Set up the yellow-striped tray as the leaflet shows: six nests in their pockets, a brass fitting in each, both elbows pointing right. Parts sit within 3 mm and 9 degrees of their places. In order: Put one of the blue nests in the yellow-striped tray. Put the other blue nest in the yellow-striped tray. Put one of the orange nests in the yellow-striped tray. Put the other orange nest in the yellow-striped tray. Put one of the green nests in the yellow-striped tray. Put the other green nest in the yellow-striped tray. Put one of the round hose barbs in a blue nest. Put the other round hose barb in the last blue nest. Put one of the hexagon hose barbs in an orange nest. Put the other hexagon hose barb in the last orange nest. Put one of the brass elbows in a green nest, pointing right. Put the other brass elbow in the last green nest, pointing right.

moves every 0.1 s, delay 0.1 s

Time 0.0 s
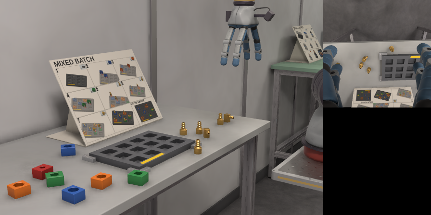C514 R558539563500600500441500419126t518426647i518574647m482574647r482426647e649457553

hold
B500505505
B500516516
B500532532
B501547546
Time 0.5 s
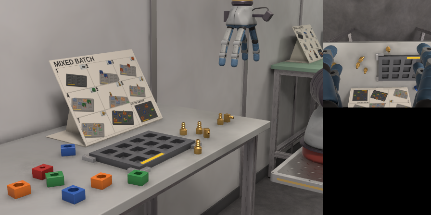C514 R553539553500600499444500417126t518426647i518574647m482574647r482426647e644457547

B502557556
B504560559
B506556555
B508546546
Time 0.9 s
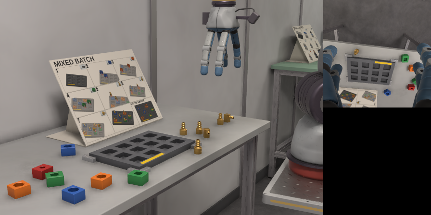C514 R533539514500600500458500409126t518426647i518574647m482574647r482426647e625457522

B507532533
B504516517
hold
hold
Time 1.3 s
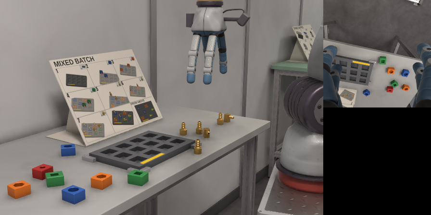C514 R526539498500600500464500407126t518426647i518574647m482574647r482426647e617457512

hold
hold
hold
R496501499t500501500i500499500m500499500r500501500
R489504498500501500500t500504500i500496500m500496500r500504500
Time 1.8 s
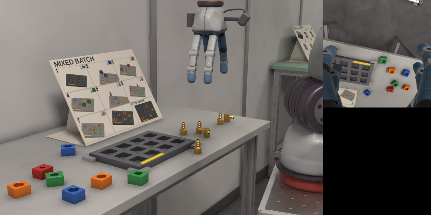C514 R527539499500600500463500407126t518426647i518574647m482574647r482426647e617457513

R472511495500503500500t500508500i500492500m500492500r500508500
R457519491500504500500t500510500i500490500m500490500r500510500
R443531488500505500500t500510500i500489500m500489500r500511500
R438541487500506501500t500508500i500489500m500489500r500511500
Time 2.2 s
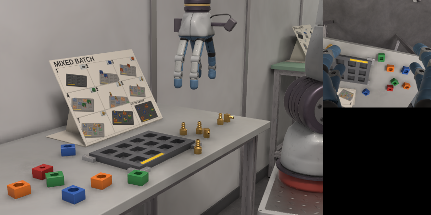C514 R514545496501600500460500409113t518435647i518564647m482564647r482436647e599454510

R434554487500506501500t500506500i500489500m500489500r500511500
R433561486500506501500t500505500i500489500m500489500r500511500
R433565486500506501500t500506500i500489500m500489500r500511500
R434564487500506501500t500507500i500489500m500489500r500511500
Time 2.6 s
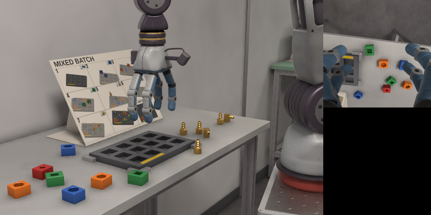C514 R488566490501600500452501412091t518444647i518551647m482551647r482449647e564459504

R434558487500506501500t500508500i500489500m500489500r500511500
R434550487500506501500t500508500i500490500m500490500r500510500
R439538487500506502500t500509500i500496500m500495500r500505500
R446527489500505502500t500509500i500496500m500496500r500504500
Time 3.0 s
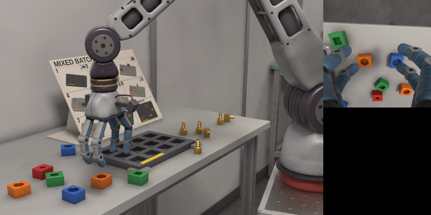C514 R462588485502600500445501417070t518453647i518539647m482539647r482461647e534473499

R463515492499503502500t500509500
R479507496499502501500t500502500i500491499m500491499r500509499
R492501499t500511498i500478495m500478495r500522495
Rt500502500i500501500m500501500r500499500
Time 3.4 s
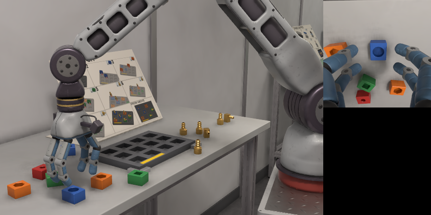C514 R448594482501600500441500419056t518461647i518534647m482534647r482466647e526480497

R500500500t500501500i500506501
hold
hold
Ri500502500m500502500r500498500
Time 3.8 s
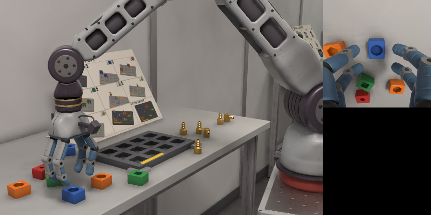C514 R448594482500600500441500419055t518464647i518535647m482536647r482464647e526480497

hold
R500500501
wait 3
R500507500t500504500i500496500m500496500r500504500
R501514500t500505500i500495500m500495500r500505500
R501520500t500505500i500495500m500495500r500505500
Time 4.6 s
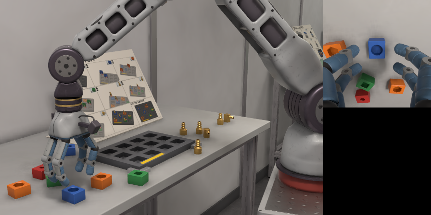C514 R448596482500600500441500419054t518465647i518535647m482535647r482465647e525481497

R500519500t500505500i500495500m500495500r500505500
R500516500t500505500i500494500m500495500r500505500
R500511500t500505500i500494500m500494500r500506500
Rt500505500i500494500m500494500r500506500
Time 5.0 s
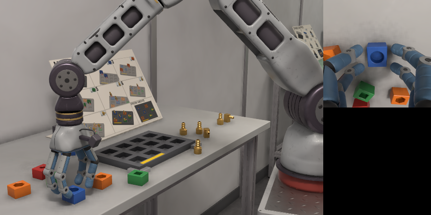C514 R448603482500600500441500419041t518471647i518529647m482530647r482470647e522483497

R500502500t500505500i500494500m500494500r500506500
Rt500505500i500494500m500494500r500506500
Rt500501500i500499500m500494500r500502500
Rt500511497i500484495m500485495r500515495
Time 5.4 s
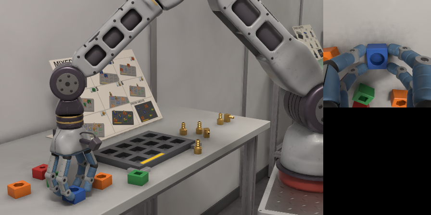C514 R448604482500600500441500419033t518475647i518525647m482524648r482475647e522484497

Rt500521491i500470486m500471487r500530487
Rt500530486i500459478m500460478r500541478
Ri500461479m500462479r500540479
Rt500528487m500462480
R500498502500502500500r500539480
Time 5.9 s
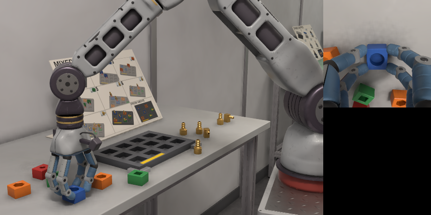C514 R448604482500600500441500419029t518477646i518523646m482522646r482477646e522484497

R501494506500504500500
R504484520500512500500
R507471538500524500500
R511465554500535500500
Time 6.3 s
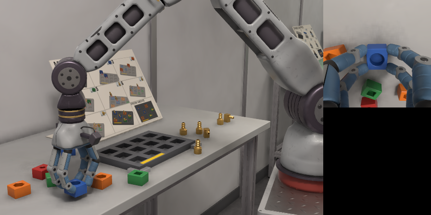C514 R450598490500600500428500431029t518477646i518523646m482522646r482477646e525480501

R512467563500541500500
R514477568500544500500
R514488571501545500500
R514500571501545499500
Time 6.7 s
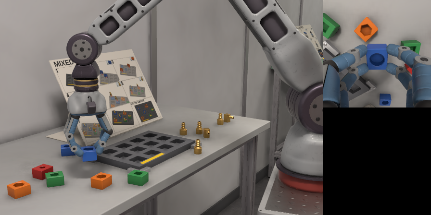C514 R455588517500600500401499484029t518478646i518523646m482522646r482477646e534473513

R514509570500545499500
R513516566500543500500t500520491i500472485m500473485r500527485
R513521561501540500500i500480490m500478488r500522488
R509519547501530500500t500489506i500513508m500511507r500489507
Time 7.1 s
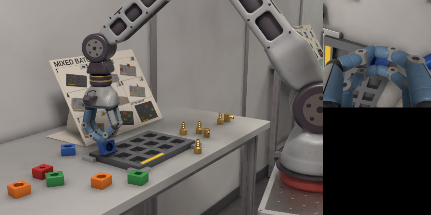C514 R459593543500600499410500543000t518493642i518503639m482505640r482495640e533475525

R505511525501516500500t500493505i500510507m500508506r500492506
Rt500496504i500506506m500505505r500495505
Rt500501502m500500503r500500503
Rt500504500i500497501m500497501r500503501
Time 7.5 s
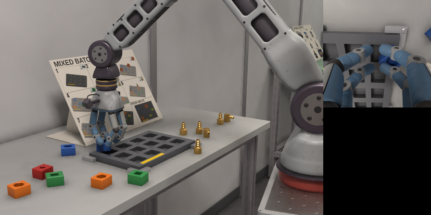C514 R461596550500600500417500555007t518487647i518511647m482511646r482488646e532476529

R500500500500500500500t500505500i500495500m500496500r500504500
Rt500505500i500495500m500495500r500506500
R500499500t500498500i500504500m500503500r500497500
R500496500t500493500i500509500m500508500r500492500
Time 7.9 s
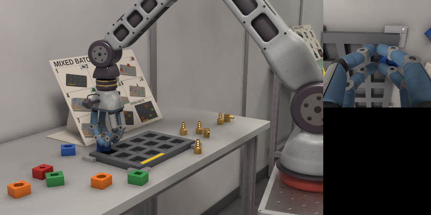C514 R461596550500600500417500555000t518492647i518507647m482508647r482492647e533476529

R500492501500502500500t500489500i500512500m500512500r500488500
R499489502500507500500t500489500i500513500m500513500r500487500
R497488504500515500500t500489500i500512500m500513500r500488500
R495490508500527500500t500489500i500512500m500512500r500488500
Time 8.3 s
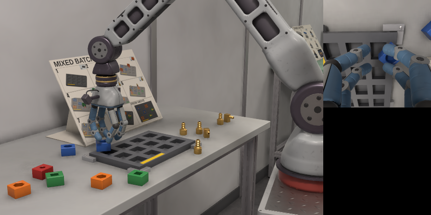C514 R460592551500600500422500563026t518478647i518521647m482521647r482479647e534475528

R493492511500536500500t500488500i500512500m500512500r500488500
R493494511500540500500t500488500i500512500m500512500r500488500
R493495510500538500500t500492500
R494498508500531500500
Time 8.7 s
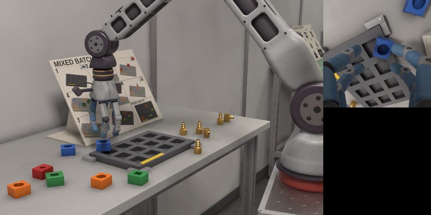C514 R457589555500600500464500593053t518465647i518534647m482534647r482466647e533476530

R496499506500521500500
R499500503500511500500
hold
hold
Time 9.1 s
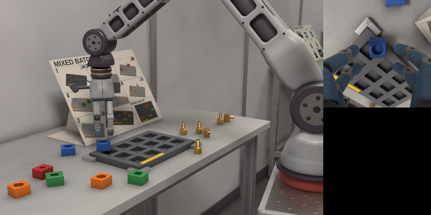C514 R456589556500600500483500599056t518464647i518536647m482536647r482464647e532477531

hold
hold
hold
R499500499
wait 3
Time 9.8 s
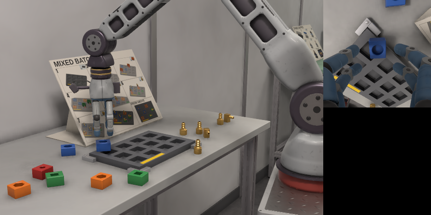C514 R456589556500600500483500599056t518464647i518536647m482536647r482464647e532477531

R499506500500499500500t500502500i500498500m500498500r500502500
R499514500t500505500i500495500m500495500r500505500
R499520500500499500500t500505500
R500521500t500505500i500495500m500495500r500505500
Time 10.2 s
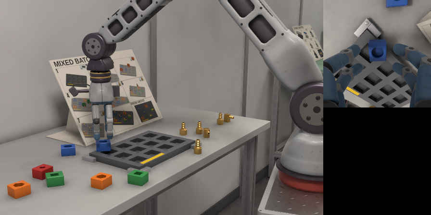C514 R456594556500600500482500598049t518467647i518533647m482533647r482467647e530479532

R500516500500499501500t500505500i500495500m500495500r500505500
R500511500t500505500i500495500m500495500r500505500
R500505500t500506500i500495500m500495500r500505500
Rt500506500i500495500m500495500r500505500
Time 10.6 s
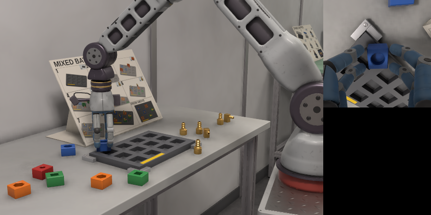C514 R456599556500600500481500598038t518473647i518527647m482528647r482473647e528480532

Rt500505500i500495500m500495500r500505500
Ri500495500m500495500r500505500
Rt500500499i500499500m500499500r500506500
Rt500511496i500484495m500485495r500515495
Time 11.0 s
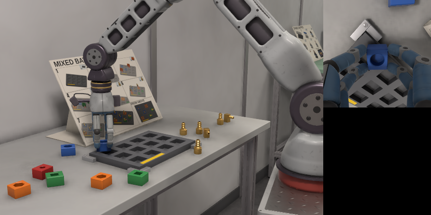C514 R456599556500600500481500598033t518476647i518525647m482525647r482476647e528480532

Rt500522491i500470487m500470487r500529487
Rt500530486i500459478m500459478r500539478
Ri500460479m500460480r500538480
R500499499500499500500t500528487
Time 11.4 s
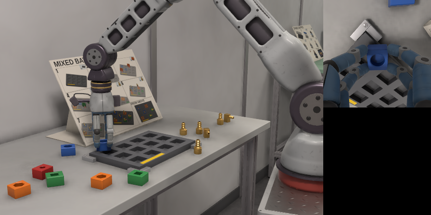C514 R456599556500600500481500598029t518478646i518524646m482524646r482478646e528480532

R501496499500496500500
R503492497500488500500
R505489495500477500500
R507490493500467499500
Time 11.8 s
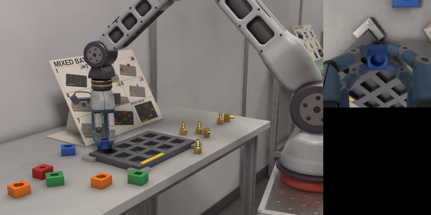C514 R457596555499600500465500594029t518478646i518524646m482524646r482478646e530478531

R509494492500461499500
R509500492500463500500
R507505493500471500500
R504507495500481500500
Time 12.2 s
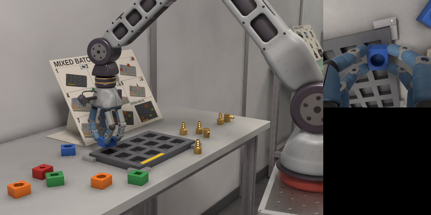C514 R460596552500600500425500566029t518478646i518524646m482524646r482478646e533476530

R502505498500491500500
R501503499
R500501500500500500500
hold
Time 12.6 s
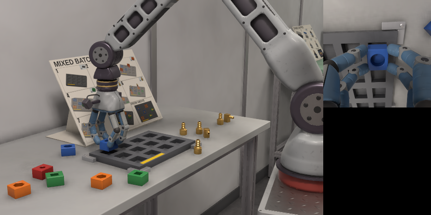C514 R461597551500600500420500560029t518478646i518524646m482524646r482478646e532476530

hold
R500502500
R501504500500499500500
R501506500
R500507500
R499508500
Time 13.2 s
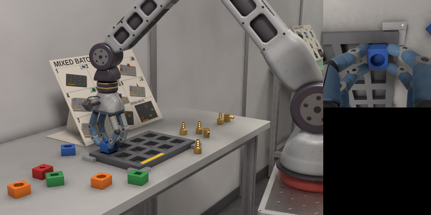C514 R461599551500600500420500559029t518478646i518524646m482524646r482478646e531477530

R500508500
R500507500
R500506500
hold
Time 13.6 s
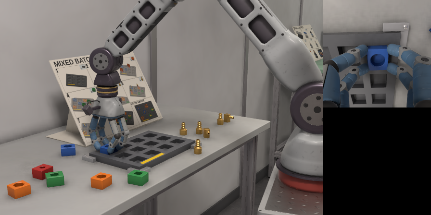C514 R461602551500600500420500559029t518478646i518524646m482524646r482478646e530478530

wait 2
R500501500t500514495i500478492m500478492r500520492
Rt499500500i500499500m500499500r500501500
Rt500499500i500501500m500501500r500499500
hold
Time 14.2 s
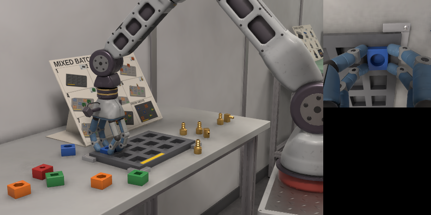C514 R461602551500600500420500559031t518477646i518525646m482525646r482477646e530479530

Rt501500500
Ri500501500m500500499r500499500
Rt500496500i500505500m500504500r500495500
Rt500490500i500509500m500509500r500489500
Rt500486500i500514500m500512500r500484500
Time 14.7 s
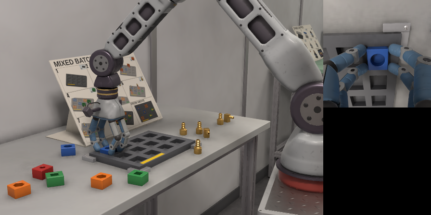C514 R461603551500600500419500559040t519472646i518529646m482529646r482473646e530479530

R500499500t500491500i500513500m500508500r500484500
R499495500i500511500m500504500r500487500
R493487502500504500500i500504500r500495500
R482477505500511500500i500498500r500503500
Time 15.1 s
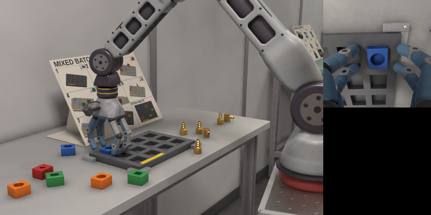C514 R460600552500600500420500561062t519463646i518542646m482537646r482458646e530478530

R467474510500520500500i500495500r500505500
R451478514500530500500r500505500
R442489517500536500500
R442500517500536500500
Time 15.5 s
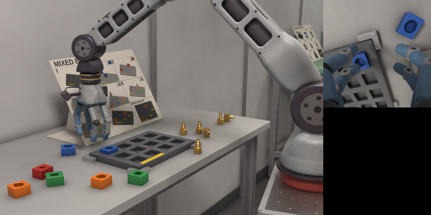C514 R442592556500600500448500586058t519463646i518537646m482537646r482462646e522485532

R454507514500529500500
R470507509500518501500
R486504504501509501500
hold
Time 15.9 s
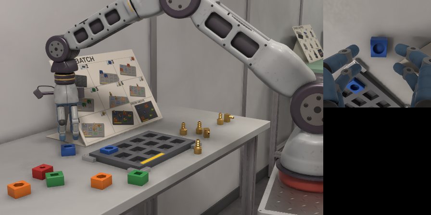C514 R429594560500600500475500597057t519463646i518537646m482537646r482463646e513497535

R499501500
hold
hold
R500507500t500501500i500499500m500499500r500501500
R501514500500501500500t500505500i500495500m500495500r500505500
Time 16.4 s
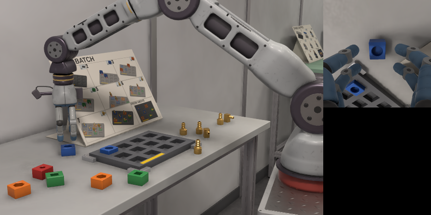C514 R428594560500600500476500597057t519463646i518537646m482537646r482463646e513497535

R501521500
R501520500t500505500i500495500m500495500r500505500
R500517500t500505500i500495500m500495500r500505500
R500511500t500505500i500495500m500496500r500504500
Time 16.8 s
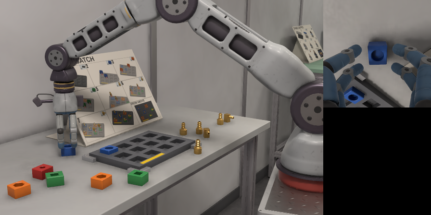C514 R429602560500600500477500597047t519469646i518532646m482532646r482468646e511500536

R500506500t500505500i500495500m500495500r500505500
Rt500505500i500495500m500496500r500504500
Rt500504500i500495500m500496500r500504500
Rt500504500i500495500m500496500r500504500
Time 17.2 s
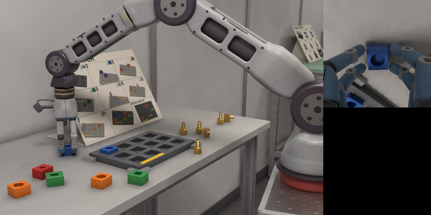C514 R429604560500600500477500597036t519475646i518527646m482527646r482473646e510501536

Rt500505500i500495500m500496500r500504500
Rt500499500i500501500m500496500r500504500
Rt500501500i500498500m500499500r500501500
Rt500511496i500483494m500484495r500515495
Rt500523491i500468487m500470488r500529488
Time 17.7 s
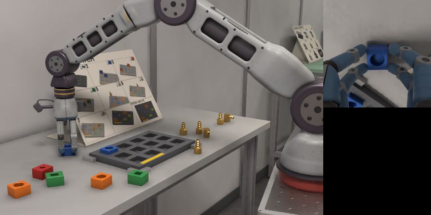C514 R429604560500600500477500597031t519477647i518524646m482524646r482476646e510501536

Rt500530486i500459479m500461480r500539480
Ri500461480
R502497500500499500500t500528487r500537481
R507494500500497500500
R519483499500493500500
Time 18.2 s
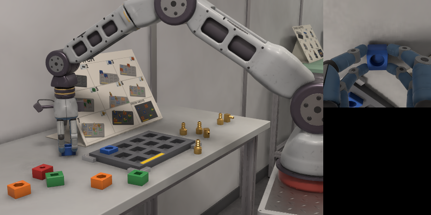C514 R430603560500600500475500597029t519478646i518523646m482523646r482478646e511499536

R535470497500487500500
R551459496500481500500
R561461495499476500500
R565476495499474499500
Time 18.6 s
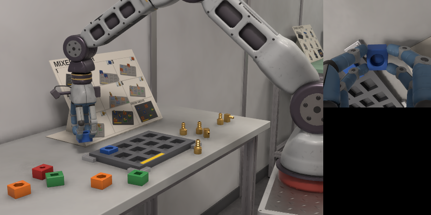C514 R448589559499600500453499588029t519478646i518523646m482523646r482478646e527481533

R567498495500474499500
R564516495500476499500
R559524495500478499500
R545523496500482499500
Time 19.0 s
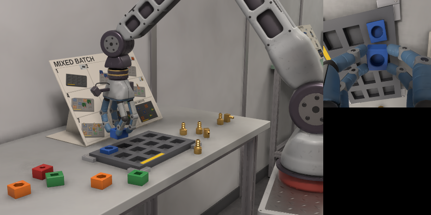C514 R473593558499600500426499567029t519478646i518523646m482523646r482478646e542470531

R528515497500489499500
R513508499500495499500
hold
hold
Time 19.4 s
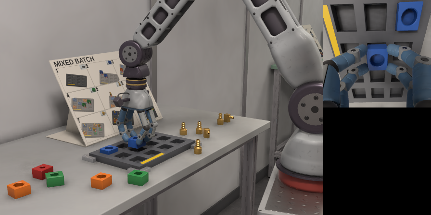C514 R481597557500600500419500559029t519478646i518523646m482523646r482478646e544469531

R500499500
hold
R500500500
R500502500
R500504500
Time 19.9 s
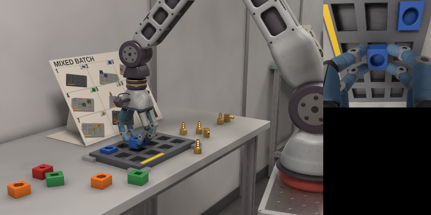C514 R481597557500600500419500559029t519478646i518523646m482523646r482478646e544469531

R500506500
R500507500
R501508500
R501508500
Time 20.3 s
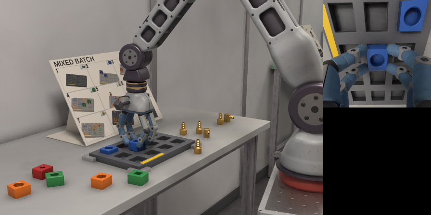C514 R481600557500600500419500559029t519478646i518523646m482523646r482478646e543470532

R500508500
R500506500
hold
R500501500
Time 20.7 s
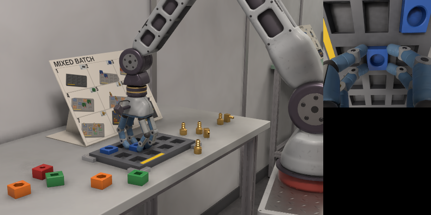C514 R481603557500600500419500559029t519478646i518523646m482523646r482478646e541471532

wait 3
Rt500514495i500479493m500479493r500520493
R500501500t500499500i500499500m500499500r500501500
Ri500501500m500501500r500499500
hold
Rt500501500i500501500
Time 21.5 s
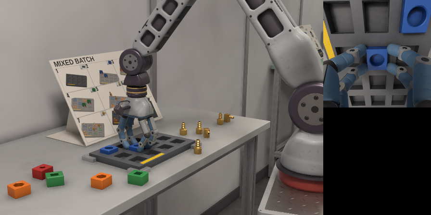C514 R481603557500600500419500559033t519475646i518525646m482525646r482475646e541471532

Rt500500499i500501500m500501500r500500499
Rt500496500i500505500m500504500r500496500
Rt500490500i500510500m500509500r500491500
Rt500487500i500515500m500514500r500488500
R500499499t500491500i500514500m500514500r500491500
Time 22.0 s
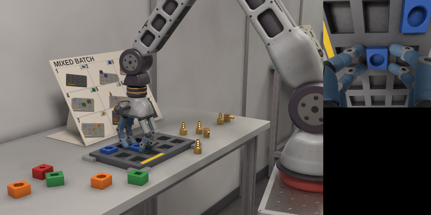C514 R481603557500600500419500559049t519467646i518532646m482531646r482469646e541471532

R500495499i500512500m500512500r500493501
R498486494500499500500i500504500m500504500r500497500
R494474484t500500501i500498501m500498501r500500501
R488467469500498500500i500495500m500495500r500501500
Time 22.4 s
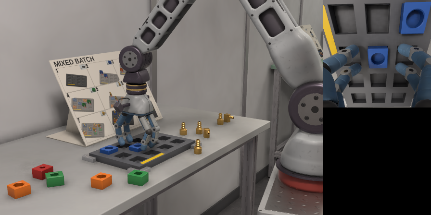C514 R480597554500600500419500558062t519463646i518541646m482541646r482462646e544469530

R482470454500497500500
R479479444500497500500i500497500
R477490439499497500500m500499500
R477498438499496500500
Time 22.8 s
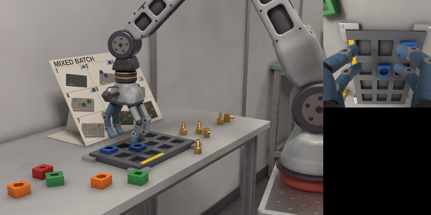C514 R473588533500600501416500555058t519463647i518537646m482537646r482463646e545466519

R477504438499496500500
R478508441500496500500
R479513446499497500500
R484514456499498500500
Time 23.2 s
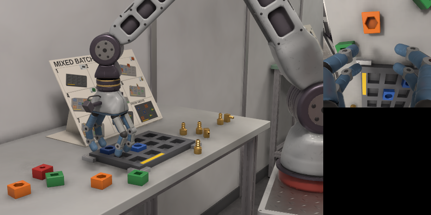C514 R464591509500600501414500550057t519463647i518537646m482537646r482463646e538470510

R490511472
R495506487500499501500
R498503496
hold
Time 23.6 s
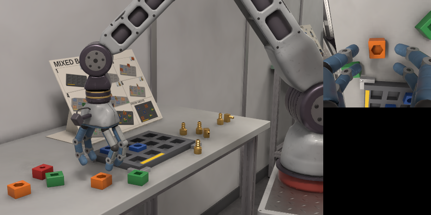C514 R462594501500600501413500549057t519463647i518537646m482537646r482463646e535472506

hold
hold
R500507501t499504499i500497500m500497500r500503500
R500514501499499500500t499505499i500495500m500495500r500505500
R500520501t500505500
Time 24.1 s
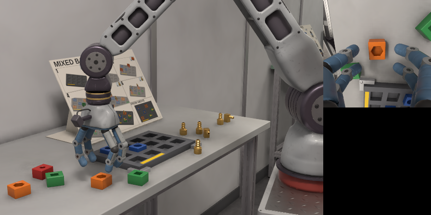C514 R462597502500600500413500549053t518466646i518535647m482535646r482465646e534473506

R500520500t500505500i500495500m500495500r500505500
R500518500t500504500i500495500m500495500r500505500
R500511500t500505500i500495500m500495500r500505500
R500505500t500505500i500495500m500495500r500505500
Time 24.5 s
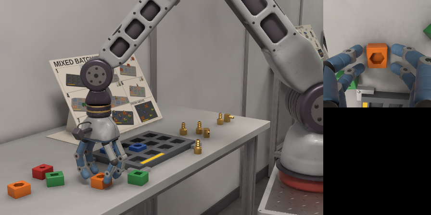C514 R462604502500600500412500548042t518471646i518529647m482529646r482471647e530476506

R500502500t500505500i500495500m500495500r500505500
Rt500505500i500495500m500495500r500505500
Rt500505500i500495500m500495500r500505500
Rt500501500i500499500m500499500r500501500
Rt500510496i500484495m500485495r500515495
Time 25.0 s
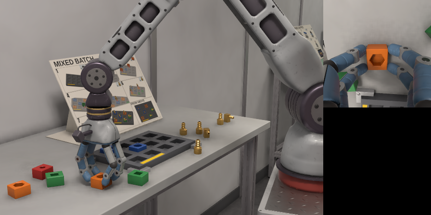C514 R462604502500600499413500548032t518476647i518525647m482524647r482476647e530476506

Rt500520491i500470487m500470487r500530487
Rt500528487i500460479m500461480r500539480
Ri500461480
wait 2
R502496504
R506490510500501500500
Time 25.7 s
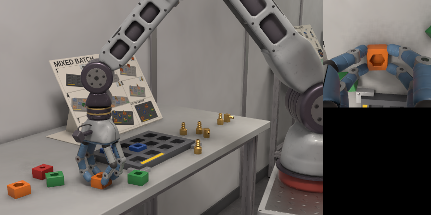C514 R462604502500600500413500548029t518478646i518523646m482523646r482478646e530476507

R515479524500502500500
R524472537500504500500
R531474549500505500500
R534485553501506499500
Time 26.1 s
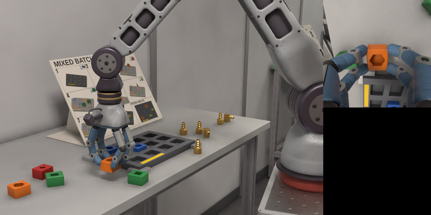C514 R470594516499600499415500553029t518478646i518523646m482523646r482478646e541469513

R533499552501505499500
R529509545501504500500
R520512532500503500500
R512508517
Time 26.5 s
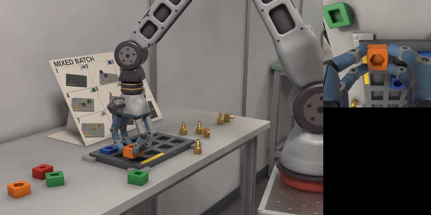C514 R481596534499600499418500558029t518478646i518523646m482523646r482478646e546466520

R505504507
hold
hold
hold
R500502500
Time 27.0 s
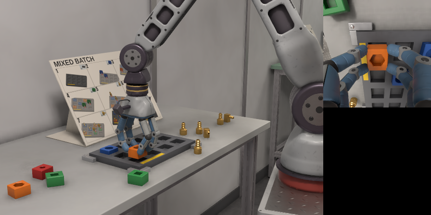C514 R483597536500600500419500558029t518478646i518523646m482523646r482478646e546466521

R500504500
R500506500
R500507500
R500508500
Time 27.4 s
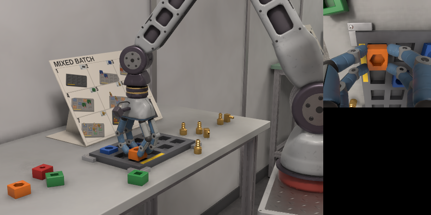C514 R483599536500600500419500558029t518478646i518523646m482523646r482478646e545467521

R500508500
R500507500
R500506500
hold
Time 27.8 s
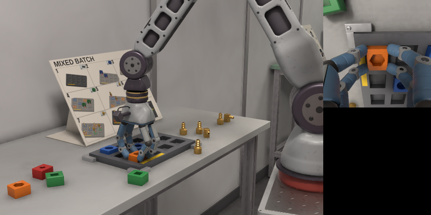C514 R483602536500600500419500558029t518478646i518523646m482523646r482478646e543468522

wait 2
R500501500t500520492i500470487m500470487r500529487
Rt500507498i500489497m500489497r500511497
Rt500499500i500500501m500500501r500500501
Ri500501500m500501500r500499500
Rt500499500
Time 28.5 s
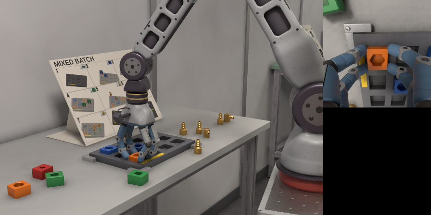C514 R483602536500600500419500558033t518476646i518525647m482525647r482476646e543468522

Ri500500499m500500499r500500499
Rt500498500i500502500m500502500r500498500
Rt500493500i500507500m500507500r500492500
Rt500488500i500512500m500512500r500487500
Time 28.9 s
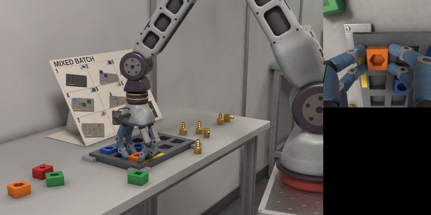C514 R483603536500600500419500558037t518473646i518527646m482527646r482474646e543468522

R500499500i500514500m500514500r500485500
R500496500i500512500m500512500r500487500
R498489498i500504500m500504500r500494500
R494480496500501500500i500498500m500499500r500501500
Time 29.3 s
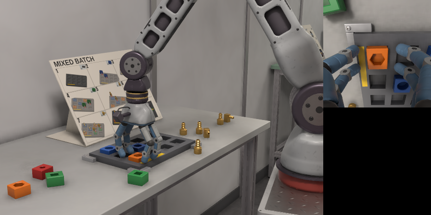C514 R482601535500600500419500558061t518463646i518540646m482540646r482459646e544468522

R484478489m500496501r500504501
R469484480500502500500
R456493471m500498500
R447498466500503500500
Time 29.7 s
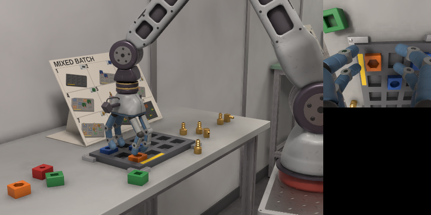C514 R472594528500600500420500560058t518463646i518537646m482537647r482463647e541469518

R443499463500503500500
R441500462500503500500
R442500462500503500500
R442501462500503501500
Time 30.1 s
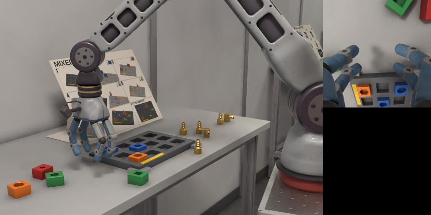C514 R449594513501600500422500563058t518463646i518537646m482536646r482463647e526478511

R442501462500503501500
R442500462499503501500
R445501464
R450500467500502501500
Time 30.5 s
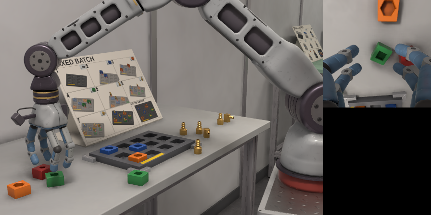C514 R426594497501600500425501566058t518463646i518537646m482536646r482463647e512493504

R461501474500502501500
R475500484
R488500493
hold
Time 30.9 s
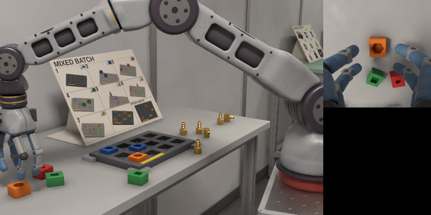C514 R414594489500600500426500567058t518463646i518537646m482536646r482463647e504504500

hold
hold
R500507500t500503500i500497500m500497500r500504499
R500514500500501500500t500504500i500495500m500495500r500505499
R501520500t500504501r500505500
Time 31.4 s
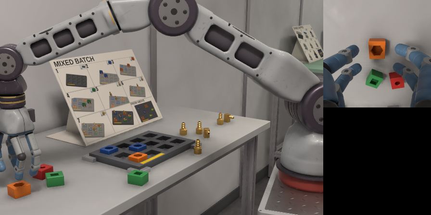C514 R414596489500600500426500567055t518464646i518536646m482535646r482465646e504505500

R501520500t500504500i500495500m500495500r500505500
R500517500t500504500i500495500m500495500
R500512500t500505500m500495500r500505500
Rt500504500i500495500m500495500r500505500
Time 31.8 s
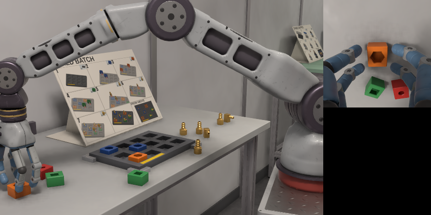C514 R414603489500600500427500568045t518469646i518530646m482530646r482470646e502508500

R500502500t500504500i500495500m500495500
Rt500505500m500495500r500504500
Ri500496500m500495500r500504500
Rt500504500i500496500m500495500r500504500
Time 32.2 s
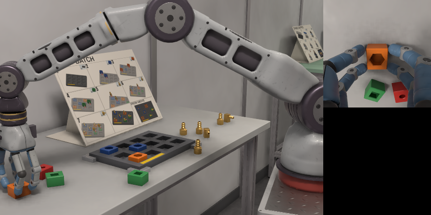C514 R414604489500600500427500568035t518475646i518526646m482525647r482474646e502508500

Rt500501500i500499500m500498500r500501500
Rt500511496i500484495m500484494r500516495
Rt500521491i500470487m500469486r500531487
Rt500528487i500461480m500460479r500540480
Rm500462480
Rr500538481
R500498500
R501494501
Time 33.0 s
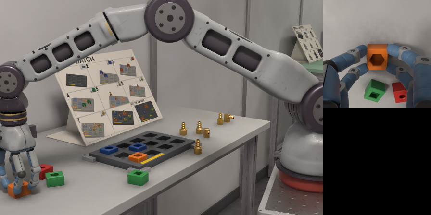C514 R414604489500600500427500568029t518478646i518523646m482522646r482477646e502508500

R505485506
R512474516500499500500
R521469529
R532474542500498500500
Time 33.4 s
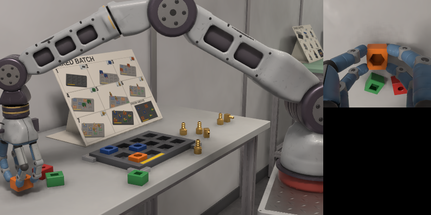C514 R418597493500600500426500567029t518478646i518523646m482522646r482477646e507499503

R539484551
R542492554500498500500
R542498555500498499500
R542499555500497499500
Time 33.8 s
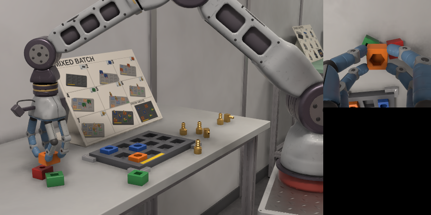C514 R433591514499600500425500566029t518478646i518523646m482522646r482477646e519485514

R542500555500497499500
R542499555
R542500555501498500500
R542500555501497500500
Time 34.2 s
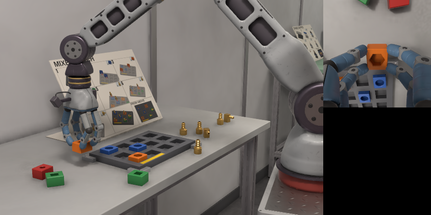C514 R449591536500600499423500563029t518478646i518523646m482522646r482477646e530477524

R542500555
R542500556500498499500
R542501555500498499500
R541504554501497499500
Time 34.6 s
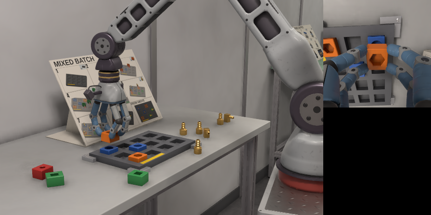C514 R466591559500600499420500560029t518478646i518523646m482522646r482477646e539473533

R536508547
R528512537501498500500
R518513523
R508510511
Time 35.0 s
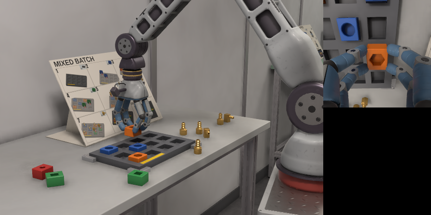C514 R479595577499600500418500558029t518478646i518523646m482522646r482477646e543473541

R502506503
hold
hold
hold
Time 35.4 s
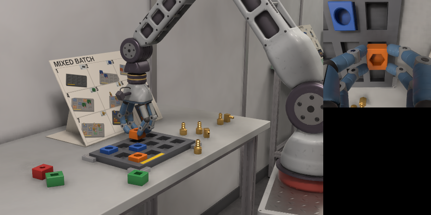C514 R480597579500600500418500558029t518478646i518523646m482522646r482477646e542473541

R500502500
R500504500
R500506500
R500507500
R500508500500499500500
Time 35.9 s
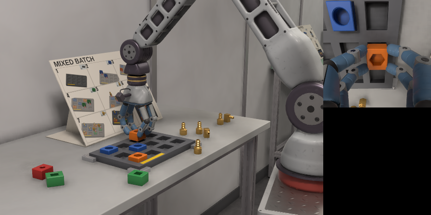C514 R480599579500600500418500558029t518478646i518523646m482522646r482477646e541474542

R500508500
R500507500
R500506500
hold
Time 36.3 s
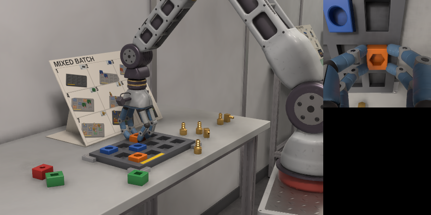C514 R480602579500600500418500557029t518478646i518523646m482522646r482477646e540475543

hold
hold
R500501500t500520493i500471488m500470487r500530487
Rt500507498i500489497m500489497r500511497
Rt500499500i500500501m500500501r500500501
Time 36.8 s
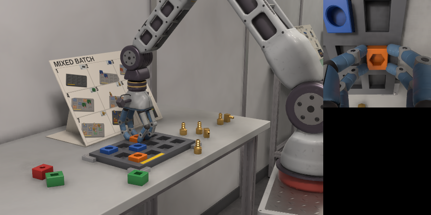C514 R480603579500600500418500557029t518478646i518523646m482523646r482477646e540475543

Ri500501500m500501500r500499500
Rt500499500
Ri500500499m500500499r500499499
Rt500498500i500502500m500502500r500497500
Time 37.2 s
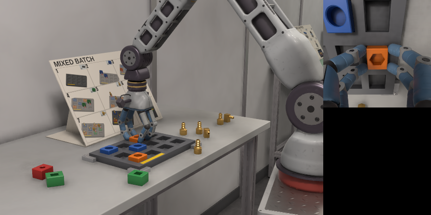C514 R480602579500600500418500557034t518475646i518526646m482525647r482475646e540475543

Rt500493500i500507500m500507500r500492500
Rt500487500i500512500m500513500r500487500
R500499500t500490500m500514499r500486500
R500495499500501500500i500506500m500510500r500488500
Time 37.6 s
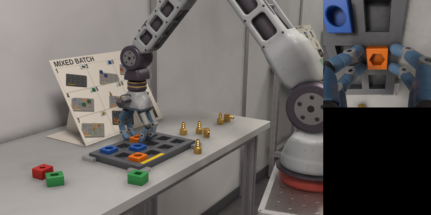C514 R480603579500600500418500557050t518467646i518533646m482533646r482467646e540475543

R500487493500504500500m500502500r500495500
R501477482500510500500r500501501
R502473467500518500500r500504501
R503477451499527500500m500498500
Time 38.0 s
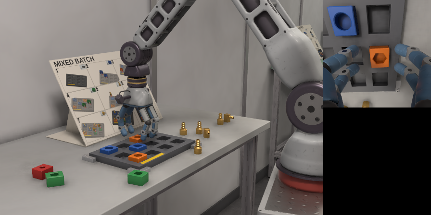C514 R480596574500600500424499565057t518464646i518537646m482538646r482460646e544471537

R503486440499534500500t500500501
R504493434499537500500r500501500
R504498433500537500500
R504500433500538500500
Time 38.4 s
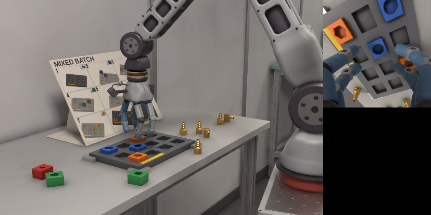C514 R482591550500600500461500592057t518463647i518537646m482537646r482463647e550465524

R503501433499538500500
R503501433499538500500
R503503436499536500500
R503506441499533501500
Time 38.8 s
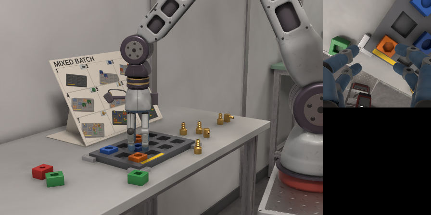C514 R484591523500600501512499599057t518463647i518537646m482537646r482463647e552463513

R503507454499527501500
R502506470499518500500
R500504486499509500500
R500502495
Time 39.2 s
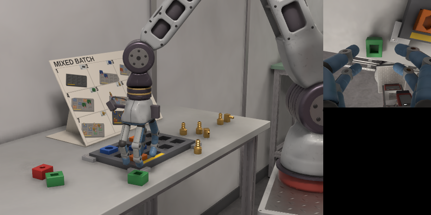C514 R485594506500600501543500590057t518463647i518537646m482537646r482463647e551463508

hold
R500500500
hold
Rt500502500i500499501m500499501r500502500
R498506501t500505500i500495501m500495501r500505500
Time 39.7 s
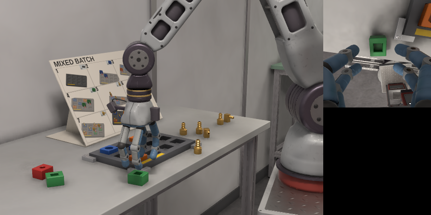C514 R486594506500600500544500590057t518464647i518537646m482537646r482463647e551463508

R497513503t500506499i500495500m500495500
R497520503500499500500t500506500i500495500m500495500r500505500
R498521502t500505500i500494500m500494500r500506500
R499518501t500505500i500495500m500495500r500506500
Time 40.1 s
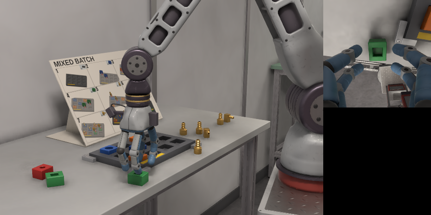C514 R485600506500600500544500590046t518470647i518532647m482532647r482468647e546466509

R500511501t500505500i500495500m500495500r500506500
R500505500t500505500i500495500m500494500r500506500
R500502500t500505500i500495500m500494500r500506500
Rt500505500i500495500m500494500r500506500
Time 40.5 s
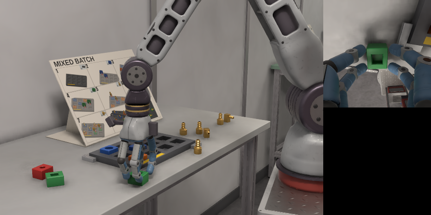C514 R484604507500600500544500590034t518476647i518526647m482526647r482475647e543467509

Rt500504499i500494498m500494498r500507498
Rt500515494i500478492m500478491r500522491
Rt500525489i500465484m500465483r500535483
Rt500528486i500460479m500460479r500540478
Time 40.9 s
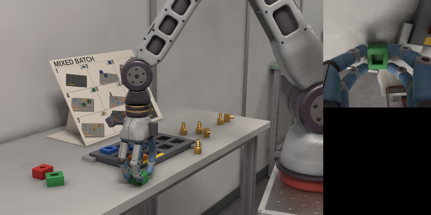C514 R484604507500600500544500590030t518478646i518524646m482524646r482478646e543467509

Rt500527487i500461480r500539480
Rr500538480
R500498500
R500494501500499500500i500461480
R502485506500495500500
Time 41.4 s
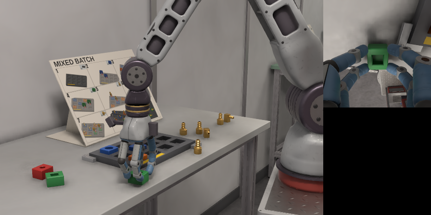C514 R484603507500600500543500590029t518479646i518524646m482524646r482478646e544467509

R506471517500488500500
R510461531500478500500
R515458546500467499500
R519467556500460499500
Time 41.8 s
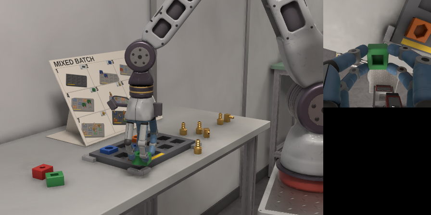C514 R488589518500600500516500599029t518479646i518524646m482524646r482478646e556461513

R521482561501456499500
R522500563501455500500
R521515563501454500500
R521523560501456499500
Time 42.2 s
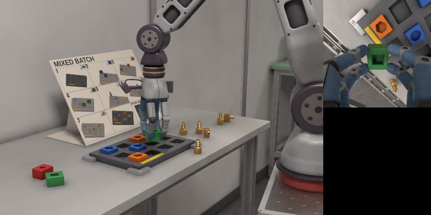C514 R496587543499600499456500590029t518479646i518524646m482524646r482478646e562460521

R519527555501460499500
R515524544501468500500
R509518529501479500500
R504509514501489500500
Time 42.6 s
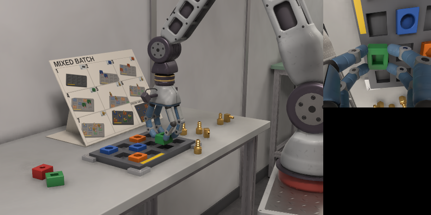C514 R502596561500600499421500561029t518479646i518524646m482524646r482478646e557463531

R501503505
hold
hold
R500503500500499499500
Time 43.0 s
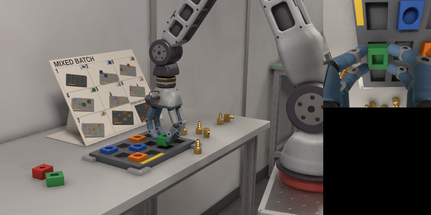C514 R502597562500600500419500559029t518479646i518524646m482524646r482478646e557463531

R500505500
R500507500500499500500
R500507500
R500508500
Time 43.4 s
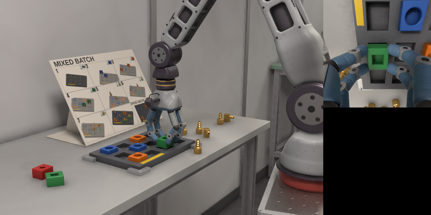C514 R502599563500600500418500558029t518479646i518524646m482524646r482478646e555464532

R500508500
R500507500
R500506500
hold
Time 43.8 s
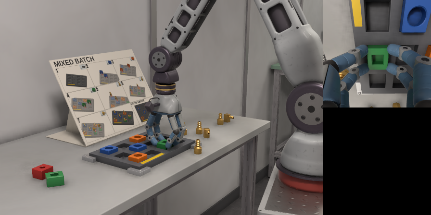C514 R502602563500600500418500558029t518479646i518524646m482524646r482478646e553465534

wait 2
R500501500t500520492i500469487m500469487r500530487
Rt500507498i500489497m500489497r500511497
Rt500499500i500500501m500500501r500500501
Ri500501500m500501500r500499500
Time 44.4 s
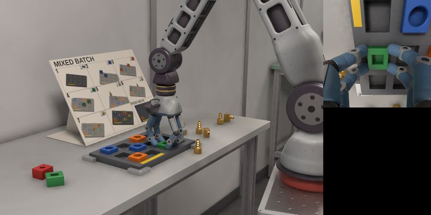C514 R502602563500600500418500558030t518478646i518525646m482524646r482478646e553466534

hold
Rt500500499i500500499m500500499r500500499
Rt500498500i500502500m500502500r500498500
Rt500492500i500507500m500507500r500492500
Rt500491500i500508500m500508500r500490500
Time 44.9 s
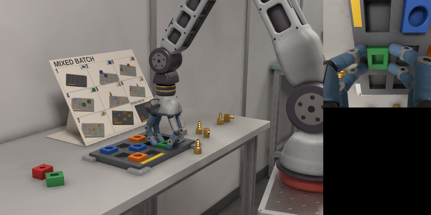C514 R502603563500600500418500558035t518475646i518527646m482526646r482475646e553466534

R500499500t500494500i500509500m500509500r500489500
R500496499i500507500m500507500r500492500
R495487496500501500500i500502500m500502500r500497500
R485474488500504500500i500497500m500498500r500502500
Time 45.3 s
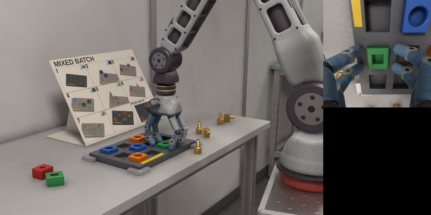C514 R502601562500600500418500558052t518468646i518536646m482535646r482465646e554465533

R472467479500507500500
R459470468500510500500m500497500
R450480461500512500500r500502500
R446490457500513500500
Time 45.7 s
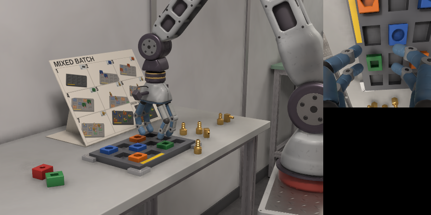C514 R490590552500600500425500566048t518468646i518533646m482533646r482467646e553464525

R445497456500513500500
R445500456499513501500
R445500456499513501500
R445500457499514501500
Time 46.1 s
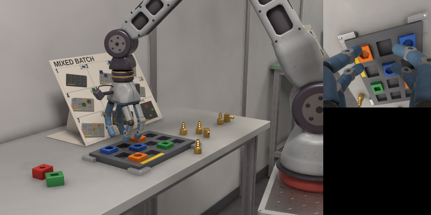C514 R468588534500600500439500579048t518468646i518533646m482532646r482468646e540469519

R444502457500514501500
R445504457500514501500
R447508458500513500500
R452513461499511500500
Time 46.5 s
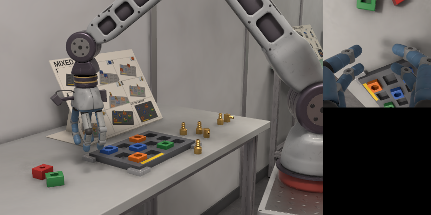C514 R446589516501600501455500589048t518468646i518533646m482532646r482468646e525480512

R462515469499509501500
R476511481500506501500
R488505491500503501500
hold
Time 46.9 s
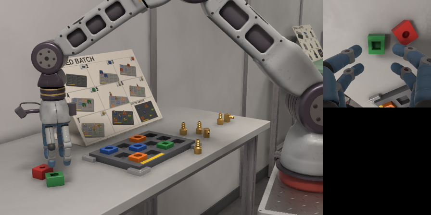C514 R433594505501600500465500594048t518468646i518533646m482532646r482468646e516488508

hold
R500500500
hold
R500501500i500499500m500499500r500501500
R500503500
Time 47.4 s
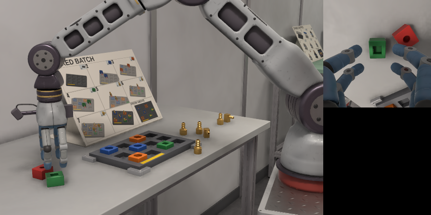C514 R432594505500600500466500594048t518468646i518533646m482532646r482468646e516488508

R500505500t500507499i500490498m500489498r500510498
R500510500t500500501i500499500m500499500r500501500
R500514500t500500501i500499500m500499500r500501500
R500518500t500499501i500502501r500498501
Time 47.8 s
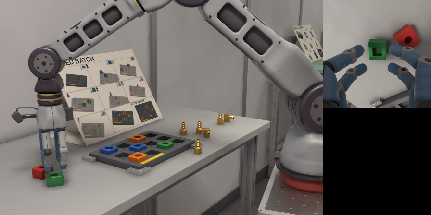C514 R432598505500600500466500594043t518470647i518529646m482528646r482472646e515490508

R500517500
R499514500
R500509500
R500504500
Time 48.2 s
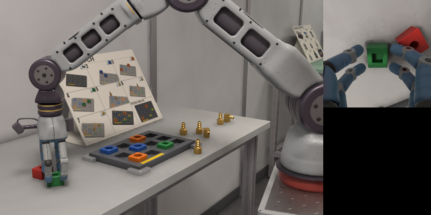C514 R432604505500600500466500594042t518471647i518529646m482529646r482471646e513492508

hold
hold
Rt500504500i500497500m500498500r500503500
R500501500t500505499i500496500m500496500r500504500
Rt500505500i500496500r500504500
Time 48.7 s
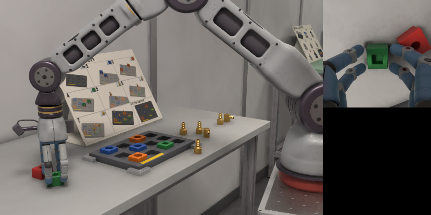C514 R432604505500600500466500594037t518474647i518527646m482528646r482473646e513492508

Rt500505500i500496500m500496500r500504500
Rt500504500i500496500m500496500r500504500
Rt500499500i500501500m500501500r500504500
Rt500506498i500492498m500493498r500507498
Rt500517494i500476492m500477492r500522492
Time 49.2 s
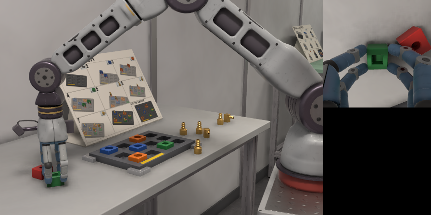C514 R432604505500600500466500594034t518476647i518526647m482526646r482476647e513492508

Rt500527488i500463482m500463483r500535483
Rt500528487i500461480m500461481r500538481
Rr500537481
R501498502
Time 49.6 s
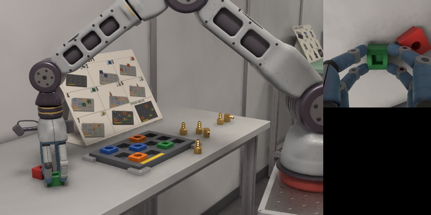C514 R432604505500600500466500594029t518478646i518524646m482523646r482478646e513492508

R504494505
R513485514500497500500
R525474527500494500500
R536469541500491500500
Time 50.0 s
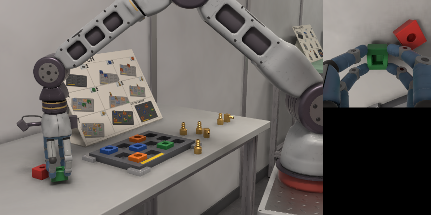C514 R437599510500600500462500592029t518478646i518524646m482523646r482478646e518487511

R543474548500490500500
R546484551500489500500
R547492552500488499500
R547498553500488499500
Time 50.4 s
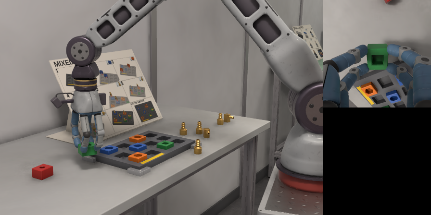C514 R455591531499600500448500586029t518478646i518524646m482523646r482478646e532475520

R547500552500489499500
R547500552501489499500
R547500552501489499500
R547500552500488500500
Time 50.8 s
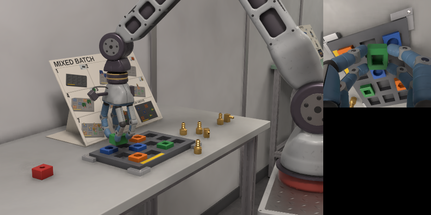C514 R473591552500600500435500576029t518478646i518524646m482523646r482478646e543469528

R547500552500488500500
R546501552501489499500
R546504551501489499500
R541508545501490499500
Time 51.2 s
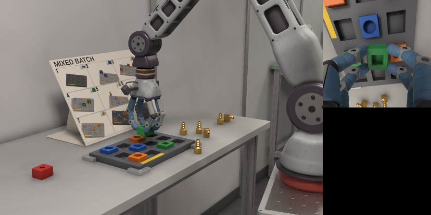C514 R492592573500600500424500565029t518478646i518524646m482523646r482478646e552467536

R532513535500492500500
R519514522500495499500
R509511511
R502505503
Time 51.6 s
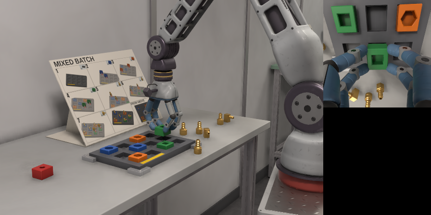C514 R501596584500600499419501559029t518478646i518524646m482523646r482478646e554468542

R501502500501500500500
hold
hold
R499500500
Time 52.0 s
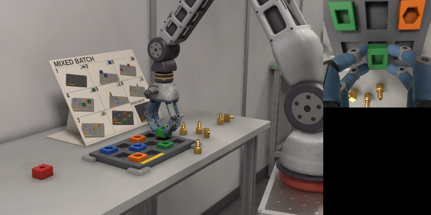C514 R501597584500600500419500559029t518478646i518524646m482523646r482478646e554468542

hold
R500502500
R500504499
R500506499
R500507500
R500508500
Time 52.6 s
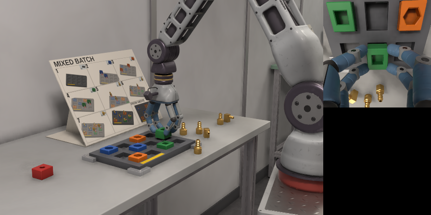C514 R501599584500600500419500559029t518478646i518524646m482523646r482478646e552469543

R500508500
R500507500
R500506500
hold
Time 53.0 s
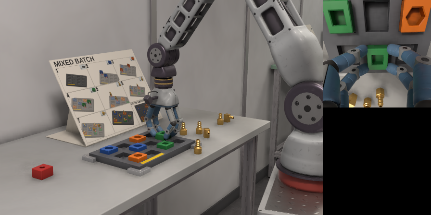C514 R501602584500600500419500559029t518478646i518524646m482523646r482478646e551470544

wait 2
R500501500t500514495i500479493m500479493r500520493
Rt500500499i500499500m500499500r500501500
Rt500499500i500501500m500501500r500499500
hold
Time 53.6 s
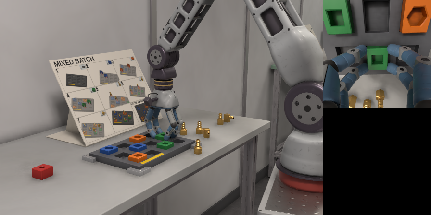C514 R501603584500600500419500559033t518476646i518525646m482525646r482476646e551470545

Rt500501500
Rt500499500i500501500m500500499r500499500
Rt500495500i500505500m500504500r500495500
Rt500492500i500508500m500508500r500491500
Rt500493500i500509500r500490500
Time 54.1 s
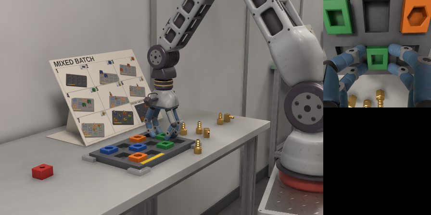C514 R501603584500600500419500559038t518473646i518527646m482527646r482474646e551470545

R500499500i500508500m500504500r500491500
R500495500t500499500
R502488499i500501501m500499501r500499501
R505479497i500497501r500502501
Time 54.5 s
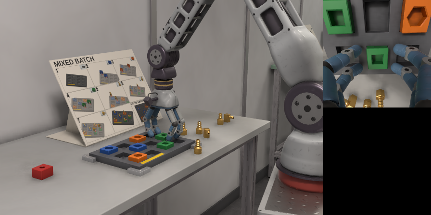C514 R501601584500600500419500559052t518468646i518536646m482533646r482465646e552469544

R515476490r500503500
R529480480i500497500r500503500
R542489472
R551495466
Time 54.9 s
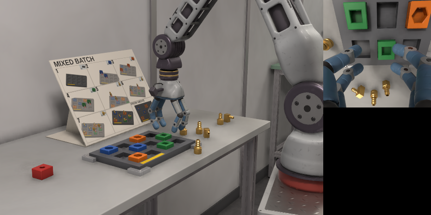C514 R509593578500600500419500559049t518468646i518533647m482532647r482467647e563462535

R549499467
R540500473
R526501483
R513499491
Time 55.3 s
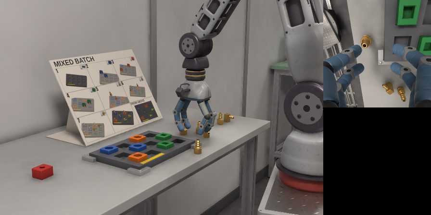C514 R527593567500600500419500559048t518468646i518532647m482532647r482468647e574457527

R504500497
hold
hold
hold
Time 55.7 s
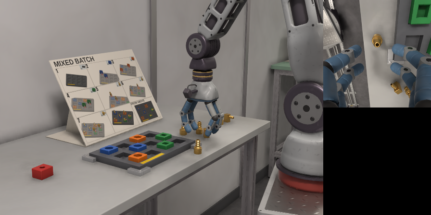C514 R529593565500600500419500559048t518468646i518532647m482532647r482468647e575457526

R500506501i500498500m500498500r500502500
R500513501t500504501i500495500m500495500r500505500
R500519500i500495500m500494500r500505500
R500520500t500505500i500495500m500494500r500505500
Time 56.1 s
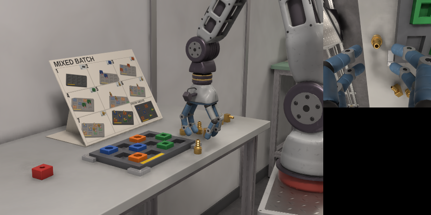C514 R529597566500600500419500559042t518471647i518529647m482528647r482471647e572458529

R500517500t500506500i500495500m500494500r500505500
R500511500t500506500i500495500m500494500r500505500
R500505500t500505500i500495500m500494500r500505500
R500502500t500506500i500495500m500494500r500505500
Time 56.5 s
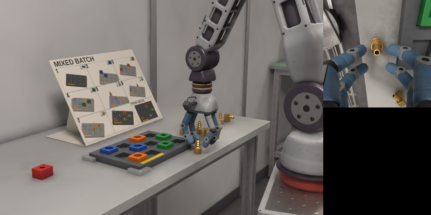C514 R529602566500600500419500559030t518477647i518524647m482521647r482477647e568460532

Rt500506500i500495500m500494500r500505500
Rt500506500i500495500m500494500r500505500
Rt500506500i500495500m500494500r500505500
Rt500506500i500495500m500494500r500505500
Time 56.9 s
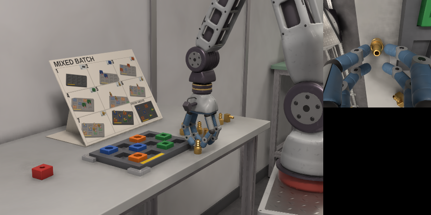C514 R529602566500600500419500559018t518484647i518518647m482515647r482482647e568460532

Rt500506500i500495500m500494500r500505500
Rt500506500i500495500m500494500r500505500
Rt500501500i500499500m500494500r500505500
Rt500500499m500494499r500505500
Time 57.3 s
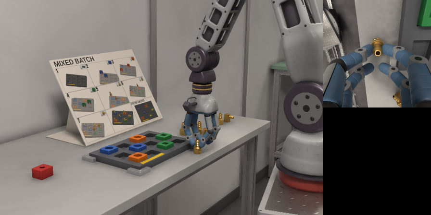C514 R529602566500600500419500559011t518488648i518515647m482508647r482488647e568460532

Rr500505500
Rr500505500
Rm500499500r500506500
Rt500507497i500489496m500491496r500509496
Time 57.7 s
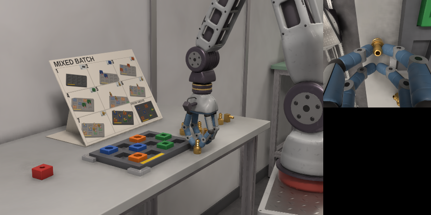C514 R529602566500600500419500559012t518487647i518515647m482506647r482492647e568460532

Rt500514494i500480491m500482490r500517490
Rt500518491i500474487m500475485r500523485
Rt500517492
Ri500476488r500522487
hold
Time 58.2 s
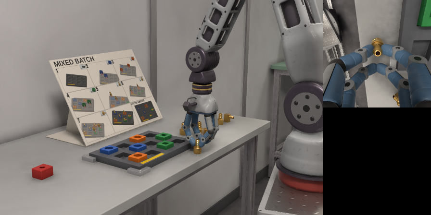C514 R529602566500600500419500559008t518489646i518513646m482504646r482494646e568460532

R500498500m500477487
R500494500
R497485500
R493474500
R482469498
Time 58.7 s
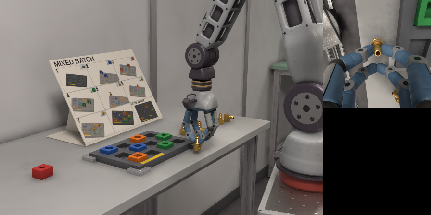C514 R528597566500600500419500559008t518490646i518513646m482504646r482494646e571458529

R466474497
R449484495
R440493495
R436498494
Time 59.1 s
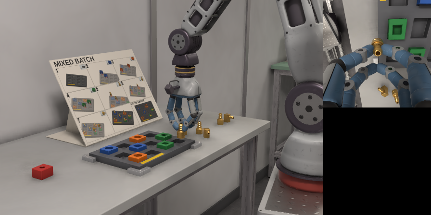C514 R510589564501600500419500559008t518490646i518513646m482504646r482494646e566459528

R436501494
R443504494
R456507496
R472507498
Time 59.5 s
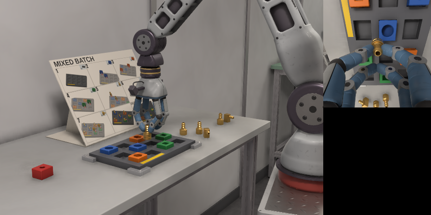C514 R488590561501600500419501559008t518490646i518513646m482504646r482494646e551465530

R486505499
R496503500
R500502500500500501500
hold
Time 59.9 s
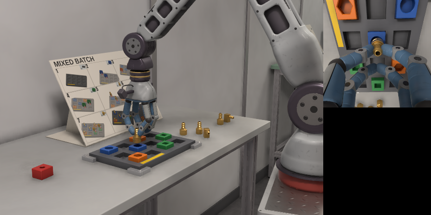C514 R484592561500600500419500559008t518490646i518513646m482504646r482494646e548467531

hold
R500499500
hold
R500501499
R501504499
R501506499
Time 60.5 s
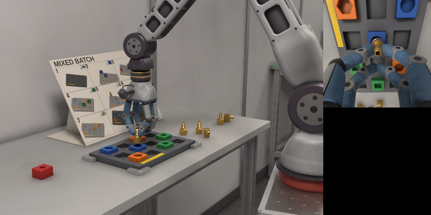C514 R484592561500600500419500559008t518490646i518513646m482504646r482494646e548467531

R500506500
R500507500
R500507500
R500507500
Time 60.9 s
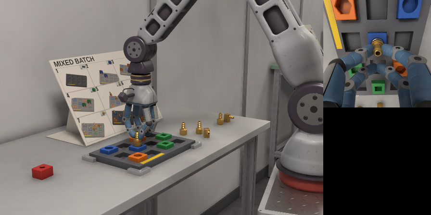C514 R484595560500600500419500559008t518490646i518513646m482504646r482494646e547468532

R500505500
R500503500
hold
hold
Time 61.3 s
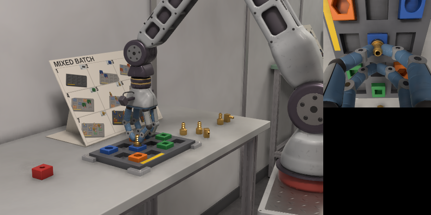C514 R484597560500600500419500559008t518490646i518513646m482504646r482494646e546469532

hold
R500501500t500508497i500487495m500488494r500511495
Rt500499500i500499500m500499500r500501500
Ri500501500m500501500r500499500
hold
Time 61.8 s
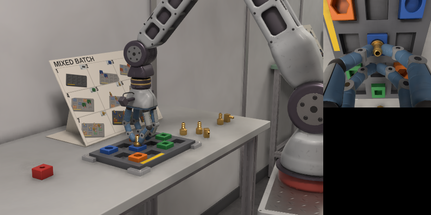C514 R484597561500600500419500559011t518487647i518515647m482506646r482492646e546469532

Rt500500499i500501499m500501499r500500499
Rt500499499r500500499
Rt500495500i500505500m500505500r500496500
Rt500491500i500508500m500512500r500489500
Rt500489501i500511501m500516501r500486501
R502499501t500493500i500507500m500514500
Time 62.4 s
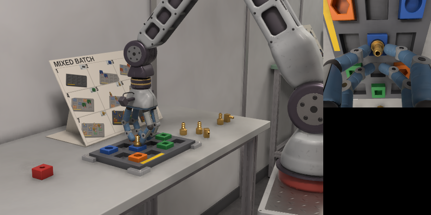C514 R484597560500600500419500559027t518479646i518522646m482515646r482484646e546469532

R504496505r500493500
R512491513i500499500m500504500
R524486526r500498500
R535485538
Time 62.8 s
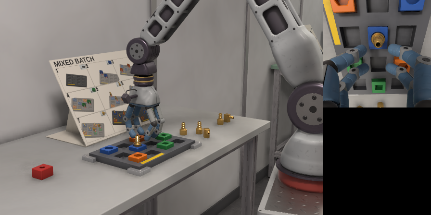C514 R489594566500600500419500559032t518476646i518525647m482524646r482477646e550467533

R542489546
R546495549
R548498551
R547500551
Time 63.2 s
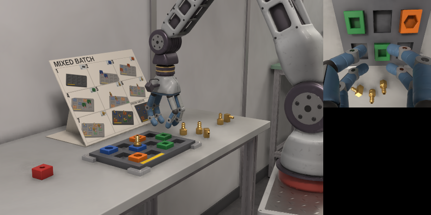C514 R506591585499600500419500559032t518476646i518524647m482524646r482476646e560465540

R547500551
R547500551
R546501550
R542502545
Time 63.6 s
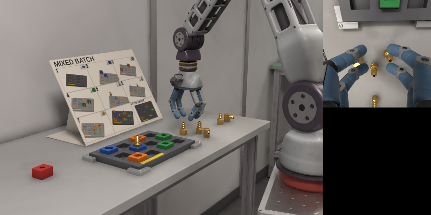C514 R525591606499600499419500559032t518476646i518524647m482524646r482476646e567466549

R533503536
R521504523
R510504511
R503502504
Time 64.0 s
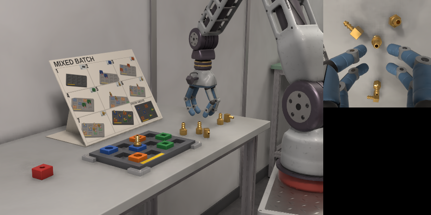C514 R535592617499600500419500559032t518476646i518524647m482524646r482476646e570467555

hold
hold
R500500499
hold
R500501500i500499500m500499500r500501500
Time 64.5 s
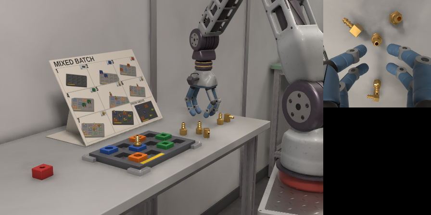C514 R535593617500600500419500559032t518476646i518524647m482524646r482476646e570468555

R499506500t500504500i500495500m500496500r500505500
R499512500
R500518499i500495500m500496500r500505500
R500520499t500504500i500495500m500496500r500505500
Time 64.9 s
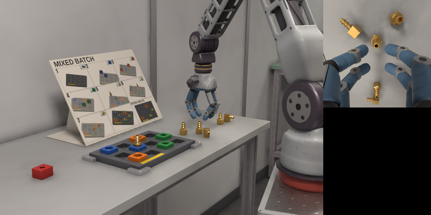C514 R535597617500600500419500559024t518480646i518520647m482520646r482481646e568469557

R500517500t500504500i500495500m500496500r500505500
R500512500i500495500m500496500r500505500
Rt500504500i500495500m500496500r500505500
R500502500t500504500i500495500m500496500r500505500
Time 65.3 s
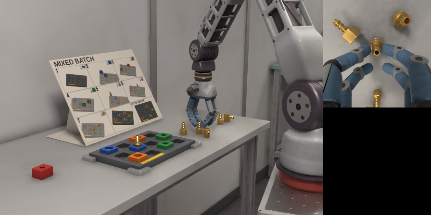C514 R535602617500600500419500559014t518484646i518515647m482516646r482486647e567471560

Ri500495500m500496500r500505500
Rt500499500i500499499m500496500r500505500
Ri500500499m500496500r500505500
R500500500m500496500r500505500
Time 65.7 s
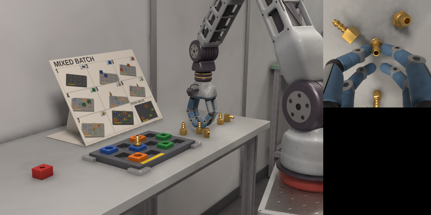C514 R535602617500600500419500559013t518484646i518513647m482511646r482492647e567471560

Rm500496500r500504500
Rm500496500
Rm500496500
Rm500499500r500502499
Rt500506498i500490497m500491496r500511495
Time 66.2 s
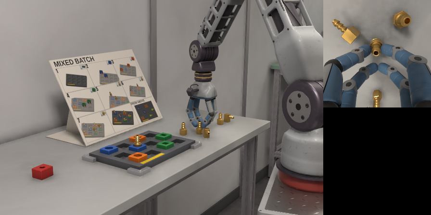C514 R535602617500600500419500559013t518484646i518514647m482508647r482494647e567471560

Rt500513495i500481492m500482491r500520490
Rt500517493i500476488m500476486r500525485
hold
Rt500516493r500524486
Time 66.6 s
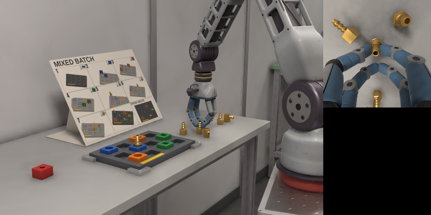C514 R535602617500600500419500559008t518486646i518511646m482507646r482497646e567471560

R500498500i500478489
R500494500
R498485499
R495472496
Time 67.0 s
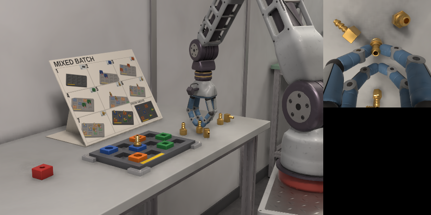C514 R534600617500600500419500559008t518486646i518511646m482507646r482497646e567470558

R486465489
R474466479
R461476469
R453487461
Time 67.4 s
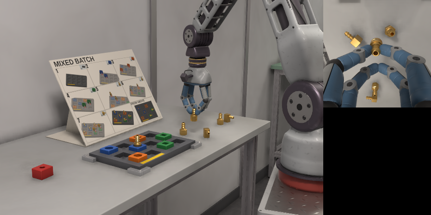C514 R525587609500600500419500559008t518486646i518511646m482507646r482497646e568465548

R449496458
R449500457
R448500458
R448500457
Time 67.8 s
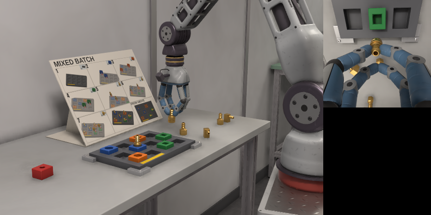C514 R505586591500600500419500559008t518486646i518511646m482507646r482497646e560465541

R448500457
R448500457
R448501457
R448504458
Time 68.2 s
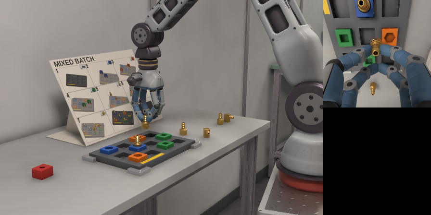C514 R484586574501600500419500559008t518486646i518511646m482507646r482497646e550467536

R450508459
R454513462
R463513470
R477510482
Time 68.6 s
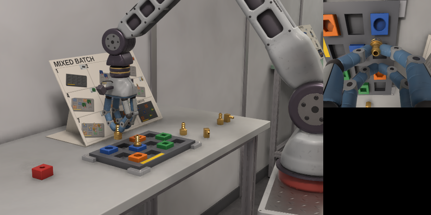C514 R466590558501600500419500559008t518486646i518511646m482507646r482497646e538473531

R489505491
hold
R499501499
hold
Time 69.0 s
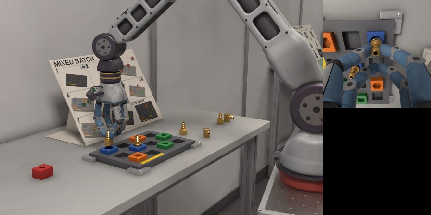C514 R463592556500600500419500559008t518486646i518511646m482507646r482497646e536474531

hold
R500501500
R500503499
R500506499
R501507500
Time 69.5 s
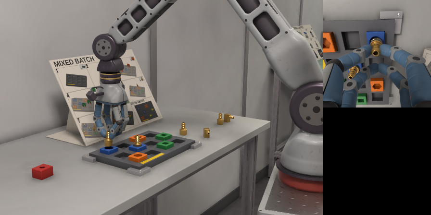C514 R463593556500600500419500559008t518486646i518511646m482507646r482497646e535475531

R500507500
R500507500
R500507500
R500505500
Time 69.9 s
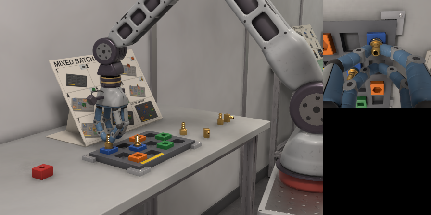C514 R463596555500600500419500559008t518486646i518511646m482507646r482497646e534476531

R500503500
hold
hold
R500499500
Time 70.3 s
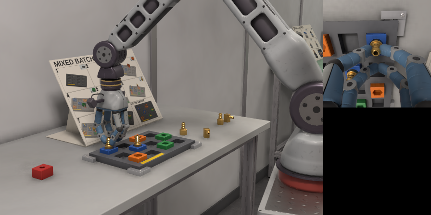C514 R463597556500600500419500559008t518487646i518511646m482507646r482497646e533476531

hold
R500500500t500508497i500488496m500488495r500513494
Rt500501500i500499500m500499500r500501500
R500501500t500499500i500501500m500501500r500499500
hold
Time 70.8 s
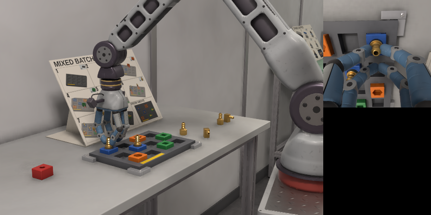C514 R463597556500600500419500559011t518485646i518513647m482509647r482495647e533476531

Rt500499499i500500499m500500499r500500499
Ri500501499m500501499r500499499
Rt500495500i500504500m500504500r500496500
Rt500491500i500510500m500512500r500488500
Rt500490501i500511501m500514501r500483501
Ri500508500r500485500
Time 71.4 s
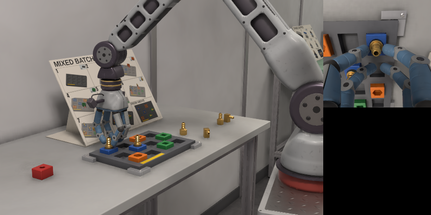C514 R463597556500600500419500559027t518477646i518520646m482518646r482486646e533476531

R500497500t500498500m500506500
R500492500t500501500i500501500
R503484503500499500500r500498500
R507478507500498500500
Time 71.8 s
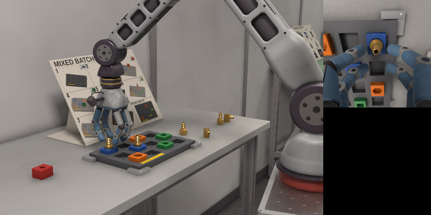C514 R463594556500600500419500558033t518475646i518524646m482523646r482476646e535475531

R518479519500497500500
R529486530500495500500
R540494541500493500500
R546498546500492499500
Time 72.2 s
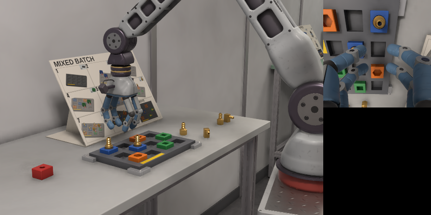C514 R474588567499600500415500553032t518476646i518524646m482524646r482476646e544470534

R548500549500492499500
R548500549500492499500
R548500548500491500500
R548500548500491500500
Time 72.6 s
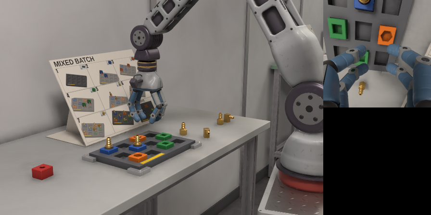C514 R493588587500600499409500542032t518476646i518524646m482524646r482476646e553468542

R547502548501492499500
R547503548501492499500
R544507545501492499500
R539511540500493500500
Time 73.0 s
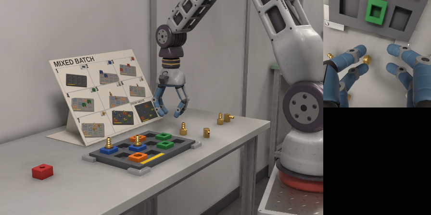C514 R511589606500600500405500532032t518476646i518524646m482524646r482476646e560468550

R527511528500495499500
R516506516
R506503506
R502501502501500500500
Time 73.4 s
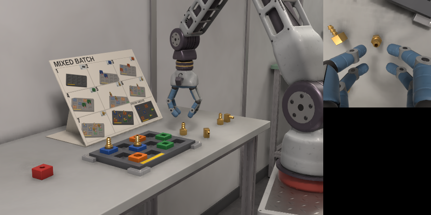C514 R519592614500600499404500527032t518476646i518524646m482524646r482476646e562470555

hold
hold
hold
R499507499t500503500i500497500m500497500r500503500
R499514499t500504500i500496500m500495500r500504500
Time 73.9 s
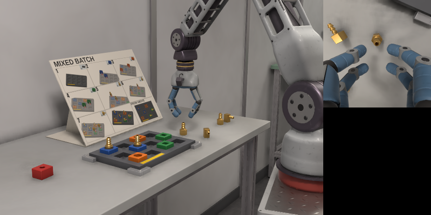C514 R519592614500600500404500527032t518476646i518524646m482524646r482476646e562470555

R500520500t500504500i500496500r500504500
R500519500t500504500i500496500m500495500r500504500
R500517500t500504500i500496500m500495500r500504500
R500511500t500504500i500496500r500504500
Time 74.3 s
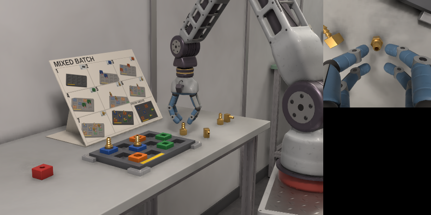C514 R519600614500600500404500527023t518481646i518520646m482518646r482481646e559473559

R500505500t500504500i500496500m500495500r500504500
Rt500504500i500496500m500495500r500504500
Rt500504500i500496500m500495500r500504500
Rt500504500i500496500m500495500r500504500
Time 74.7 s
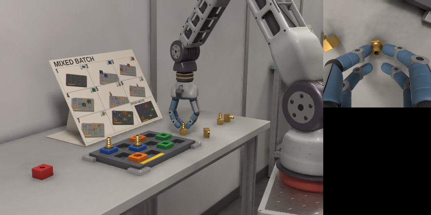C514 R519602614500600500404500527013t518485646i518515646m482513647r482485646e559474559

Rt500505500i500496500m500495500r500504500
Rt500499500i500501500m500495500r500504500
Rm500495500r500505500
Ri500500499m500496500r500505500
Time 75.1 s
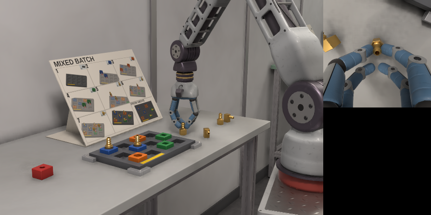C514 R519602614500600500404500527011t518487647i518514647m482507647r482490646e559473559

Rr500505500
Rt500501499i500498499m500498499r500501499
Rt500508497i500489496m500489494r500510495
Rt500514494i500481492m500480489r500518490
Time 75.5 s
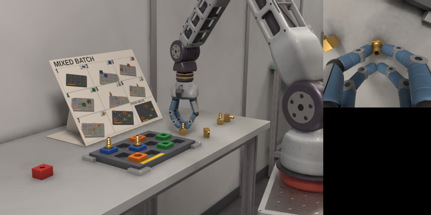C514 R519602614500600500404500527012t518486646i518514646m482506647r482492647e559474559

Rt500517493i500476489m500476486r500524487
R500500500
hold
R498498499500501500500
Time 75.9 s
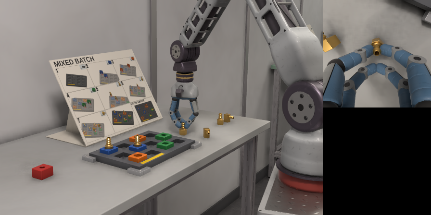C514 R519602614500600500404500527007t518489646i518512646m482504646r482494646e559474559

R495494496500502500500
R485485487500506500500
R472474475500512500500
R460469464500518500500
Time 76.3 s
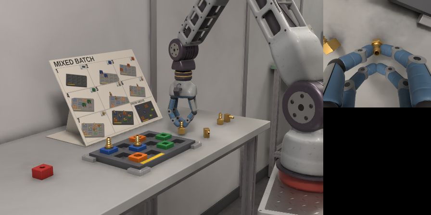C514 R515598611500600500406500533007t518489646i518512646m482504646r482494646e558471554

R453473457500522500500
R449484454500523501500
R449493454499523501500
R455501460499521501500
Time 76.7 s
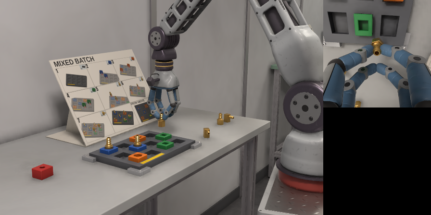C514 R496589593500600501419500559007t518489646i518512646m482504646r482494646e552469544

R465506468499516500500
R477508480500510500500
R489506490500505500500
R497503497
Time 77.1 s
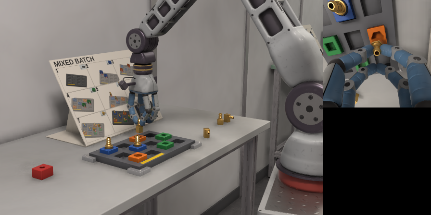C514 R484591582501600500433500574007t518489646i518512646m482504646r482494646e546471541

R500501500499501501500
R500501501499500501500
R501500500
hold
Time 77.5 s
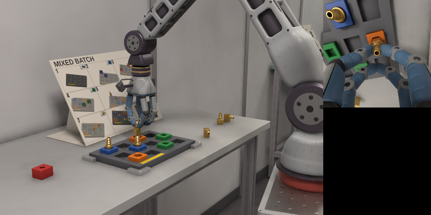C514 R483592581500600500434500575007t518489646i518512646m482504646r482494646e546471541

hold
R499502501500498500500
R499504501500496500500
R499505501
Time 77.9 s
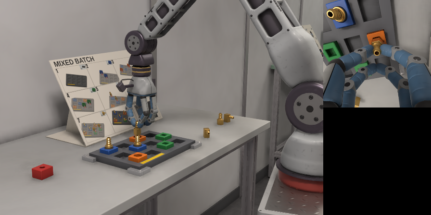C514 R483592581500600500432500573007t518489646i518512646m482504646r482494646e546471542

R500506500
R500507500
R500508500
R500506500
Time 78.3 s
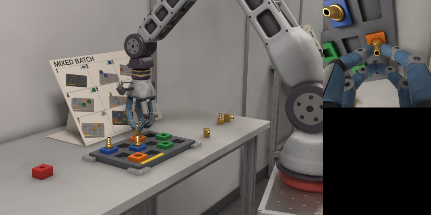C514 R483595581500600500431500572007t518489646i518512646m482504646r482494646e545472542

R500505500
hold
R500501500
hold
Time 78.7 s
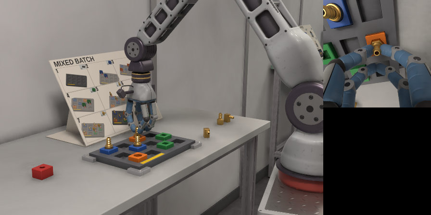C514 R483597581500600500431500572007t518489646i518512646m482504646r482494646e544473543

hold
R500500500t500508496i500488495m500488494r500512494
R500501500t500501500i500499500m500499500r500501500
Rt500499500i500501500m500501500r500499500
hold
Rt500499499i500500499m500500499r500500499
Rt500499500i500501500m500501500r500499500
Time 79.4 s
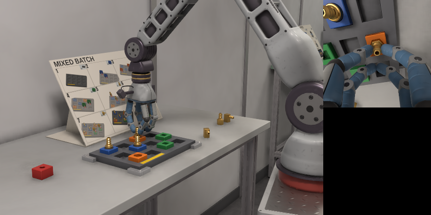C514 R483597581500600500431500572012t518486646i518514646m482506646r482491646e544473543

Rt500495500i500505500m500504500r500496500
Rt500491500i500510500m500512500r500489500
Rt500489500i500511500m500517500r500486500
R502499502500499500500t500493500i500508500
R505496504500498500500t500498501i500503501
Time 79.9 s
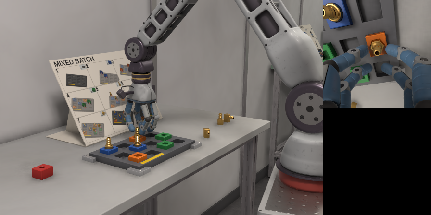C514 R483597582500600500431500572032t518476646i518524646m482520646r482479646e544473543

R513491512500494500500i500500501
R525485523500487500500
R537484534500481500500i500499500
R545489541500478500500
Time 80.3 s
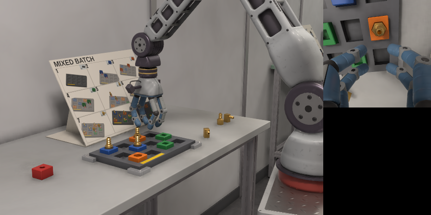C514 R492592590500600499420500560032t518476647i518525647m482524646r482477646e551470545

R549495545501476499500
R551499546501475499500
R550500546500474499500
R550500546500475499500
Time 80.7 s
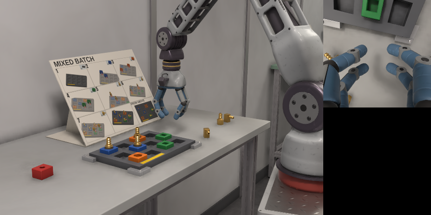C514 R512591609500600499404500529031t518477647i518524647m482524646r482477646e560469552

R550500546501475499500
R551500546501475500500
R550501546500474500500
R550501546500474499500
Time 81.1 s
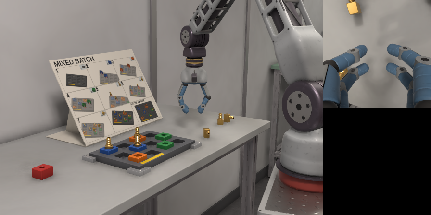C514 R532591628499600499400499495031t518477647i518524647m482524646r482477646e568471561

R548502544501476499500
R544503540501478499500
R535504532500482499500
R522504521500488499500
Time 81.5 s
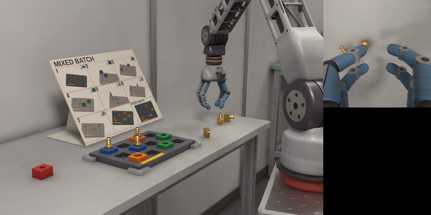C514 R549592644500600499407500464031t518477647i518524647m482524646r482477646e575476571

R511503510501494500500
R504501503501498500500
hold
hold
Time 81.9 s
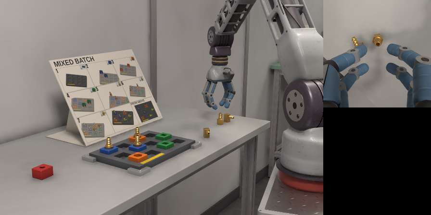C514 R552592647500600500409500460031t518477647i518524647m482524646r482477646e576477572

hold
R499506499t500504500i500496500m500498501r500502501
R498513499t500506500i500495500m500496501r500504501
R498520499t500506500i500495500
R499520499t500506500i500495500m500494500r500506500
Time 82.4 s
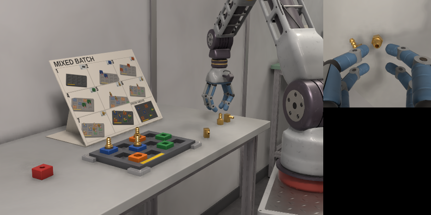C514 R552597646500600500409500460022t518482647i518520647m482521647r482479647e575478574

R500516500t500506500i500495500m500494500r500506500
R500510500t500506500i500495500m500494500r500506500
R500506500t500506500i500494500m500494500r500506500
Rt500506500i500494500m500494500r500506500
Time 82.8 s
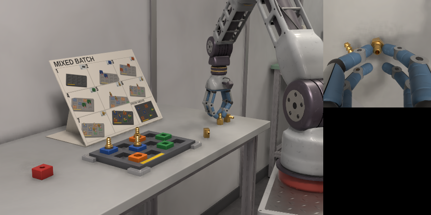C514 R552602646500600500408500460011t518488647i518515647m482515647r482486647e574480576

Rt500501499i500499499m500494499r500506499
Ri500500499m500494499r500506499
Rm500494500r500506500
Rm500495500r500505500
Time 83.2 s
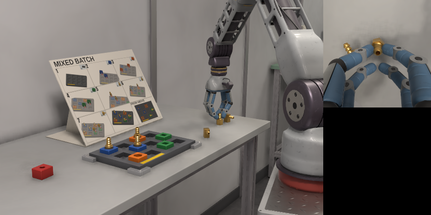C514 R552602646500600500408500460011t518488647i518515647m482508647r482492647e574480576

Rt500504498i500494498m500496498r500504498
Rt500510496i500485494m500488493r500512493
Rt500516493i500477490m500480488r500520488
Rt500517492i500476488m500478487r500522487
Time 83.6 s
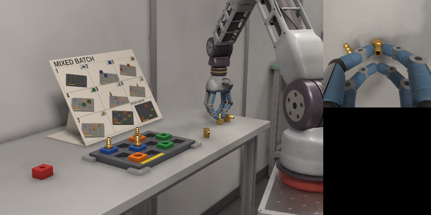C514 R552602646500600500408500460008t518490646i518514646m482506645r482495645e574480576

hold
hold
R498495497
R494489491500501500500
R485477477500502500500
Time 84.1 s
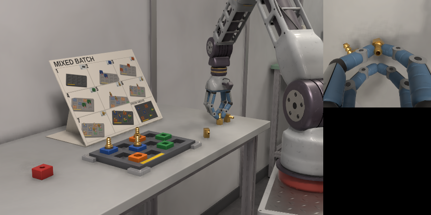C514 R551601646500600500408500460007t518490646i518513646m482505645r482495645e574479574

R475467464500503500500
R467464453500503500500
R464471448499503500500
R463483445499504500500
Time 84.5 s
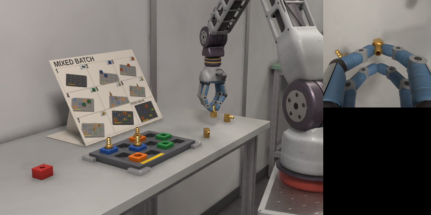C514 R541589630500600501407500463007t518490646i518513646m482505645r482495645e572469559

R463493445499504500500
R462499445499504500500
R462499445500504501500
R462499445500504501500
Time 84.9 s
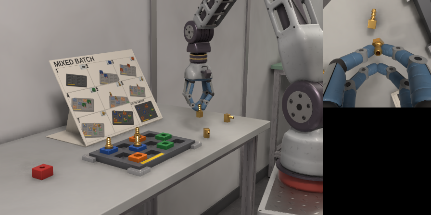C514 R526586608501600500405501469007t518490646i518513646m482505645r482495645e568464546

R463500445499504500500
R462500445499504500500
R462500445499504501500
R462500445499503501500
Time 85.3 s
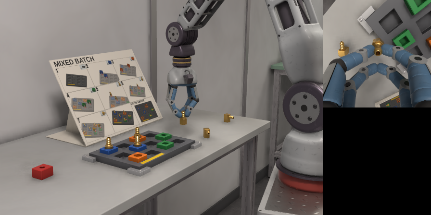C514 R512586585501600501403501474007t518490646i518513646m482505645r482495645e564462535

R462500445499503501500
R462499444499504500500
R463500445499504500500
R463503446499504501500
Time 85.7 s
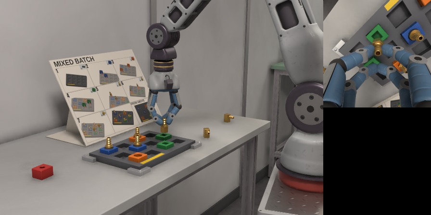C514 R497586562501600500402501479007t518490646i518513646m482505645r482495645e559462527

R464506449500504501500
R470511458
R478514469499502500500
R488512483
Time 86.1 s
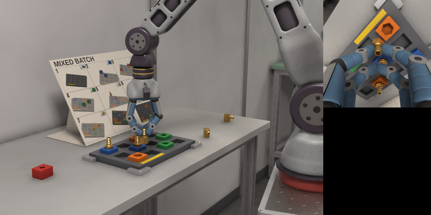C514 R485589543501600501401501483007t518490646i518513646m482505645r482495645e551464522

R495508493
hold
R500501501
R500500501
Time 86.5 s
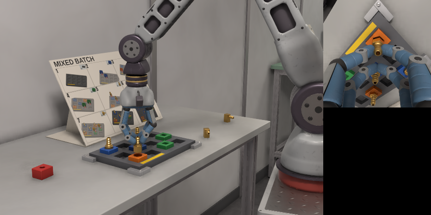C514 R482592540500600500401500484007t518490646i518513646m482505645r482495645e549465522

hold
hold
R500502500
R500504499
R500506499
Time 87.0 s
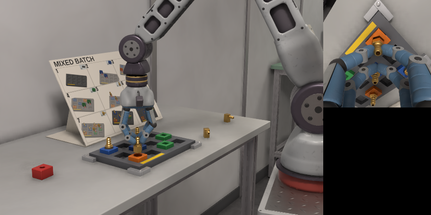C514 R482592540500600500401500484007t518490646i518513646m482505645r482495645e549465522

R500506500
R499507500
R499507500
R500506500
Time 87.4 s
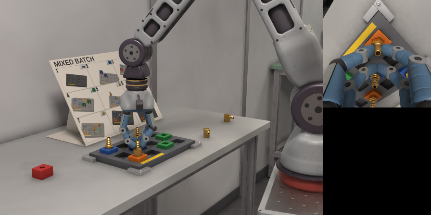C514 R482595540500600500401500484007t518490646i518513646m482505645r482495645e547466523

R501505500
hold
R500501500
hold
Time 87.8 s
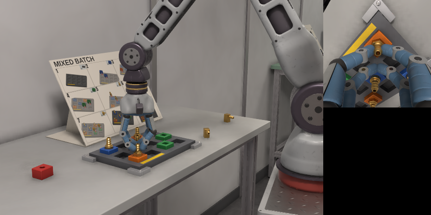C514 R482597540500600500401500484007t518490646i518513646m482505645r482495645e546467523

hold
R500501500t500508497i500488495m500489495r500511495
Rt499500500i500499500m500499500r500501500
Rt500499500i500501500m500501500r500499500
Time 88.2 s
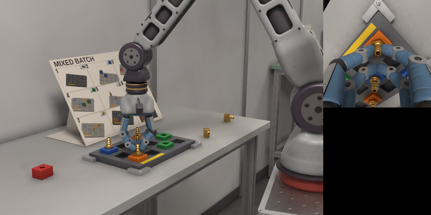C514 R482597540500600500401500484008t518490646i518514646m482506645r482495645e546467523

hold
Rt501499499i500500499m500500499r500500499
Ri500501499m500501499r500499499
Rt500495500i500505500m500505500r500495500
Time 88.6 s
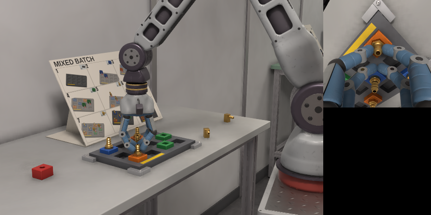C514 R482597540500600500401500484011t518488646i518516646m482507646r482493646e546467523

Rt500491500i500509500m500512500r500488500
Rt500489500i500511500m500515501r500485501
R500498500t500490500i500511500m500515501r500485501
R500495500i500506501
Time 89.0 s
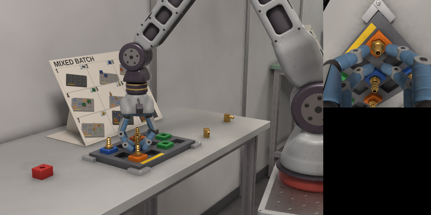C514 R482597540500600500401500484030t518478646i518524646m482519646r482481646e546467523

R501487502500501500500
R504477505500503500500i500499500
R511471513500509500500i500498500
R521475526500519500500i500498500r500499500
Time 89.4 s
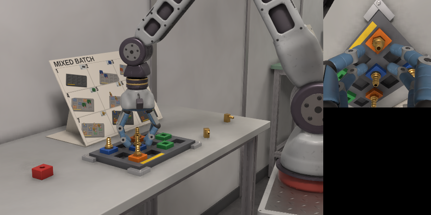C514 R483590542500600500401500487038t518474646i518528647m482526646r482474646e552464522

R531485539500528500500
R538493548500533500500
R542498552500536500500
R543500553500537500500
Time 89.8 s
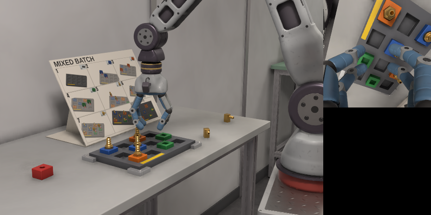C514 R496585558500600499404500526037t518474646i518527647m482526646r482474646e562461527

R543501553501538499500
R542500553501537499500
R542500553501537499500
R543500553501537500500
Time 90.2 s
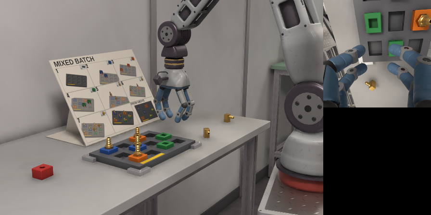C514 R513585579500600499430500571037t518474646i518527647m482526646r482474646e568460534

R543500553501538499500
R543500553500538499500
R542501553500537499500
R542500554501537500500
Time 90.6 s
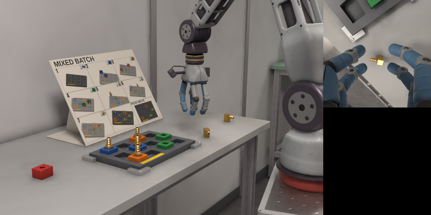C514 R530585601500600499475501597037t518474646i518527647m482526646r482474646e572462543

R542500553501537499500
R542501553501537499500
R542504553501537499500
R543509553501537500500
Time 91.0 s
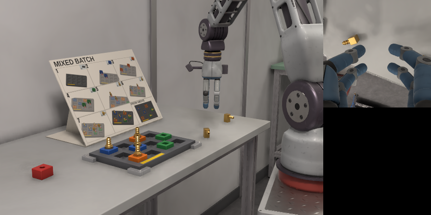C514 R546585623500600499527501596037t518474646i518527647m482526646r482474646e577466555

R541515551501536500500
R537519547500533500500
R529519537500526499500
R519514524501517499500
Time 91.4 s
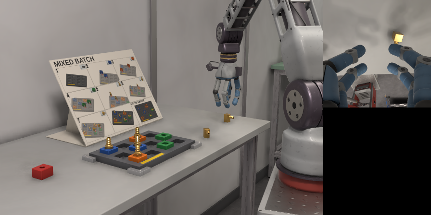C514 R562591643499600499569501573037t518474646i518527647m482526646r482474646e581474570

R509508511501508499500
hold
hold
hold
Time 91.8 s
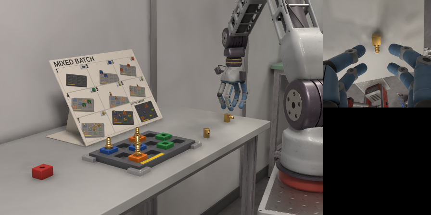C514 R565594647500600499576500565037t518474646i518527647m482526646r482474646e582476573

hold
R500506501500498500500i500498500m500499500r500501500
R499513501500497500500t500504500i500495500m500496500r500504500
R499520501500497500500i500495500
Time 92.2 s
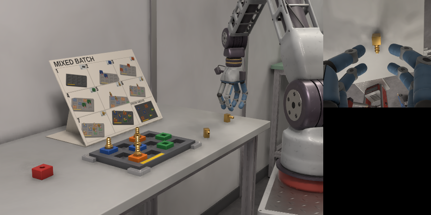C514 R565595647500600500575500566036t518474646i518526647m482526646r482474646e581477574

R499520500t500504500i500495500m500496500r500505500
R500517500500499500500t500504500i500495500m500496500r500505500
R500510500t500504500i500495500m500496500
R500505499t500504500i500495500m500496500r500504500
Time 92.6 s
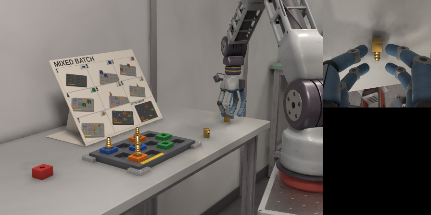C514 R565602648500600500574500568025t518479646i518520647m482521646r482479646e581479577

Rt500504500i500495500m500496500r500504500
R500501500t500504500i500495500m500496500r500504500
Rt500504500i500494499m500496500r500504500
Rt500501500i500499499m500496500r500504500
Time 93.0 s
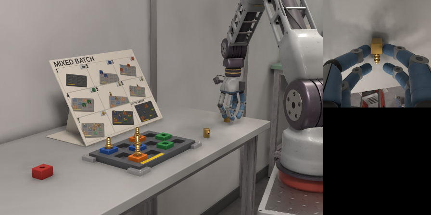C514 R565603647500600500574500568016t518484646i518515647m482517646r482484646e581480577

Rt500499500m500496500r500504500
R500500500m500496500r500505500
Rm500496500r500505500
Ri500500501m500496500r500505500
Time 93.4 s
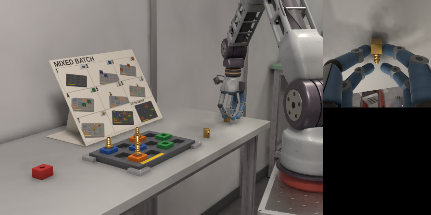C514 R565603647500600500574500568017t518483647i518516646m482512646r482488646e581480577

Rm500495500r500505500
Rm500495500r500505500
Ri500500499m500495500r500504500
Rt500504499i500492497m500495498r500505498
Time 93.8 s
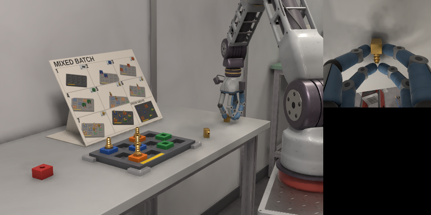C514 R565603647500600500574500568017t518483646i518516647m482508647r482493647e581480577

Rt500512495i500481492m500484491r500516491
Rt500519491i500472486m500475484r500526484
Rt500521490i500471485m500473483r500527483
Rm500474484
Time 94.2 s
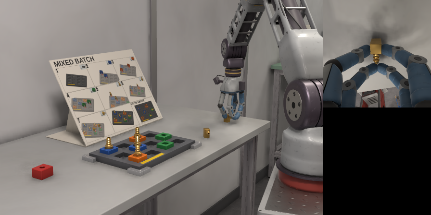C514 R565603647500600500574500568012t518485646i518513646m482505645r482495646e581480577

R498497498500498500500
R495493495500495500500
R485484487500488500500
R472472475500478500500
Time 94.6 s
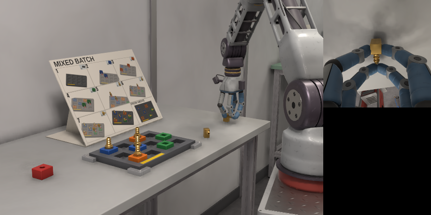C514 R564602646500600500570500571012t518485646i518513646m482505645r482495646e580478575

R460464463500468500500
R453466455500461500500
R449476452500458500500
R447487451499457500500
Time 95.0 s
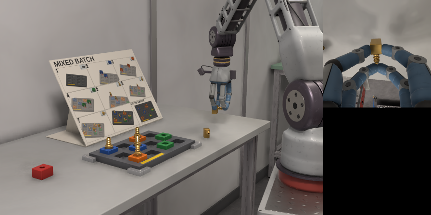C514 R548589631500600501531499595012t518485646i518513646m482505645r482495646e574468558

R447496452499457500500
R447500452499457501500
R447501451499457501500
R447504451499457500500
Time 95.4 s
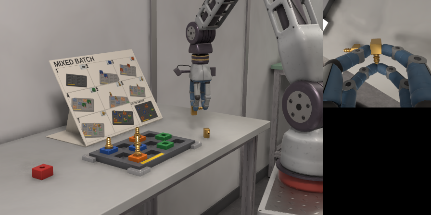C514 R527587611500600500472500596011t518485646i518513646m482505645r482495646e567465548

R450509453499459500500
R454514458499463500500
R464514468499471501500
R477510480500482501500
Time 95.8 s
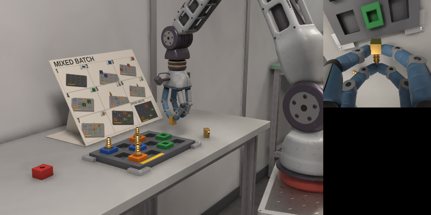C514 R508591592501600500426500567011t518485646i518513646m482505645r482495646e558466543

R490505490500492501500
hold
hold
R500500500499500500500
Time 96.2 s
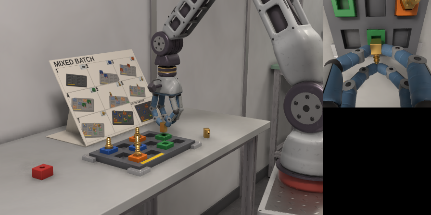C514 R504593588500600500419500559011t518485646i518513646m482505645r482495646e557467543

R500500500
hold
hold
R500502500500501500500
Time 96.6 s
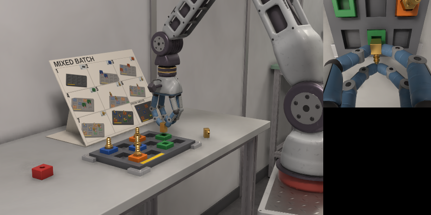C514 R504593588500600500419500558011t518485646i518513646m482505645r482495646e557467543

R500504499500502500500
R500506499
R500506499
R500507500
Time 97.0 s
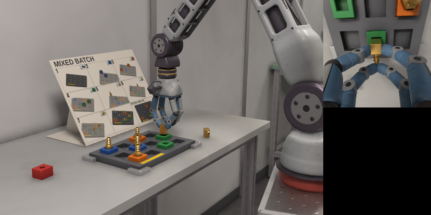C514 R504595588500600500420500560011t518485646i518513646m482505645r482495646e556467544

R500507500
R500507500
R500505500
R500503500
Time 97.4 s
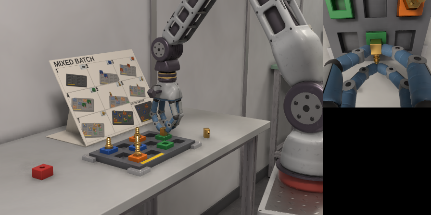C514 R504598588500600500420500560011t518485646i518513646m482505645r482495646e554468545

hold
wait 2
R500500500t500510496i500485494m500486493r500514493
R500501500t500501500i500499500m500499500r500501500
Rt500499500i500501500m500501500r500499500
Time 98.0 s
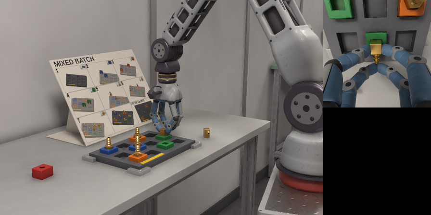C514 R504598588500600500420500560012t518485646i518513646m482505645r482495646e554469545

hold
Rt500499499i500500499m500500499r500500499
Ri500500499m500501499r500499499
Rt500495500i500504500m500504500r500496500
Rt500490500i500510500m500512500r500488500
Rt500488501i500512500m500517501r500482501
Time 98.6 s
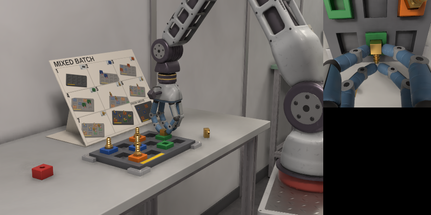C514 R504598588500600500420500560020t518480646i518517646m482509645r482491646e554469545

R500498500500501500500t500492501i500508501m500515501
R502496501500504500500t500498501m500510501
R506491502500512500500r500495500
R513486503500525500500t500503500r500498500
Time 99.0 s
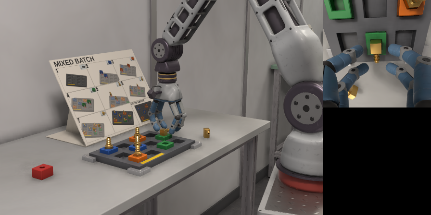C514 R504597588500600500422500563039t518471647i518526647m482525647r482475647e555468544

R519484504500536500500
R522489506500544500500
R524496506500547500500
R525499506500548500500
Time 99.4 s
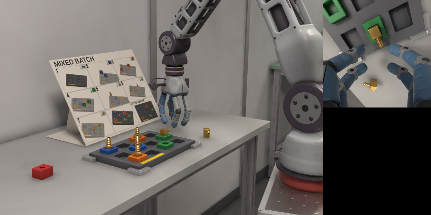C514 R512592590500600500464500593037t518473647i518526647m482526647r482474647e562465543

R525499506500549500500
R524500506500549500500
R524500506501549500500
R525500506500549500500
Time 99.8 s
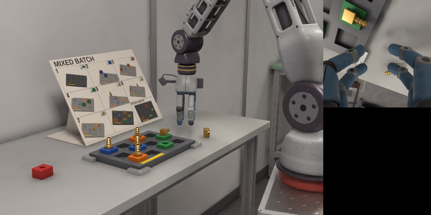C514 R522592593499600500530501595037t518473647i518526647m482526647r482474647e567463542

R525500506500549500500
R525501506500549500500
R523502506500546499500
R522503506500543499500
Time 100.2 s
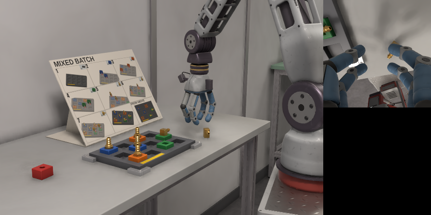C514 R532592596499600500584501554036t518473647i518526647m482526647r482474647e571462542

R517504504500534500500
R511503502500522500500
R505503501500511500500
hold
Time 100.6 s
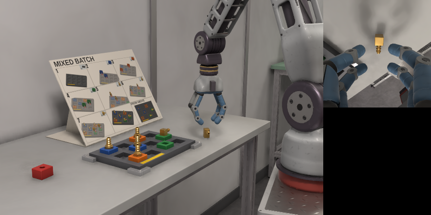C514 R538594597500600500599500516036t518473647i518526647m482526647r482474647e573462543

hold
hold
R500506500t500504500i500496500m500497500r500503500
R500513500t500505500i500494500m500495500r500505500
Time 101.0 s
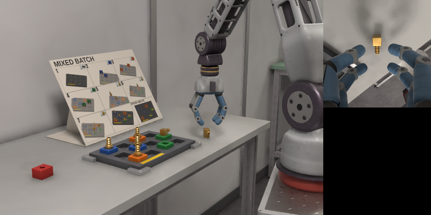C514 R538595597500600500599500514035t518474647i518526647m482526647r482474647e573462544

R500519499t500505500m500495500
R500520499t500505500i500494500m500495500r500505500
R500516500t500505500i500494500m500495500r500505500
R500511500t500505500i500494500m500495500r500505500
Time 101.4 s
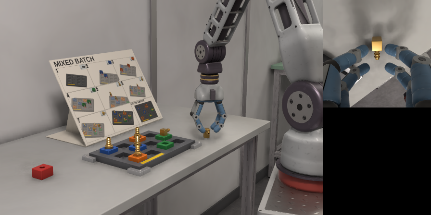C514 R538602597500600500599500514022t518481647i518519647m482520647r482480647e570465549

R500505500t501505500i500494500m500495500r500505500
Rt501505500i500494500m500495500r500505500
Rt500503500i500499499m500495500r500505500
Rt500500499m500495500r500505500
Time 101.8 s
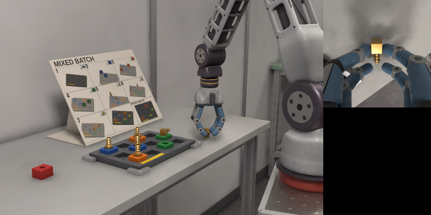C514 R538603597500600500599500514015t519484647i518515648m482514647r482486647e569465549

Rt500500499m500495500r500505500
Rm500495500r500505500
Rm500495500r500505500
Rm500495500r500505500
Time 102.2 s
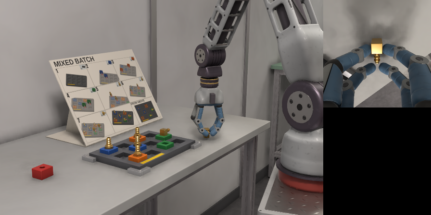C514 R538603597500600500599500514016t519484647i518516647m482509647r482491647e569465549

Rm500499500r500501500
Rt500508497i500488496m500489495r500510495
Rt500516493i500477490m500479488r500520488
Rt500521490i500471485m500473483r500527483
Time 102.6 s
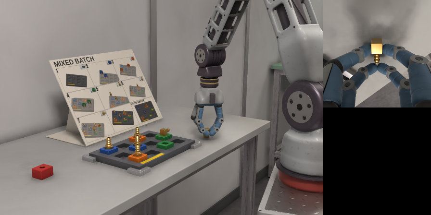C514 R538603597500600500599500514013t519485646i518514646m482505646r482494646e569465549

hold
Ri500472485
hold
R499498499500499500500
R498494498500496500500
R493485494500486500500
R487474489500474500500
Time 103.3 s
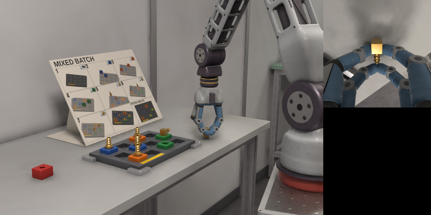C514 R537602597500600500598500518012t519486646i518514646m482505645r482495645e570464547

R482469484500463499500
R479473481500456500500
R476483479500452500500
R476492479500451500500
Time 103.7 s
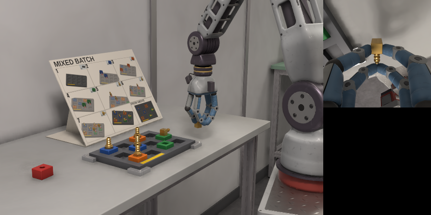C514 R530591590500600500575500566012t519486646i518514646m482505645r482495645e571461538

R476498479500451500500
R477500479500451500500
R476500479500450500500
R476500479499450500500
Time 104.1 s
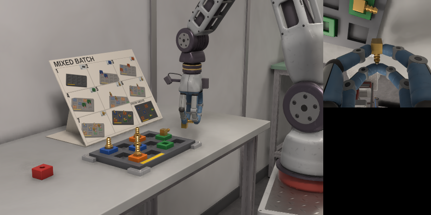C514 R520590581500600501516499599012t519486646i518514646m482505645r482495645e568460534

R476500479499451500500
R476501479500451500500
R477503480500453500500
R479506482499457500500
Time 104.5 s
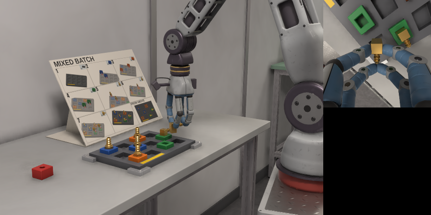C514 R511590572500600501450499586012t519486646i518514646m482505645r482495645e564461532

R484508486499467500500
R490506491500479501500
R496503496500490501500
R499501499
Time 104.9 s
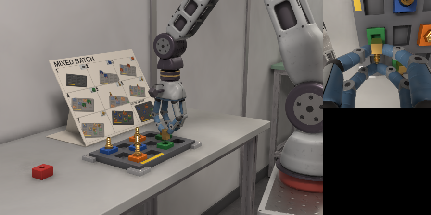C514 R505593567500600500419500559012t519486646i518514646m482505645r482495645e560462532

hold
hold
R500502500500500500500
R500504500
R500505500
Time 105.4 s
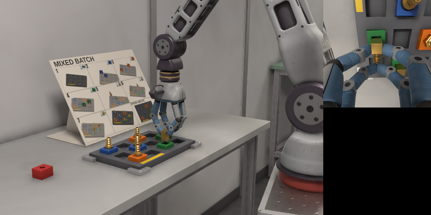C514 R505594567500600500419500558012t519486646i518514646m482505645r482495645e560462532

R500506500
R500507500
R500507500
R500506500
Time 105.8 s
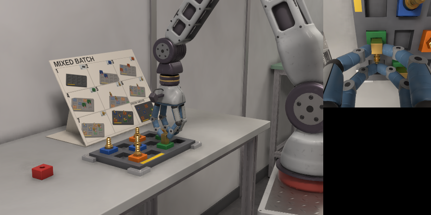C514 R505597567500600500419500558012t519486646i518514646m482505645r482495645e558463533

R500505500
hold
R500501500500499500500
hold
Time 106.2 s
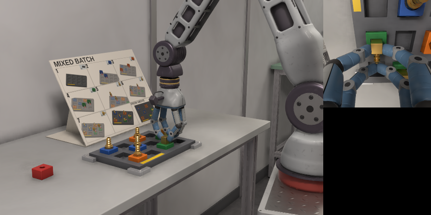C514 R505598567500600500418500558012t519486646i518514646m482505645r482495645e557464534

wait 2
R500500500t500510496i500485494m500487493r500514493
R500501500t500501500i500499500m500499500r500501500
Rt500499500i500501500m500501500r500499500
hold
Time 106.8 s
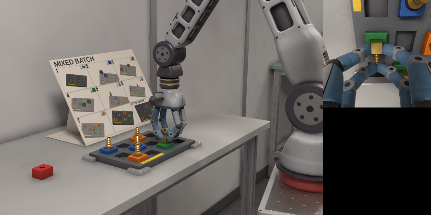C514 R505598567500600500418500557015t519485646i518516647m482506646r482493646e557464534

Rt500499499i500500499m500500499r500500499
Ri500500499m500500499r500499499
Rt500495500i500504500m500504500r500496500
Rt500491501i500509500m500512501r500487501
Rt500488501i500512500m500518501r500483501
R499498499t500488500i500512500m500519501r500482501
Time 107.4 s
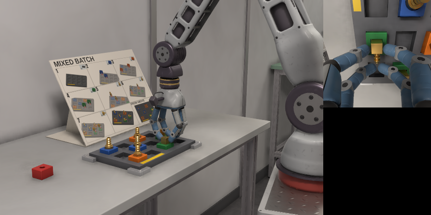C514 R505598567500600500418500557027t519478646i518521646m482513646r482486646e557464534

R497495497t500488500i500512500m500517500r500484500
R490484492t500488500i500512500m500515500r500486500
R481469485t500488500i500512500m500513500r500487500
R472453478t500488500i500512500m500513500r500487500
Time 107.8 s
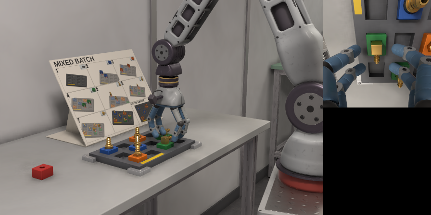C514 R502594565500600500418500557056t519463647i518535646m482533646r482467646e559462530

R467442474t500489500i500512500m500512500r500487500
R466442474t500489500i500512500m500512500r500487500
R468449476t500489500i500512500m500512500r500488500
R475465481t500489500i500512500m500512500r500488500
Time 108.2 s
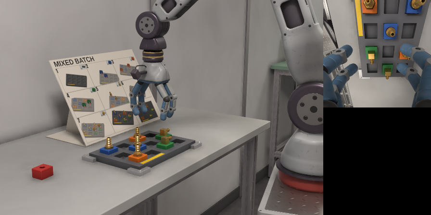C514 R490572555500600501418499557084t519449647i518549647m482547647r482452647e564459522

R484480488i500508500m500509500
R493492494t500497500i500504500
Rt500501500
hold
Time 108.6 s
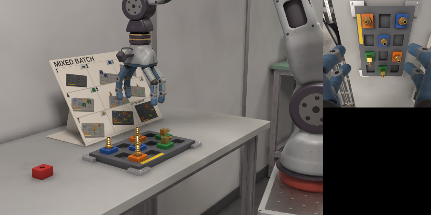C514 R484564550500600500418500557101t519441647i518558647m482557647r482443647e564459521

hold
hold
hold
hold
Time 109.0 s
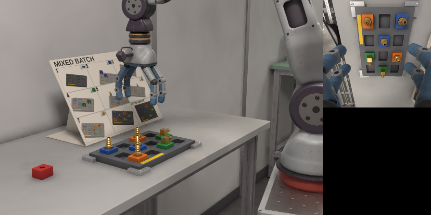C514 R484564550500600500418500557100t519442647i518558647m482558647r482443647e564459521

hold
hold
hold
hold
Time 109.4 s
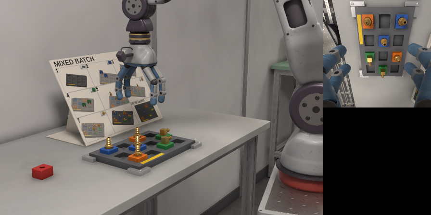C514 R484564550500600500418500557100t519442647i518558647m482558647r482443647e564459521

done
